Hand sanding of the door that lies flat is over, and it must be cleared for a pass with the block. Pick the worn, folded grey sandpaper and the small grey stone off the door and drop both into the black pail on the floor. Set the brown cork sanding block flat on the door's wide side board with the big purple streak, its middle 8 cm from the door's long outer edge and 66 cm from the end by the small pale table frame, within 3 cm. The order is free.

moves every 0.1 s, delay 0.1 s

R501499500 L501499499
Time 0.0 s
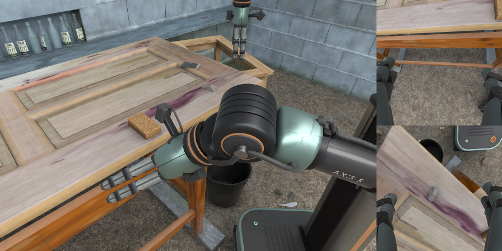C538 R544587480500600500495500400126t500425646i512574647m488574647e597488523 L480587327440573532567525570126t500575645i512426647m488426647e593559296

hold
R500499500500501500500
R499499501501503501500
R498499502501505501500 L501499500
R497499503501507502500
R496499505501509502500
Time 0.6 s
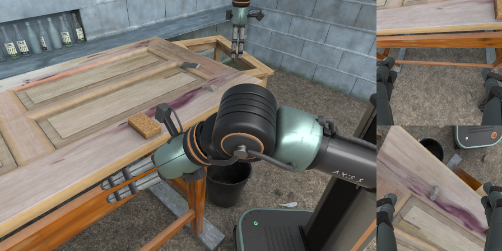C538 R543587481499600501488501401126t500425646i512574647m488574647e598489523 L480587327440573532567525570126t500575645i512426647m488426647e593559296

R495500506502512503500
R494500506502514503500e503502500
R493499507502515503500e502500500
R492499509501517504500e502503500
R491499510501519505500e505505500
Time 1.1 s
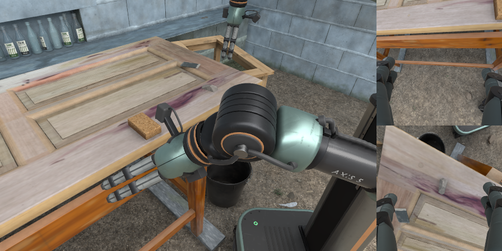C538 R539587485494600505462502407126t500425646i512574647m488574647e599490523 L480587327440573532567525570126t500575645i512426647m488426647e593559296

R491499511502520506500e504506499
R490499512502521506500e504507499
R489499512501523506500e504507499
R489499513501525507500e504507499
R489498514501526508500e505507499
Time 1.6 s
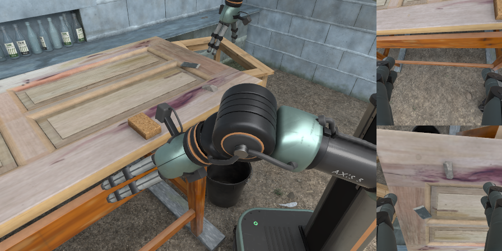C538 R533588491487599511431498428126t500425646i512574647m488574647e601493523 L481587328440573532567525570126t500575645i512426647m488426647e593559296

R489498515500527509500e505508499
R489498516499528509500e504509498
R489498516499529509500e505510498
R489498516499531511500e505511498
R489497517499531512500e505510498
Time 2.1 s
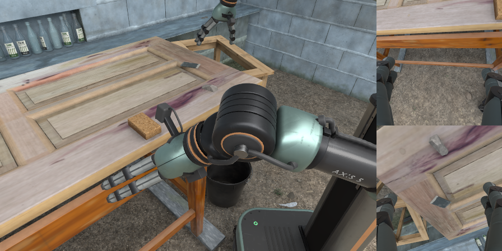C538 R526587500479596519405484472126t500425646i512574647m488574647e603498522 L481587328440573532567525570126t500575645i512426647m488426647e593559296

R489497517498531512500e505510498
R490497517497530512500e504510497
R490497518497531513500e504511497
R491496517497531513500e505511496
R492497517496531514500e504511497
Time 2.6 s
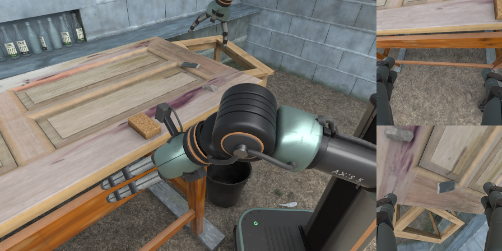C538 R520586510471591529412463529126t500425646i512574647m488574647e605503521 L480587328440573532567525570126t500575645i512426647m488426647e593559296

R493496517496530515500e503510498
R494497516496529515500e503511496
R494496516495529515500
R494496516495529515500
R495497516495527515500
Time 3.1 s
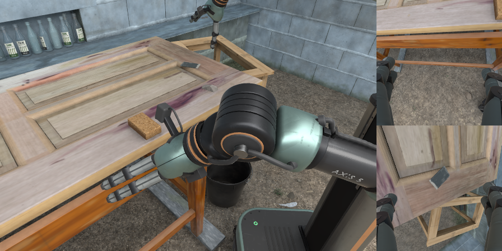C538 R515584520467586540454449572126t500425646i512574647m488574647e607508519 L480587328440573532567525570126t500575645i512426647m488426647e593559296

R496497514495526515500
R497497514495525515500
R497497513495525515500
R497497512496523514500
R498497511496522514500
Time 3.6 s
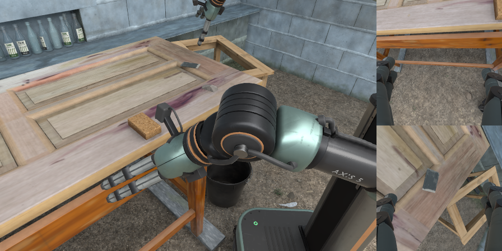C538 R513583528465580548508451587126t500425646i512574647m488574647e608513518 L480587328440573532567525570126t500575645i512426647m488426647e593559296

R499497510496520514500
R499497510496518513500
R499498509496517512500
R499498507497516511500
R500498506497514510500
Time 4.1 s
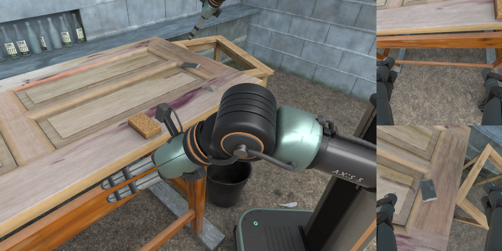C538 R511583534465576555549465580126t500425646i512574647m488574647e608517516 L480587328440573532567525570126t500575645i512426647m488426647e593559296

R500498506497512509500
R500498506498510508500
R500498504498509507500
R501498503499507506500
R501498502499506505500
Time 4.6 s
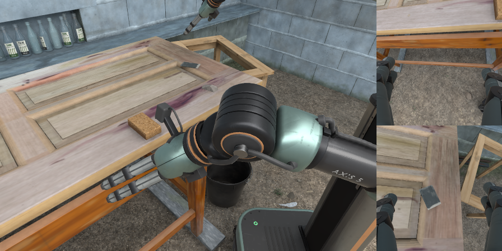C538 R511582538465573559569477569126t500425646i512574647m488574647e608520514 L480587328440573532567525570126t500575645i512426647m488426647e593559296

R501499501499504503500
R501499501500502502500
R501499500500501501500
hold
hold
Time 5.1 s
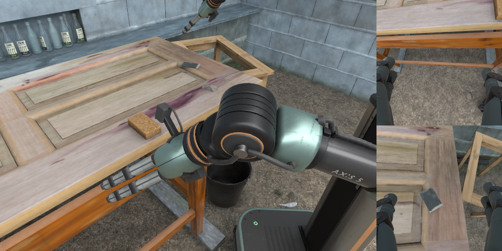C538 R511582538465572560573481566126t500425646i512574647m488574647e608521514 L480587328440573532567525570126t500575645i512426647m488426647e593559296

hold
hold
R502498499
R502497499
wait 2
R502499499 L501500499
R502502499e500504499 L501503499e500503500
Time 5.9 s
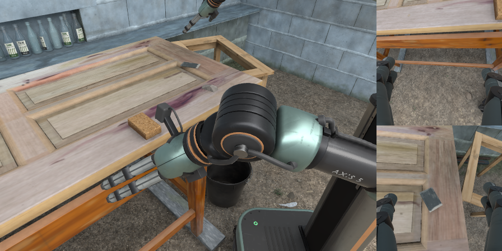C538 R511582538465572560573481566126t500425646i512574647m488574647e608520514 L480587328440573532567525570126t500575645i512426647m488426647e593559296

R501508499e500511499 L501509499e500510500
R501516499e500520499 L501517499e500517500
R501522499e500526497 L501523499e500521501
R501525499e501530495 L501525500e501522502
R501522500e500526497 L501522500e500521501
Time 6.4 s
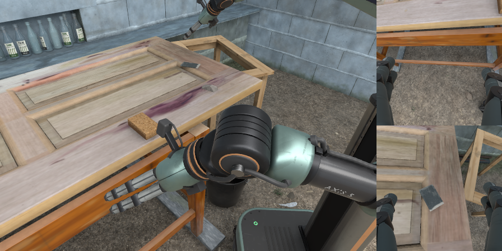C538 R511590538465572560573481565126t500425646i512574647m488574647e608528513 L480596327440573532567525570126t500575645i512426647m488426647e593565296

R501518500e500520500 L501519499e500520500
R501518499e500520500 L501519499e500520500
R501518499e500520500 L501518499e500520500
R501519499e500521500 L501519499e499521500
R501517499e499519501 L501518499e499521499
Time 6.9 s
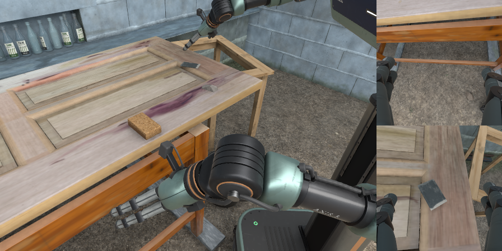C538 R511603538465572560573481566126t500425646i512574647m488574647e608542513 L480608327440573532567525570126t500575645i512426647m488426647e593579296

R501513499e498513505 L501514500e498520498
R501506500e498505504 L501506500e498512498
R501500500
hold
L501500499
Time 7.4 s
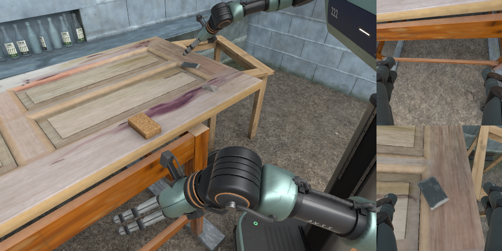C538 R511607538465572560573481566126t500425646i512574647m488574647e608545514 L481612328440573532567525570126t500575645i512426647m488426647e593584296

hold
Rt500502500i500498500m500498500
R501500500t500511500i500489500m500489500
R501502501t500512500i500488500m500488500
R500504502t500510499i500489499m500489499
R499507504t500507499i500490499m500490499
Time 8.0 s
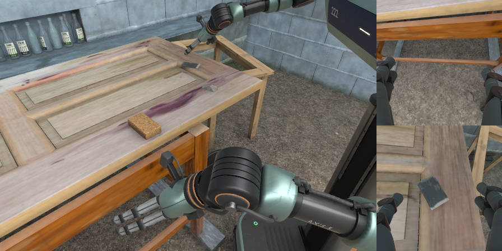C538 R511608539465572560573481566109t500436646i512562647m488562647e608546514 L480612327440573532567525570126t500575645i512426647m488426647e593584296

R499509505t500506500i500489500m500489500
R499511506t500506500i500488500m500488500
R499512506t500506500i500487500m500488500
R499512507t500508500i500488500m500488500
R498512506t500508500i500488500m500488500
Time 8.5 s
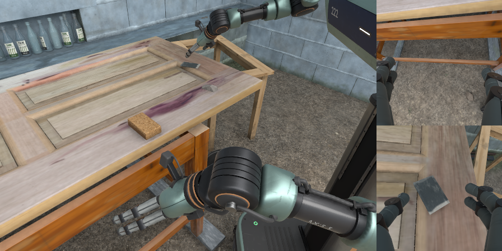C538 R510614542465572560573481566082t500446646i512545646m488545646e608553510 L480612327440573532567525570126t500575645i512426647m488426647e593584296

R499512506t500509500i500495500m500490500
R499512506t500509500i500495500m500495500
R499512507t500509500i500496500m500496500
R498512507t500510500i500496500
R498511507t500504500i500496500m500495500
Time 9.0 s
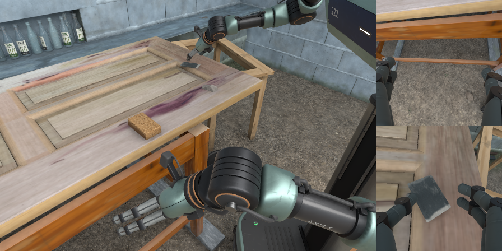C538 R509621546465572560573481566058t500459646i512535647m488534647e607559505 L480612327440573532567525570126t500575645i512426647m488426647e593584296

R499512506i500499500m500499500
R499512506t500503500i500498500m500498500
R499512505t500511498i500493499m500494499
R500512504t500501500i500499500m500501500
R501511503t500499500i500502500
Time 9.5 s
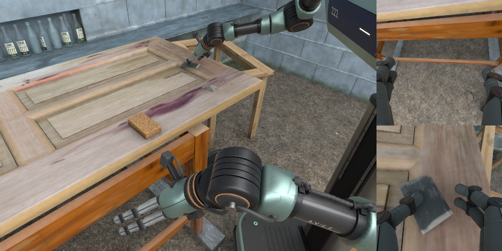C538 R508628550465572560573481566044t500468645i512530646m488529646e604564501 L480612327440573532567525570126t500575645i512426647m488426647e593584296

R501510502
R502510502t500497501
R503511502
Rt500495502
R504511503t500493502
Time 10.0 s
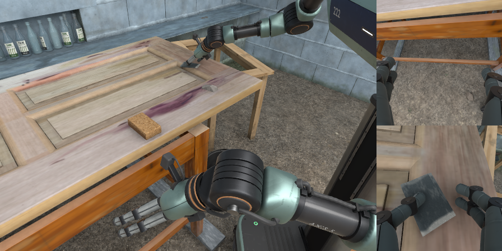C538 R507630550463571560573483566045t500470644i512533646m488533647e603566499 L481612327440573532567524570126t500575645i512426647m488426647e593584296

R504511503t500492502
Rt500491503
Rt500490503
R506510505t500489503
R509510509499501496500
R515509515498502494500t500489502
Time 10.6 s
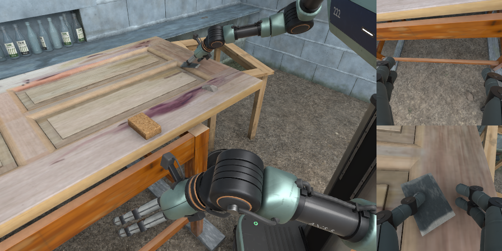C538 R507630550462571560573483566047t500469645i512533646m488533647e603565500 L481612327440573532567524570126t500575645i512426647m488426647e593584296

R522509521497502493500
R528508526496502493500t500497501
R533508530496503492500t500506501
R534508530495503493500t500515501
R530508525493502496500t500518500 L501498502
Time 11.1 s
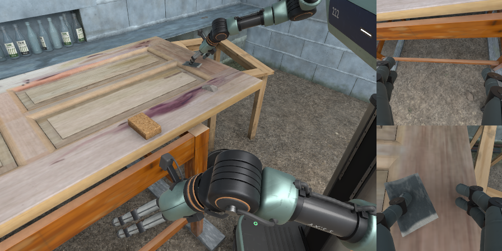C538 R517629560467578553573486567066t500450646i512533646m488533647e607551511 L480612327440573532567524570126t500575645i512426647m488426647e593584296

R524509519492501501500t500518499
R518509514490501505500t500517499
R514510510489501508500t500514498
R511509507488500509500 L501499501
R509509506489500509500t500509499
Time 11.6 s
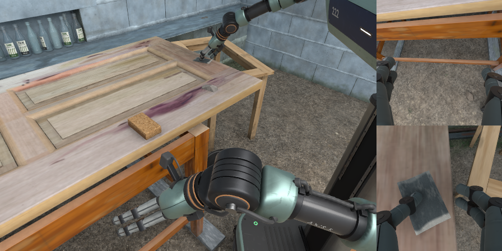C538 R525631566459583539574505567050t500466646i512533646m488533647e610541516 L480612327440573532567524570126t500575645i512426647m488426647e593584296

R507508505491500508500t500507499
R507507504492500507500t500506499
R506507504492500507500t500505499
R506506503493500507500
R506506503493500507500t500505499
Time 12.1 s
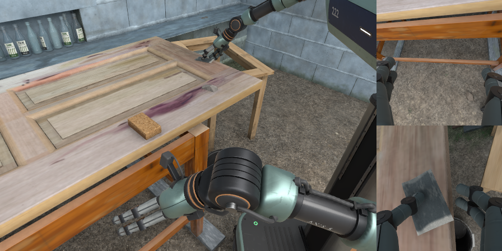C538 R527634568445580524571530564048t500468645i512533646m488533647e611541516 L481612327440573532567524570126t500575645i512426647m488426647e593584296

R506506503492500507500t500504500
R506507503490500509500
R505507503489500511500t500504500
R504507502490500511500
R504506502492500510500t500504499m500499500
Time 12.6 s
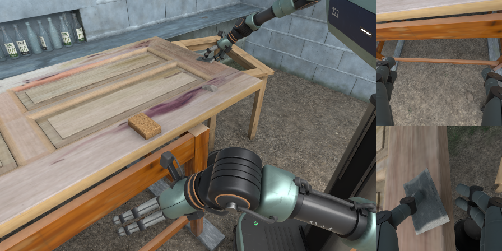C538 R528636569432572511564552557049t500466646i512533646m488533647e609548512 L481612327440573532567524570126t500575645i512426647m488426647e593584296

R503504501494500507500t500506499i500497500m500497500
R502501500496500504500t500501499i500495500m500495500
R502499500t500501500
R502498500t500505499
R502497500t500501500i500499500m500499500 L501499499
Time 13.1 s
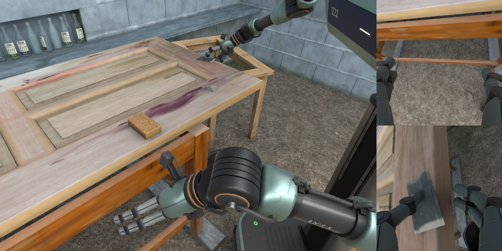C538 R529637570424564505557564551046t500465645i512529646m488529647e604554509 L480612328440573532567525570126t500575645i512426647m488426647e593584296

R502497500t500509500i500495500m500495500
R502497500t500510500
R502496500t500512500i500495500m500495500
R503497501t500501500i500495500m500495500
R502498501i500495500m500495500
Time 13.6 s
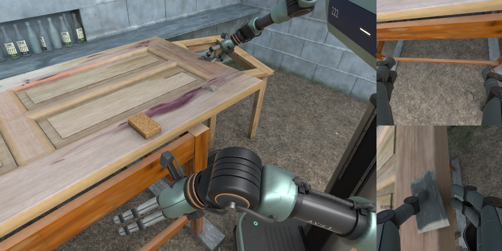C538 R529636570424564505557564551034t500473646i512524646m488524647e605553510 L480612327440573532567525570126t500575645i512426647m488426647e593584296

R502498500i500495500m500495500
R501496500i500495500m500495500
R502496500i500495500m500495500
R502496500i500495500m500495500
R502496500i500495500m500495500
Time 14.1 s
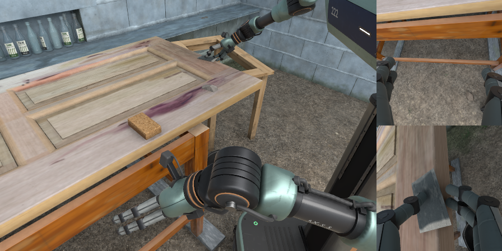C538 R530635571424565505557564551028t500472646i512517646m488516647e606552511 L480612328440573532567525570126t500575645i512426647m488426647e593584296

R502496500i500495500m500495500
R502495500i500495500m500495500
R502495500i500495500m500495500
Ri500495500m500495500
R502497499i500495500m500495500
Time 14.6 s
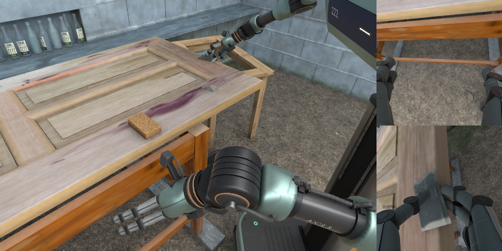C538 R531633572424565505557564551020t500472646i512509647m488509647e607550511 L480612328440573532567525570126t500575645i512426647m488426647e593584296

R502495500i500495500m500494500
R501492500i500495500m500499500
R500487499499499499500i500495500
R498481498497497498500t500507498i500496498m500494497
R495476494495495497500t500508498i500497498m500493497
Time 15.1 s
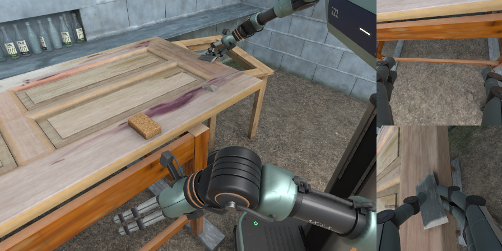C538 R531630572424565504558564551015t500472646i512503647m488506647e609547513 L480612328440573532567525570126t500575645i512426647m488426647e593584296

R491472491495494495500i500498498m500493498
R489473490494493495500t500499501i500502501m500502501
R489477490494493495500t500502502i500500502m500500502
R492483493496495496500t500502501
R496489495498497498500t500505500
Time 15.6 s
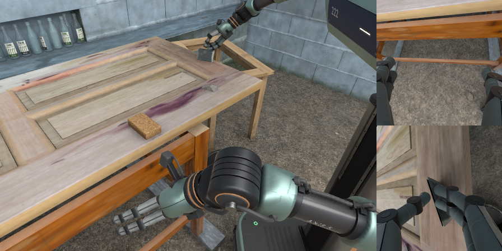C538 R525617567431571488557564551005t500479646i512501647m488501647e606536518 L480612328440573532567525570126t500575645i512426647m488426647e593584296

R499495497t500506500
R500497498499499500500
Rt500505500
R501498499500500500500t500505500i500504500m500504500
Rt500505500
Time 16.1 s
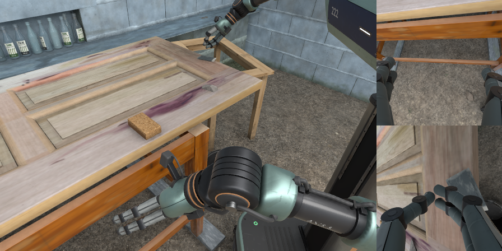C538 R524615567432572485557564551000t500485646i512500647m488500647e606536519 L481612328440573532567525570126t500575645i512426647m488426647e593584296

Rt500505500
R501499499t500498500i500510500m500510500
R502500499502501500500t500489500i500517500m500517500
R502502500503501499500t500480500i500518500m500518500
R503504500505501498500t500475500i500521500m500521500
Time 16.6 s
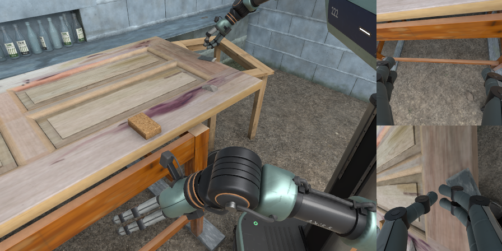C538 R525616567432572486557564552007t500487646i512510647m488510647e606535519 L480612328440573532567525570126t500575645i512426647m488426647e593584296

R503506500508502497500t500480500i500523500m500523500
R505508500510502496500i500517500m500517500
R505509500510502496500
R505510500510503496500
R505510501510503495500
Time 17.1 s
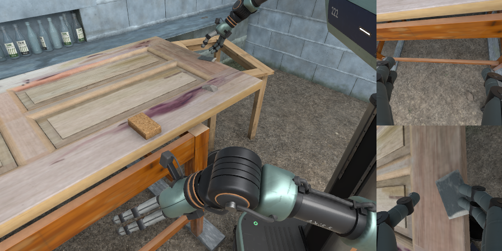C538 R526620567437577499562552558060t500461646i512538647m488537647e608529520 L480612327440573532567525570126t500575645i512426647m488426647e593584296

R505510501510503495500
R505509501511502496500
R505509500510502496500
R504508500508502496500
R504509500507502497500
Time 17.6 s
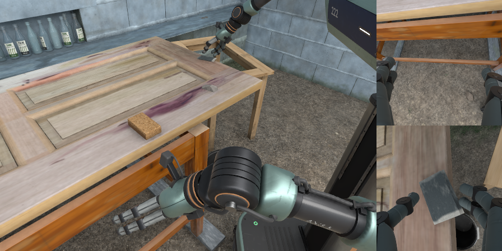C538 R529627569444581517569535563061t500460646i512539647m488539647e609528521 L480612328440573532567525570126t500575645i512426647m488426647e593584296

R504511500506501498500
R503511500505501499500
R502510500503501499500
R502508500
R502506499
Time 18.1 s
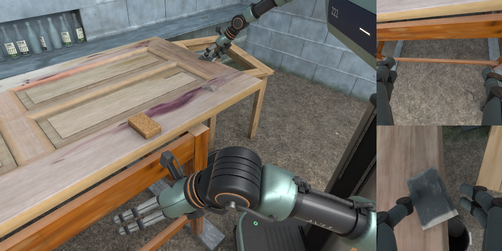C538 R530633569447581526572526564061t500460646i512539647m488539647e612536518 L481612328440573532567525570126t500575645i512426647m488426647e593584296

R502505499
hold
hold
hold
R502502500499500500500
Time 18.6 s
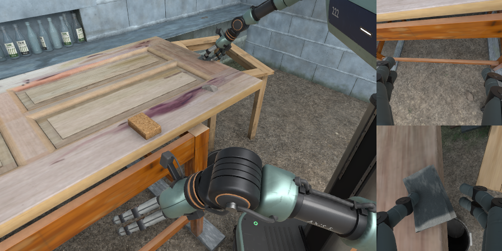C538 R530634569447581526572527564062t500460646i512539647m488539647e612539516 L481612327440573532567525570126t500575645i512426647m488426647e593584296

R502503500497500502500
R503505501495499505500
R504506501493499507500
R504507501491500509500
R503507501489500511500t500501500
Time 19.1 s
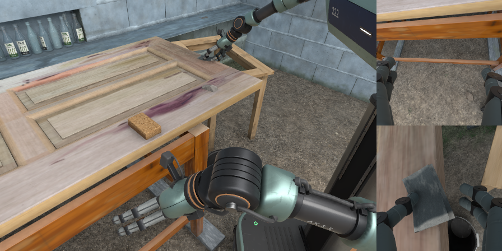C538 R530635570439577518569539561063t500458646i512539647m488539647e612544514 L481612327440573532567525570126t500575645i512426647m488426647e593584296

R503507501489500512500
R502506501491500512500t500501500i500499500m500499500
R501504500493500510500t500504500i500498500m500498500
R500501499495500506500t500512499i500492499m500492499
R500499498497500504500t500519497i500487498m500487498
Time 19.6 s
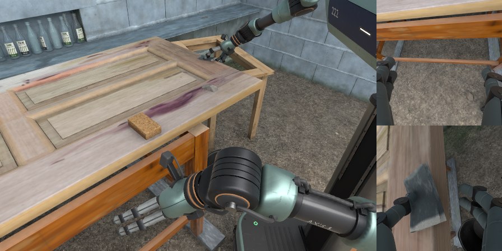C538 R530638570426567507559561553064t500456646i512538647m488538647e606553510 L480612327440573532567525570126t500575645i512426647m488426647e593584296

R500498498t500503500i500498500m500498500
R501498499t500509499i500494500m500494500
R502498500t500517497i500488498m500488498
R502497500t500519496i500486497m500486497
R503497501t500498501i500500501m500500501
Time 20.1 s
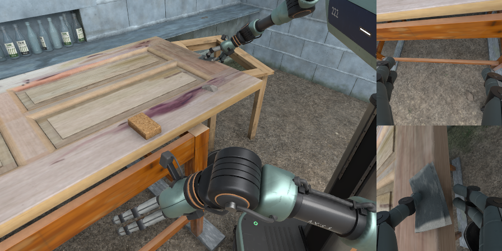C538 R529637569423564504557565551037t500469645i512523645m488523645e606553510 L480612327440573532567525570126t500575645i512426647m488426647e593584296

R504499502t500503500i500500501m500499501
R503498502t500504500i500500501m500499501
R502496501t500507499i500497500m500496500
R502496501t500503501i500498501m500498501
R502497501t500509501i500498501m500497501
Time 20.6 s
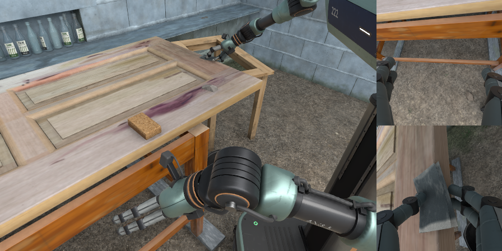C538 R530636569423564505557565551031t500472645i512521645m488521646e607552510 L480612328440573532567525570126t500575645i512426647m488426647e593584296

R503497501t500503500i500499500m500499500
R503496501t500509497i500493498m500493498
Rt500505499i500497500m500496500
R502496501t500510501i500497501m500497501
R502496501t500506501i500498501m500497501
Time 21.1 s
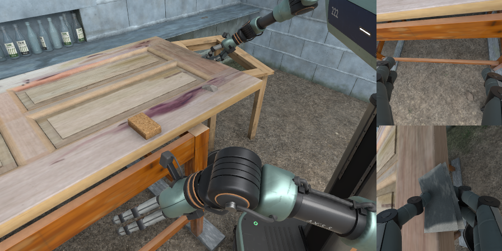C538 R531635570423564505557564551019t500479644i512516645m488515646e608551511 L480612327440573532567525570126t500575645i512426647m488426647e593584296

R502496500i500496500m500496500
R502496500t500507499i500495500m500495500
R502495500m500495500
R501496500t500505500i500495500m500495500
R501496500t500505500i500495500m500495500
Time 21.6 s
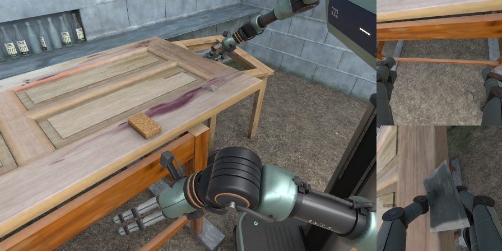C538 R532633571423564505557564551006t500488646i512511647m488510647e609549512 L480612328440573532567525570126t500575645i512426647m488426647e593584296

R502495500t500505500i500495500m500495500
R502491500499499499500t500506500i500494500m500495500
R500485499499498498500t500506500i500494500m500494500
R496478497497496497500t500507499i500494499
R493473493495494496500t500507497i500495498m500494498
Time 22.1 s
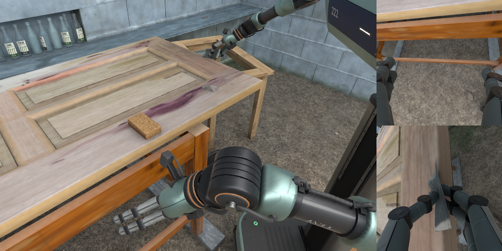C538 R532630571424565503557564551000t500491647i512506648m488506648e610546514 L480612328440573532567525570126t500575645i512426647m488426647e593584296

R490472490494493495500t500511495i500492497m500491496
R488474489494493495500t500512494i500491496m500490495
R490480491495494496500t500513494
R493486493497496497500t500514494i500491496m500489495
R497491496498498498500i500490496
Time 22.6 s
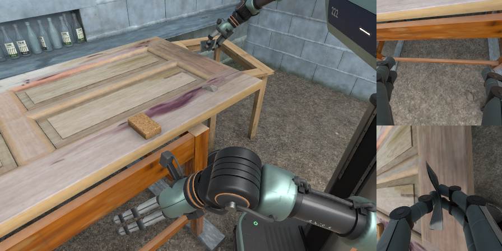C538 R526617566431571487557564551000t500492647i512505647m488505648e607534519 L480612327440573532567525570126t500575645i512426647m488426647e593584296

Rt500515493m500488495
Rt500516492i500489495m500487494
Rt500517492i500488495
Rt500517491i500488494m500486493
R502498497500499501500t500518491i500487494
R503498494500497501500t500519490m500485493
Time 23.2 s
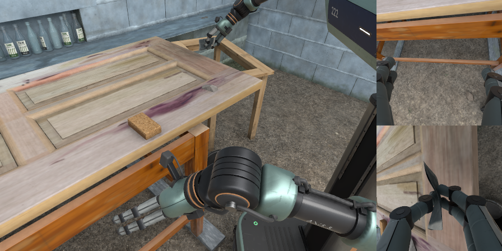C538 R525616566432572485557564551000t500492647i512505647m488505648e607534519 L480612328440573532567525570126t500575645i512426647m488426647e593584296

R505498489500493502500t500520490i500486493m500484493
R507497484499489504500t500521489i500485493m500484492
R510498478498486505500m500483492
R511498473498484506500t500522488i500484492m500483491
R513498470497483506500t500523488m500482491
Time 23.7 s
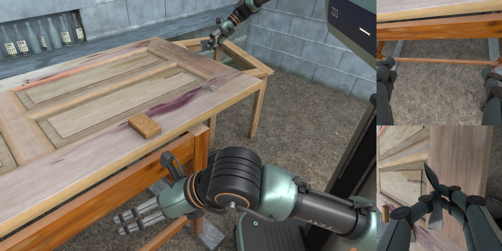C538 R528615557432567471543569559000t500493647i512505647m488504648e608534519 L480612328440573532567525570126t500575645i512426647m488426647e593584296

R515498469497482505500t500524487i500483491
R518498467496482505500t500524486i500482491m500481490
R519498465495482505500t500525486
R521499464495482505500t500525485i500481490m500480489
R523499463494482505500t500526484i500480489m500479489
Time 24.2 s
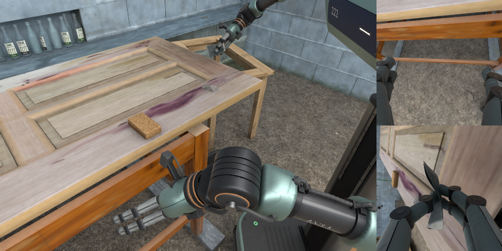C538 R536615541438559448518575564000t500493647i512505647m488504648e610535518 L480612328440573532567525570126t500575645i512426647m488426647e593584296

R525499462493483504500t500527484
R528499459493483504500
R529498458492483503500
R530497458491484502500
R531497458490485501500
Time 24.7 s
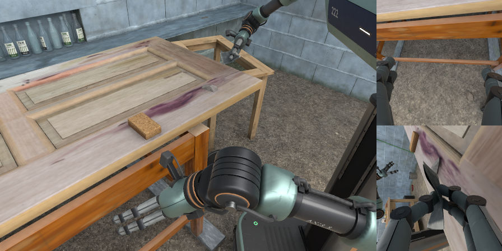C538 R550615520455546424492583555000t500493647i512505647m488504647e614536517 L480612328440573532567525570126t500575645i512426647m488426647e593584296

R533496457490486501500
R534497458490488501500
R536499460490491500500i500479489
R538504462491495500500
R539510466492500500500
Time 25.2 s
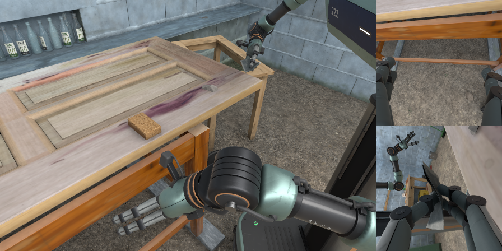C538 R568614497473530408480591536000t500493647i512505647m488504647e620535516 L480612328440573532567525570126t500575645i512426647m488426647e593584296

R536518475495506501500
R534526481498511501500
R528532488502515501500
R523536494505517500500
R517539500507517500500
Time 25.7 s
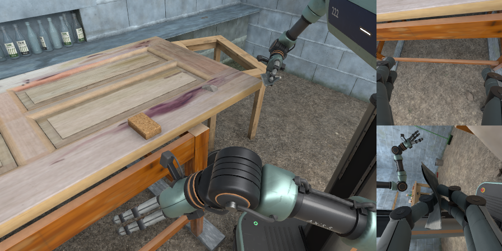C538 R586625484461523411483593532000t500493647i512504647m488504647e635543507 L481612327440573532567525570126t500575645i512426647m488426647e593584296

R511540504508516500500
R506541507509516499500
R502542509511516498500
R497543511512515498500
R493544513512515497500
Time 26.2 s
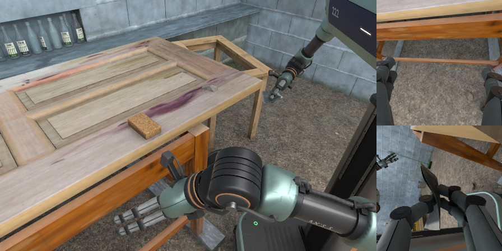C538 R590650488434537435498586551000t500493647i512504647m488504647e640559491 L481612327440573532567525570126t500575645i512426647m488426647e593584296

R487544514512514497500i500480489
R482543514513514497500
R476542513513513496500
R471541513513512496500m500479488
R466538511514511496500
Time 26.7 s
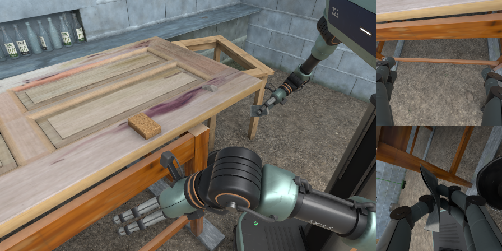C538 R582672495424551461516574566000t500493647i512504647m488504647e630571483 L481612327440573532567525570126t500575645i512426647m488426647e593584296

R462535509514509495500
R463529507513507496500
R464524505513506496500
R472518502511504497500
R481511501507502498500
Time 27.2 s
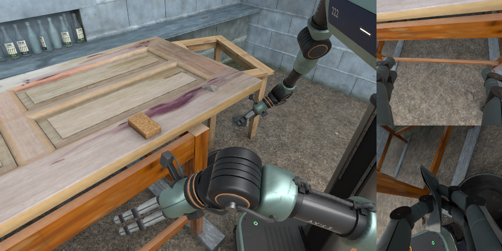C538 R562690501424563487531554578000t500493647i512504647m488504647e613581476 L480612327440573532567525570126t500575645i512426647m488426647e593584296

R489505500504501499500
R497502500
hold
hold
hold
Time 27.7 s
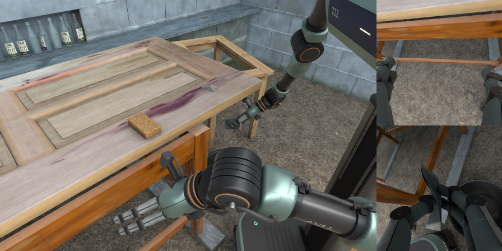C538 R557693501424565493534548581000t500493647i512504647m488504647e607582474 L480612327440573532567525570126t500575645i512426647m488426647e593584296

R500501500e505501500 L501501499
R500506500e505506500 L501506500e500507500
R501513500e502513500 L501513500e500514500
R501519500e497519500 L501519500e500519500
R500524500e478524499 L500524500e501522501
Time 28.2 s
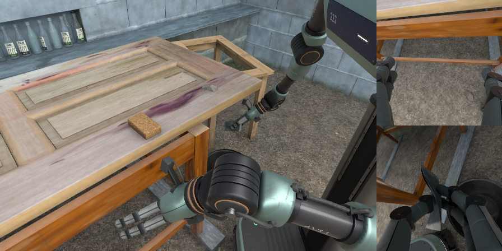C538 R557698501425565493534548581000t500493647i512504647m488504647e608585475 L481616327440573532567525570126t500575645i512426647m488426647e593587296

R500527500e472524498 L500526500e501522502
R499526500e485523499 L500525499e501522501
R501524500e497522499 L501523499e501522500
R502522501e501522500 L502520500e500521500
R501523501e501522500 L502521500e500522500
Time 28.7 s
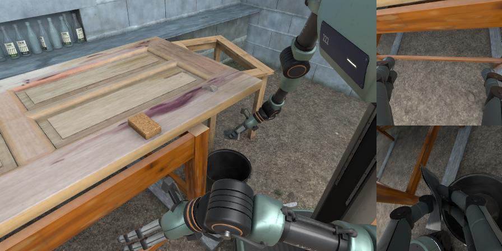C538 R557711501425566493534548581000t500493647i512504647m488504647e600598474 L480630327440573532567525570126t500575645i512426647m488426647e593600296

R500522501e501522500 L501521500e500521500
R500523501e500522500 L500522500e500522500
R501523501e499522500 L500522499e500522500
R501522500e500522500 L501521499e500522500
R500519500e517521500 L501517500e500521498
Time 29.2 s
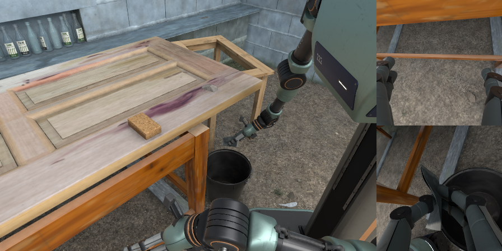C538 R557725501425566493534548581000t500493647i512504647m488504647e600613474 L480644327440573532567525570126t500575645i512426647m488426647e593615296

R500513500e532515501 L501511500e499517498
R501505500e522507501 L501504500
Re505501500
hold
hold
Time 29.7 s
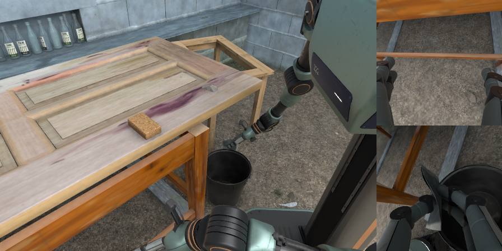C538 R557728501424565493534548581000t500493647i512504647m488504647e609617475 L481646327440573532567525570126t500575645i512426647m488426647e593619296

hold
Rm500480489
Rt500517492i500490496m500489495
Rt500490504i500517506m500516505
Rt500460506i500546506m500546506
Rt500441501i500560501m500564500
Rt500449497i500546497m500549496
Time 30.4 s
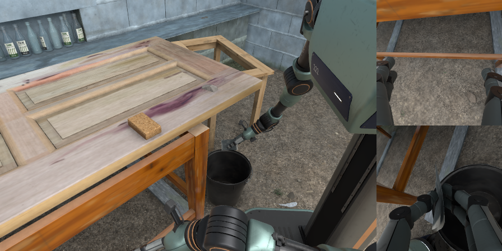C538 R557728501425565493534548581021t500481651i512520652m488519653e608617475 L481647327440573532567525570126t500575645i512426647m488426647e593619296

Rt500468494i500526496m500529494
Rt500484495i500517495m500515495
Rt500491496
hold
Rt500498499
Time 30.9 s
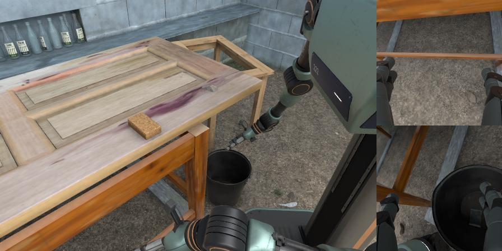C538 R557728501425565493534548581126t500426646i512571648m488572647e608617475 L481647327440573532567525570126t500575645i512426647m488426647e593619296

hold
hold
hold
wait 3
R501497500e500497500 L501497499e500497500
R501491500e500491500 L501491499e500491500
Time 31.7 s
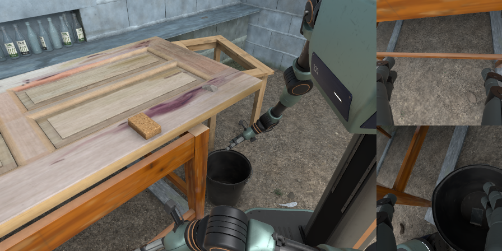C538 R557728501425565493534548581126t500424645i512574647m488574646e608617475 L481647327440573532567525570126t500575645i512426647m488426647e593619296

R500484500e499484500 L501484500e500484500
R500477500e509479500 L501478500e500480500
R500472500e522474502 L500473500e499478498
R502475499e515477501 L501476500e499480499
R501478500e504479500 L501478500e500479500
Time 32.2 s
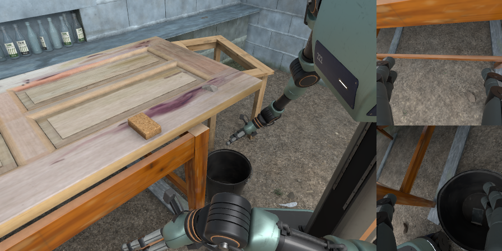C538 R557718501425565493534548581126t500424645i512574647m488574646e613609475 L480636327440573532567525570126t500575645i512426647m488426647e592611295

R500480500e499481500 L501480500e500480500
R500481500e497481499 L500481500e500480500
R501481500e497481499 L500481500e500480500
R500479499e501480500 L501480500e500480500
R500479499e501480500 L501479499e500480500
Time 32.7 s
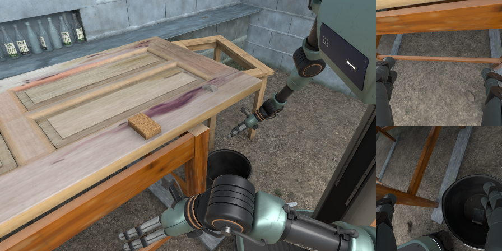C538 R557707501425565493534548581126t500424645i512574647m488574646e613598475 L480625327440573532567525570126t500575645i512426647m488426647e592600295

R501480500e499480500 L501480499e500480500
R500480500e499481500 L501481500e500480500
R501483500e490482499 L500483500e501480502
R501490500e477488497 L501490500e502484503
Re483495498
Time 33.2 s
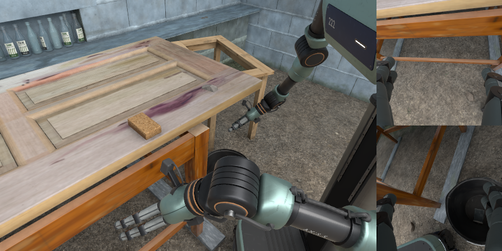C538 R557697501425565493534548581126t500424645i512574647m488574646e612587475 L481616327440573532567525570126t500575645i512426647m488426647e592590295

hold
hold
hold
hold
R501498495501497501500t500508500i500493500m500492500
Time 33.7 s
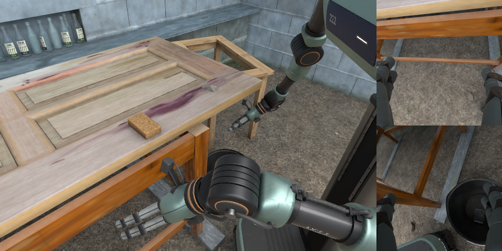C538 R557697501425565493534548581126t500424645i512574647m488574646e608586475 L481616327440573532567525570126t500575645i512426647m488426647e593588296

R502496489502494502500t500513500i500488500m500488500
R504493480504488503500t500512500i500489500m500488500
R506490473505483504500t500509500i500490500m500489500
R507487467506479505500t500507500i500489500m500489500
R507484462507475505500t500505500i500489500m500489500
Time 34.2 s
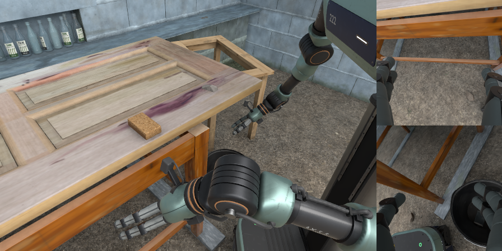C538 R558694491424562481514544589102t500440646i512559647m488558647e616585474 L481615327440573532567525570126t500575645i512426647m488426647e593588296

R507482460508474506500t500506500i500490500m500489500
R507481461508474506500t500506500i500489498m500489496
R505480462508474506500t500508500i500489494m500488492
R504478464509474507500t500508499i500488488m500487485
R503475466509475507500t500509497i500489486m500490488
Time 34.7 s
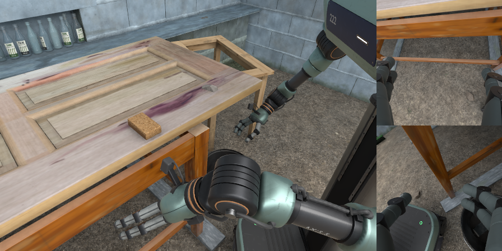C538 R562684469433560456466528590073t500450646i512540643m488539641e631580474 L481615327440573532567525570126t500575645i512426647m488426647e593588296

R502472468509475507500t500509493i500497493m500497493
R500470469510475507500t500509490i500497495m500498497
R498468471510476507500t500511487m500499499
R496465474512476507500t500510496i500497499m500497499
R494464478513477507500t500498501i500499499m500499500
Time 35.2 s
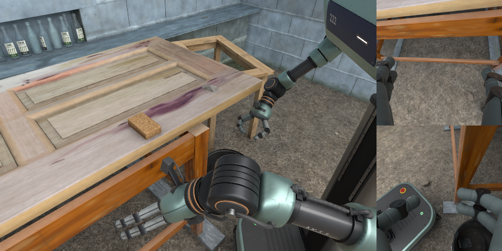C538 R562669452450563441426505567048t500466633i512531631m488531631e641572477 L481615327440573532567525570126t500575645i512426647m488426647e593588296

R491462482514478508500t500499499m500501500
R488460485516479509500t500501495m500501500
R484460490517480509500t500505498i500496499m500496499
R481461495518482510500t500499500i500501500m500501500
R478461500519483511500t500500499i500501500m500501500
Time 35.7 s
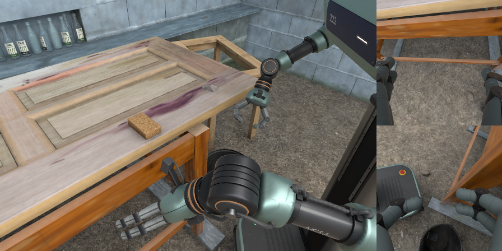C538 R556648445463574444408478531043t500469631i512529630m488529630e644563486 L481615327440573532567525570126t500575645i512426647m488426647e593588296

R477462504520484511500
R476464508521485511500
R475466512521486511500t500500499
R477470515521487510500
R478473519523488510500
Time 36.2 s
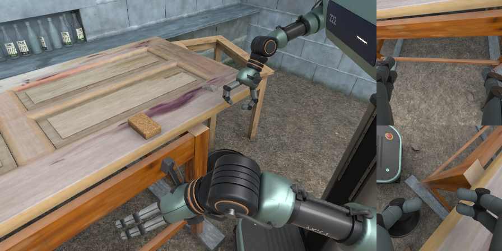C538 R543629449461585465411455491045t500468630i512531630m488531630e636556499 L481615327440573532567525570126t500575645i512426647m488426647e593588296

R481478522523489509500
R483481525524489508500
R486485529525489506500
R489490531525489505500
R492494535526489503500
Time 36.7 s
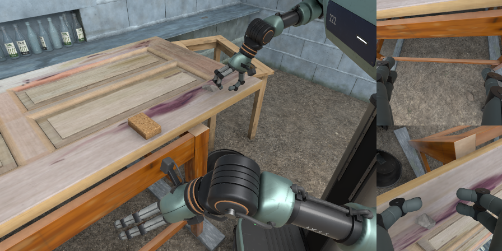C538 R533619464453588494424457452046t500468629i512531630m488531630e628553507 L481615327440573532567525570126t500575645i512426647m488426647e593588296

R494497536525491501500
R496499534523492500500
R499501528520493500500
R501502521515495499500
R502501513509497499500
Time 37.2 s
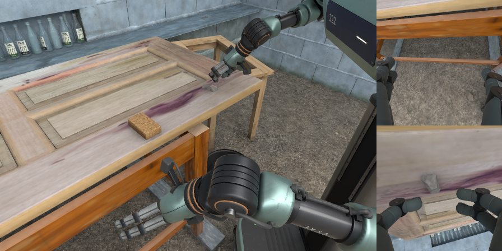C538 R530619483451584524435483426046t500468629i512531630m488531630e628555505 L481615327440573532567525570126t500575645i512426647m488426647e593588296

R501500507
hold
R501499500501500500500
R501499499
hold
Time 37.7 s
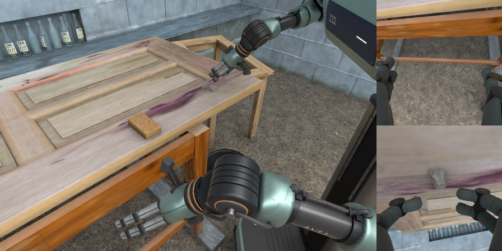C538 R530619485451583527436487425046t500468629i512531630m488531630e628555505 L481615327440573532567525570126t500575645i512426647m488426647e593588296

hold
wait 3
R500500500
hold
hold
hold
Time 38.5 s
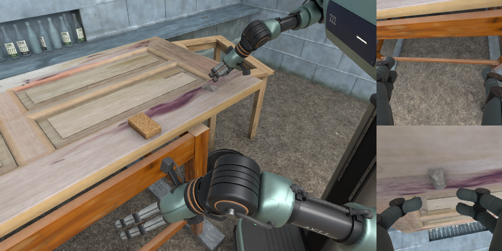C538 R530619485451583527436487425046t500468629i512531630m488531630e628556504 L481615327440573532567525570126t500575645i512426647m488426647e593588296

R499502501500501500500
R496507502500503500500
R493512503500505500500
R491516504500505501500
R491519504500505501500
R493520504500505500500
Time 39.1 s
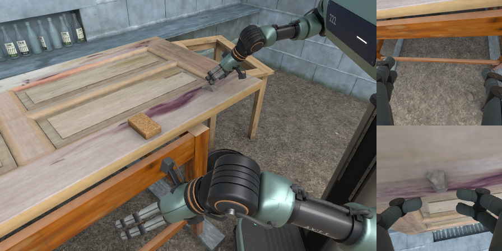C538 R527625486453583530431486429046t500468629i512531630m488531630e629567494 L481615327440573532567525570126t500575645i512426647m488426647e593588296

R496516502
R498512500
R500508500
R501505501
hold
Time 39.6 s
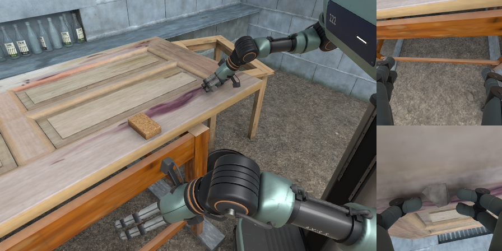C538 R525633487454583532428487432046t500468629i512531630m488531630e629575484 L481615327440573532567525570126t500575645i512426647m488426647e593588296

R501500500
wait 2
Rt500506500i500495500m500495500
hold
Rt500506500i500495500m500495500
Ri500495500m500495500
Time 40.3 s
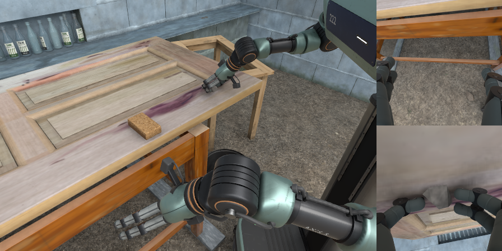C538 R525634488454583532428487432037t500473629i512527630m488527630e629576483 L481615327440573532567525570126t500575645i512426647m488426647e593588296

Rt500502500i500495500m500495500
Rt500502500i500495500m500495500
Rt500502500i500495500m500495500
Rt500503500i500495500m500495500
Rt500503500i500495500m500495500
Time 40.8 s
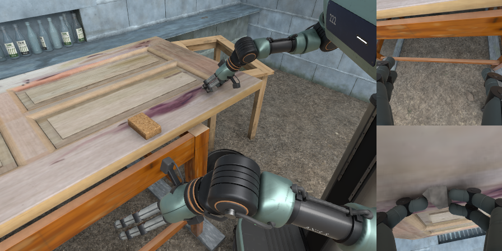C538 R524634487454583532428486432026t500476629i512520630m488520630e629575483 L481615327440573532567525570126t500575645i512426647m488426647e593588296

Rt500504500i500495500m500495500
Rt500499500i500495500m500501500
Rt500501499i500500499m500499499
Rt500503498i500499499m500497498
hold
R501499500t500504499i500497499
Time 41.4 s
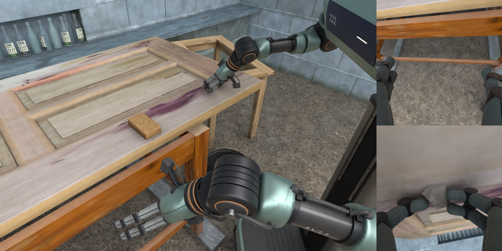C538 R524633487454583532428486432022t500478629i512517630m488518630e629575483 L481616327440573532567525570126t500575645i512426647m488426647e593588296

R501498500m500496499
R500496500
R500492500t500502499m500497499
R500486499
R501481499
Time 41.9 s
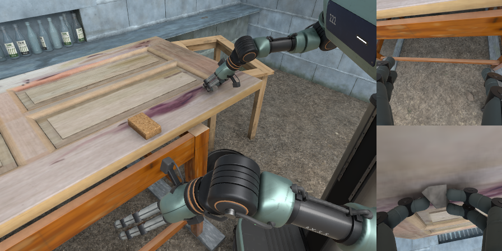C538 R524631488454583532428486432022t500478630i512517630m488517630e628574486 L481615327440573532567525570126t500575645i512426647m488426647e593588296

R501479500
R501479500
R501481500t500503498
R501486500t500504498i500497499m500497499
R501491499
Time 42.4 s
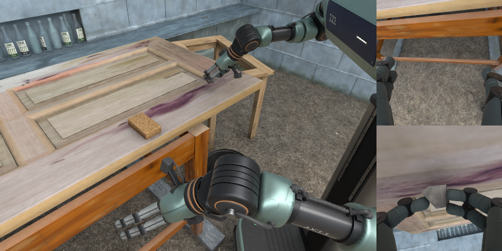C538 R524622488454583532428486432022t500478630i512517630m488517630e627568494 L481615327440573532567525570126t500575645i512426647m488426647e593588296

R501496499
hold
hold
R505499500502501501500
R510499500504502502500
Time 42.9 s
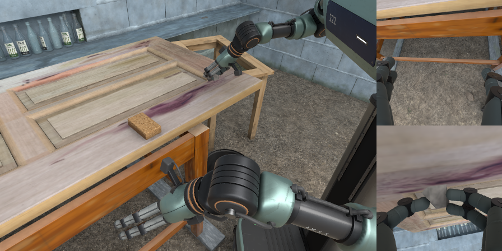C538 R525620488454583532428487432021t500478630i512517630m488517631e626567496 L481615327440573532567525570126t500575645i512426647m488426647e593588296

R517498500507504503500 L501499499
R525497500509506503500
R533497500511508503500
R539497501513510503500
R544498499513510502500
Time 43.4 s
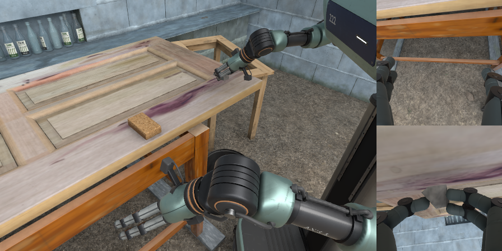C538 R537619488455574549422493438021t500478630i512517630m488517631e638570484 L481615327440573532567525570126t500575645i512426647m488426647e593588296

R547499497511509501500
R548502495507509499500
R548506493504508497500
R546512491501507496500
R542518490498506496500
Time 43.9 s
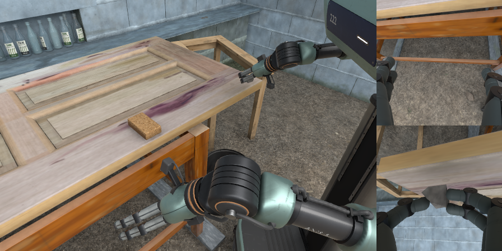C538 R563621486465567566413503451021t500478630i512517630m488517631e659566453 L481615327440573532567525570126t500575645i512426647m488426647e593588296

R534528492497505497500
R526536494496504497500
R516542497496503497500
R507547500497502498500
R499548504
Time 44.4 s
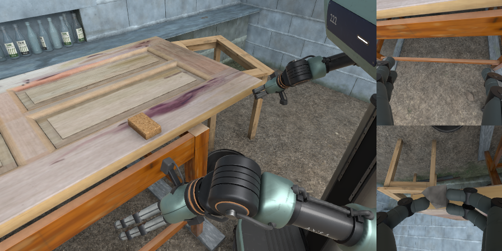C538 R577642482475573564409505458021t500478630i512517630m488517631e662563443 L481615327440573532567525570126t500575645i512426647m488426647e593588296

R494548507500501500500
R489547511501502501500
R484546515503501502500
R480543517504501502500
R479541517504501501500
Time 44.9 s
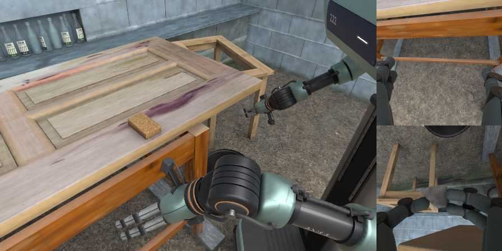C538 R572666488475570567408505460021t500478630i512517630m488517631e651574446 L481615327440573532567525570126t500575645i512426647m488426647e593588296

R479541517504502501500
R479543518503503501500
R481543517501503500500
R484542516500503499500
R487538515499503499500
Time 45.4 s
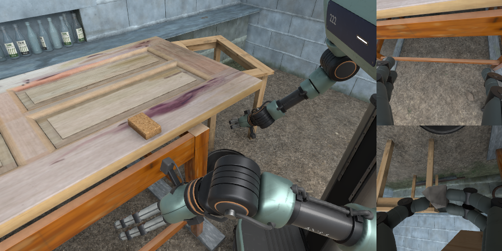C538 R560689498477565572407506465021t500478630i512517630m488517631e626588449 L481615327440573532567525570126t500575645i512426647m488426647e593588296

R488534514498502499500
R492525510497502498500
R496516506
R499507503
R501502501499500500500t500504499
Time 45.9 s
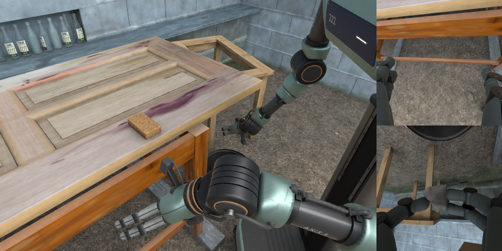C538 R555703503480567571406506468021t500478630i512517630m488517631e602592452 L480616327440573532567524570126t500575645i512426647m488426647e593588296

Rt500503499m500498499
R501499500
hold
Rm500498500
Rt500499504i500501503m500501503
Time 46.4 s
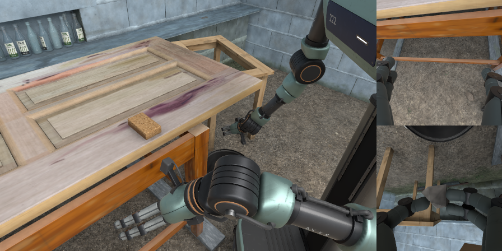C538 R555703504480568571406506468021t500478630i512517630m488517631e602592453 L481616327440573532567525570126t500575645i512426647m488426647e593588296

Rt500483514i500520515m500520515
Rt500464517i500542518m500543517
Rt500454511i500550511m500550511
Rt500467503i500534502m500533502
hold
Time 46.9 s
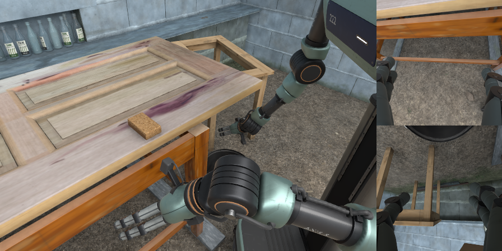C538 R555703504480568571406506468107t500437648i512562649m488562649e602592453 L481616327440573532567525570126t500575645i512426647m488426647e593588296

Rt500492498i500508498m500508498
hold
Rt500496498
hold
Rt500499500
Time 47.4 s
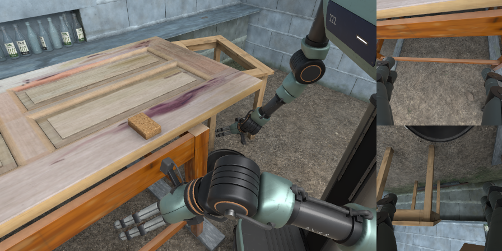C538 R555703504480568571406506468126t500425646i512573647m488573647e602592452 L480616327440573532567525570126t500575645i512426647m488426647e593588296

hold
Rt500501500
hold
R501497497499500501500
R501493493499500502500
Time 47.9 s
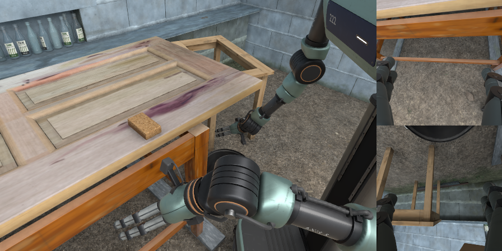C538 R555703504480568570406506468126t500425645i512573647m488574647e602592452 L480616327440573532567524570126t500575645i512426647m488426647e593588296

R503488486497501504500
R505480478495502505500
R507474472493502506500 L501499500
R507470467491502507500
R507466465489502508500
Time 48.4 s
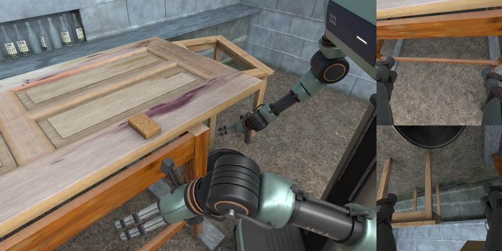C538 R557693492476573564405495470126t500425645i512573647m488574647e619590449 L481616327440573532567525570126t500575645i512426647m488426647e593588296

R506464464487501509500
R505463464485501509500
R504461463483501509500
R501460464482501509500
R499460465481500509500
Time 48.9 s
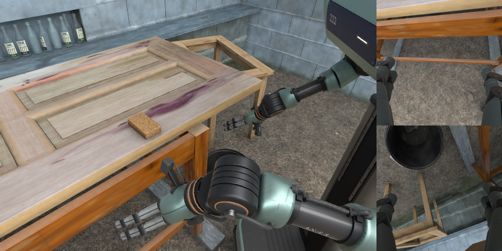C538 R560674472466583543406473478126t500425645i512573647m488574647e642580444 L481616327440573532567525570126t500575645i512426647m488426647e593588296

R496461467481500509500
R493461468481502510500
R488462469480503510500
R482463470480503509500
R477465472480503509500
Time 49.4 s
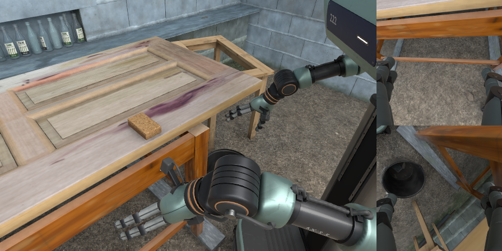C538 R555653453451586514413452494126t500425645i512573647m488574647e655570442 L481615327440573532567525570126t500575645i512426647m488426647e593588296

R472468474479504509500
R467471477479504508500
R462473478479505506500
R458476481480505504500
R455479483480505503500
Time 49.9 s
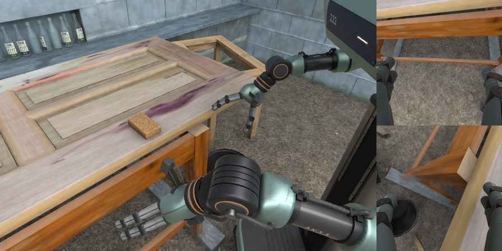C538 R537637439440579487421443522126t500425645i512573647m488574647e652574445 L481615327440573532567525570126t500575645i512426647m488426647e593588296

R453482485480505502500
R451484488480505500500
R452486490481505499500
R450485490482505498500
R450485491482505497500
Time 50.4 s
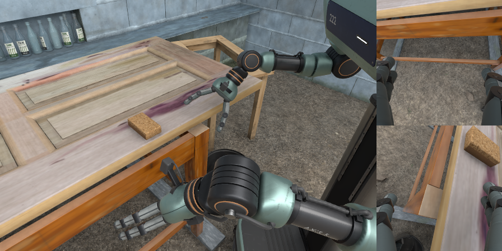C538 R508627431437569464425457551126t500425645i512573647m488574647e624589452 L480615327440573532567525570126t500575645i512426647m488426647e593588296

R451485492483505496500
R451485493484505495500
R451484492483505495500
R454485493484504495500
R458486494486504495500
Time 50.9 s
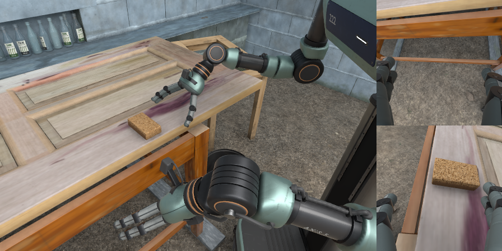C538 R483620427439562451428481566126t500425645i512573647m488574647e601592453 L480616327440573532567525570126t500575645i512426647m488426647e593588296

R466488495489503495500
R478492497493502497500
R487494498496502499500
R496497499498501499500
hold
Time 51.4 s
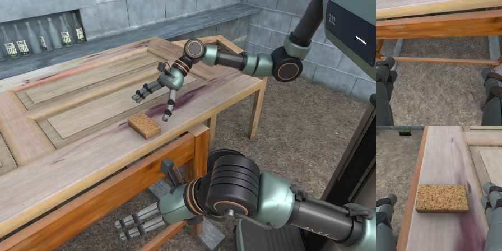C538 R469615424440558444430496571126t500425645i512573647m488574647e583591453 L480616327440573532567525570126t500575645i512426647m488426647e593588296

hold
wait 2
R499502499
R496506498
R493512497500501501500
R492517496
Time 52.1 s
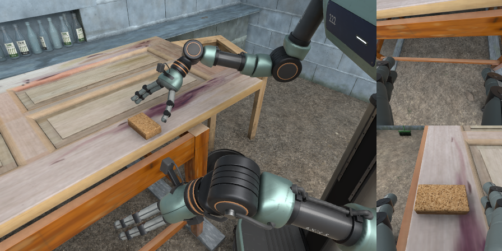C538 R468617424440557444430496571126t500425645i512573647m488574647e582591452 L481616327440573532567525570126t500575645i512426647m488426647e593588296

R492520496500501500500
R492519496
R495516497500501500500
R498513498
R499509499
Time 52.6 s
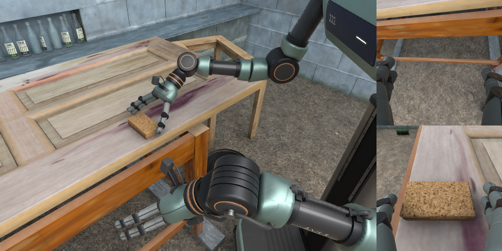C538 R463627422439557445431496572126t500425645i512573647m488574647e578590449 L480616327440573532567524570126t500575645i512426647m488426647e593588296

R500504499
R500501500
hold
hold
hold
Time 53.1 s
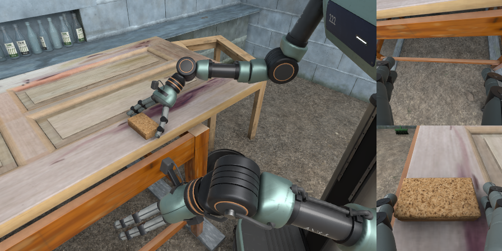C538 R463630422439557445431496572125t500429646i512570647m488570647e578590449 L480616327440573532567525570126t500575645i512426647m488426647e593588296

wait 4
Rt500506500i500495500m500495500
hold
Rt500505500i500496500m500496500
Rt500504500i500496500m500496500
Ri500496500m500496500
Rt500503500i500496500m500496500
Rt500503500i500496500m500496500
Rt500503500i500496500m500496500
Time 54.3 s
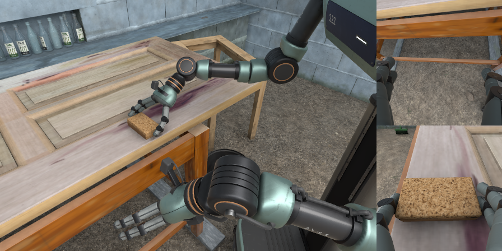C538 R463630422439557445431496572112t500435646i512564647m488564647e578590449 L480616327440573532567525570126t500575645i512426647m488426647e593588296

Rt500503500i500496500m500497500
Rt500498500i500501500m500497500
Rt500499500i500501500m500501500
Rt500507502i500495501m500497501
Rt500516502i500489501m500491501
Rt500519502i500486502m500486502
R501497500i500486502
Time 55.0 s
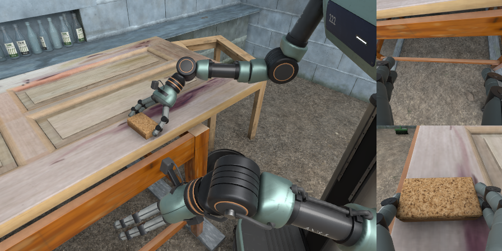C538 R463630422439557445431496572105t500438646i512561647m488560647e578590449 L480616327440573532567525570126t500575645i512426647m488426647e593588296

R500494500t500518501i500485501m500486501
R497491497
R492489493
R487490488
R482493484
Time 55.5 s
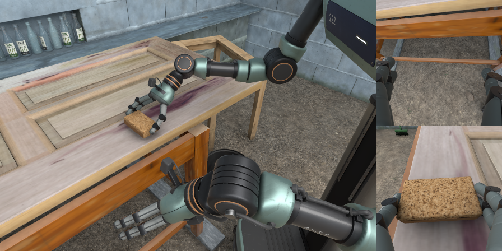C538 R460626420439557445431496572104t500438646i512560647m488560647e576590447 L481615327440573532567525570126t500575645i512426647m488426647e593588296

R480497483
R481502484
R486505488
R493505493i500489502m500485502
R498503498
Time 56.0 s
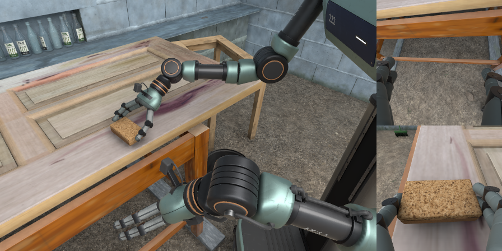C538 R450627411439557445431496572102t500439646i512556647m488561647e565586441 L480616327440573532567524570126t500575645i512426647m488426647e593588296

Ri500493501m500483502
hold
hold
R501500500
hold
R501501500
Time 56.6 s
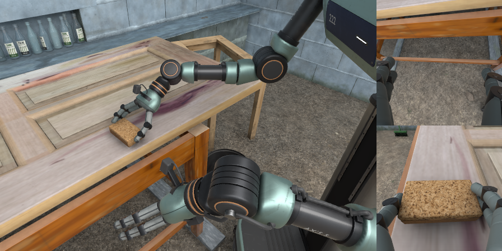C538 R450627411439557445431496572102t500440646i512555648m488561647e565585441 L480616327440573532567524570126t500575645i512426647m488426647e593588296

R501503500
R501504500
R501506500
R501506500
hold
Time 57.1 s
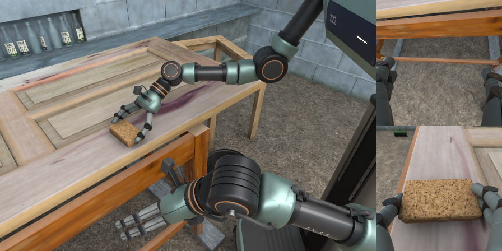C538 R450628411438556445431495573102t500440646i512556647m488561647e565585441 L481615327440573532567525570126t500575645i512426647m488426647e593588296

hold
Rt500508501i500496500m500491501
Rt500501500i500500501m500500501
Rt500499500i500502500m500502500
Rt500497500i500503500m500502500
Rt500496500i500504500m500503500
Rt500494500i500509500m500505500
Rt500496500i500510500m500505500
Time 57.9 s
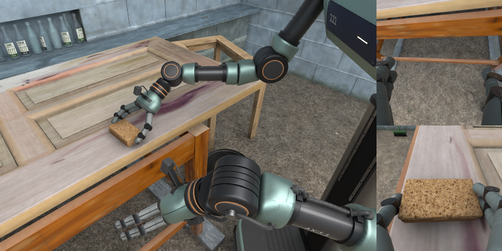C538 R450628411438557446431494572108t500436646i512558647m488565647e565585441 L481615327440573532567525570126t500575645i512426647m488426647e593588296

Ri500510500m500503500
R501502500i500505500
Rm500498500
R501496501t500494500i500507499m500503500
R502493501t500493500i500504500
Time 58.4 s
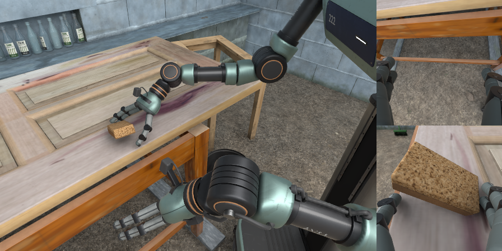C538 R450630411439557445431496572121t500432646i512571646m488570646e565585441 L480616327440573532567524570126t500575645i512426647m488426647e593588296

R503488502i500501500
R504482503i500498501
R506476506
R510471509
R514467512
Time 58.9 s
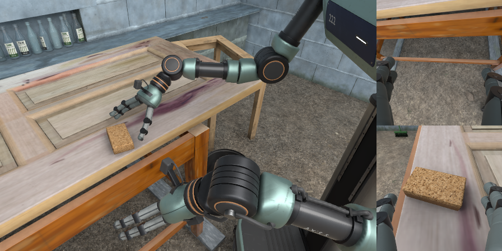C538 R452622413439557445431496572126t500425645i512574646m488574646e567586442 L480616327440573532567524570126t500575645i512426647m488426647e593588296

R518465515
R519467517
R518471516
R515477513
R510484509
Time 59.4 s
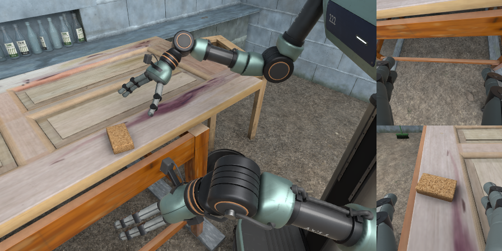C538 R461604421439557445431496573126t500425645i512574647m488574646e575589450 L481615327440573532567525570126t500575645i512426647m488426647e593588296

R506491505
R503496502
hold
hold
R498502497501500499500
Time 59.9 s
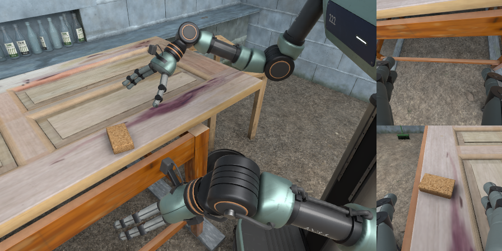C538 R463601423439557445431496572126t500425645i512574647m488574646e576589452 L480616327440573532567524570126t500575645i512426647m488426647e593588296

R495505494501501498500
R490510489502502497500
R486515484503503495500
R482519480505504493500
R480522477505504492500
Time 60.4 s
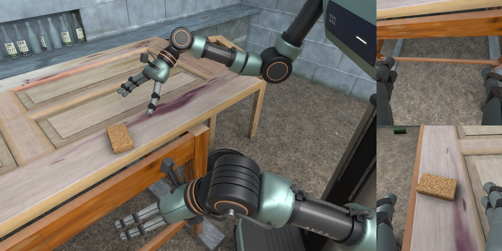C538 R458607418441563449433498575126t500425645i512574647m488574646e571588445 L480615327440573532567525570126t500575645i512426647m488426647e593588296

R480522477505504492500
R482521479505504493500
R485521483504503494500
R490519488503502496500
R494519493
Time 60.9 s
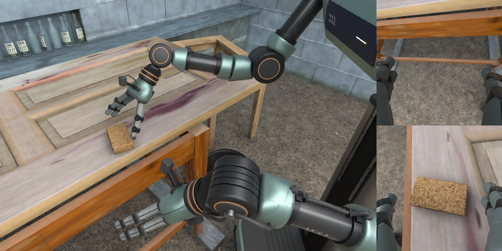C538 R448620407448575459438500578126t500425645i512574647m488574646e559581432 L480616327440573532567524570126t500575645i512426647m488426647e593588296

R497517497
R498515499500501500500
R499512500
R500508500
R501505500
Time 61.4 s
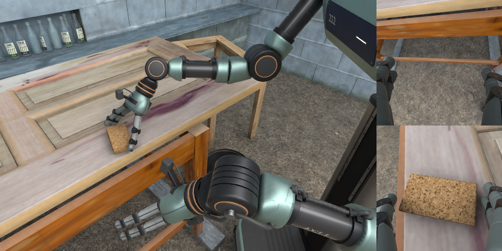C538 R446629405448576460439500579126t500425645i512574647m488574646e556579431 L480616327440573532567524570126t500575645i512426647m488426647e593588296

hold
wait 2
Rt500505500i500495500m500494500
hold
Rt500505500i500496500m500495500
Rt500504500i500496500m500495500
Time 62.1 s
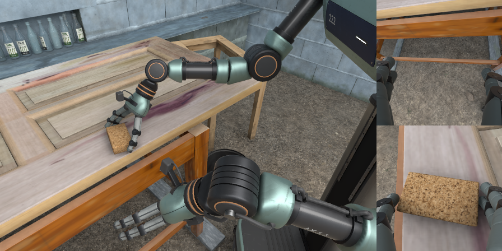C538 R446629405448575460439500579121t500430646i512569647m488568647e556579431 L480616327440573532567524570126t500575645i512426647m488426647e593588296

Rt500504500i500496500m500495500
Ri500496500m500495500
Rt500503500i500496500m500495500
Rt500498500i500501500m500495500
Rt500499500i500499500m500499500
R501499501t500505502i500496501m500498501
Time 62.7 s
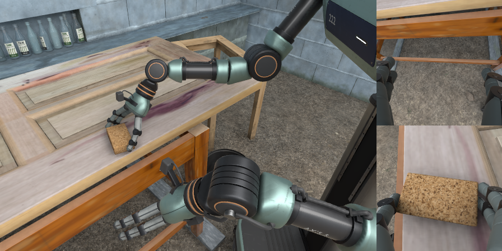C538 R446629405448575460439500579114t500432645i512566647m488561646e556579431 L480616327440573532567524570126t500575645i512426647m488426647e593588296

Rt500512502i500492501m500494501
Rt500514503i500491502m500491502
Rt500511502i500490502
R501498501500499500500t500510502i500489502m500489502
R502496503500498500500m500489501
R503494506500496500500
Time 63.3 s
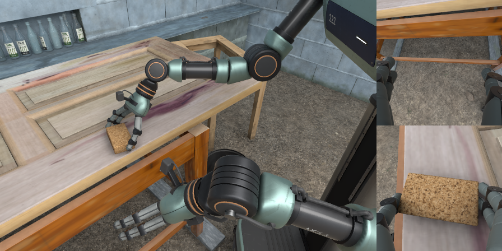C538 R446629405449576459438500579109t500436646i512564647m488561647e556579432 L480616327440573532567524570126t500575645i512426647m488426647e593588296

R505494509500493500500
R506495511500491501500
R507498512500491501500
R506500510499492500500
R505501509500494500500
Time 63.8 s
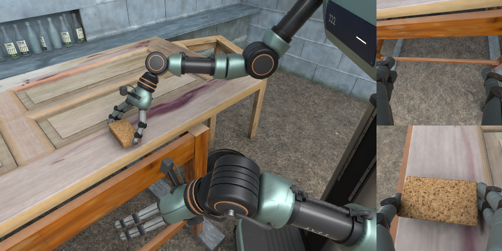C538 R449628410455575452427500569108t500436646i512563647m488560647e555580438 L480616327440573532567524570126t500575645i512426647m488426647e593588296

R504502506500496500500
R503503503
hold
R501500501
hold
R501500501
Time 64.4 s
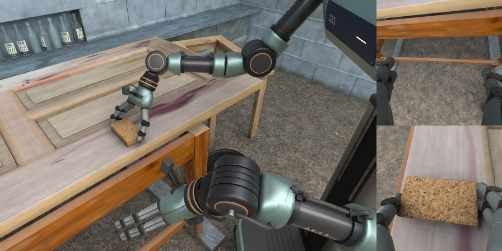C538 R450629412457575451425500566108t500436646i512563647m488560647e555580440 L481616327440573532567525570126t500575645i512426647m488426647e593588296

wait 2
Rt500505501i500496501m500495501
Rt500499500i500499500m500500501
Rt500499500i500502500m500502500
Rt500498500i500503500m500503500
Rt500497500i500504500m500504499
Rt500492500i500507500m500509500
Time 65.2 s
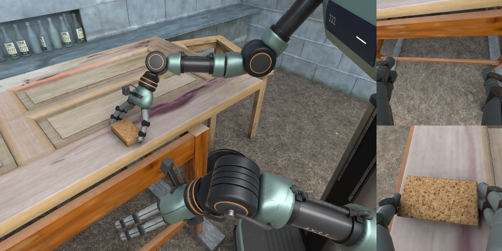C538 R450629412457575451425500566115t500433646i512566647m488563647e555580440 L480616327440573532567524570126t500575645i512426647m488426647e593588296

Rt500494500m500509500
Rt500496500i500504500
Rm500502500
R501499500m500501500
R501497500t500499500i500501500m500501500
R502494501m500501500
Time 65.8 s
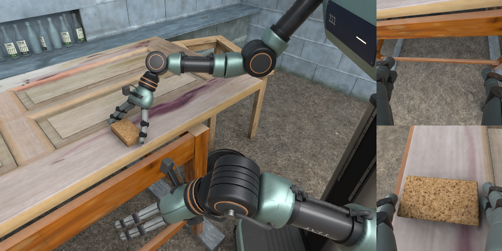C538 R450629412457575451425500566126t500426646i512573647m488573647e555580440 L480616327440573532567525570126t500575645i512426647m488426647e593588296

R503488502
R503482503
R505475506
R509470510
R513467514
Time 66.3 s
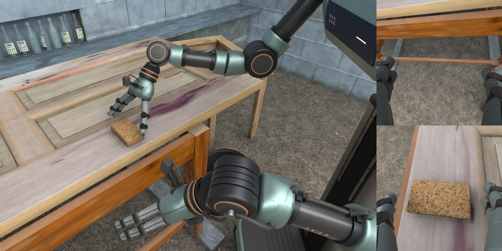C538 R451620414456575451425500566126t500425646i512574647m488574647e556580440 L480616327440573532567524570126t500575645i512426647m488426647e593588296

R517465518
R518467520
R516471519
R513478515
R510485510
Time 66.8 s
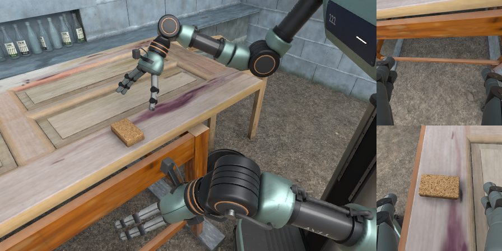C538 R459603423456575451425500566126t500425646i512574647m488574647e561583447 L481615327440573532567525570126t500575645i512426647m488426647e593588296

R506490506
hold
hold
hold
hold
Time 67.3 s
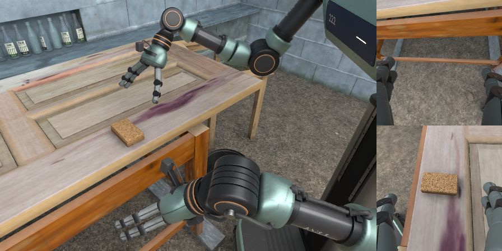C538 R461600425457575451425500566126t500425646i512574647m488574647e562583450 L480616327440573532567524570126t500575645i512426647m488426647e593588296

hold
hold
hold
hold
hold
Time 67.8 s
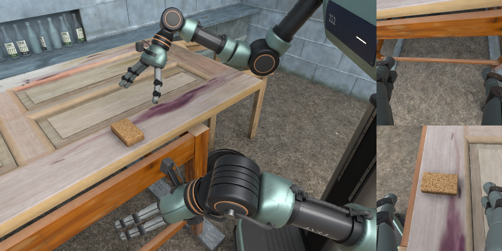C538 R461600425457575451425500566126t500425646i512574647m488574647e562583450 L480616327440573532567525570126t500575645i512426647m488426647e593588296

done
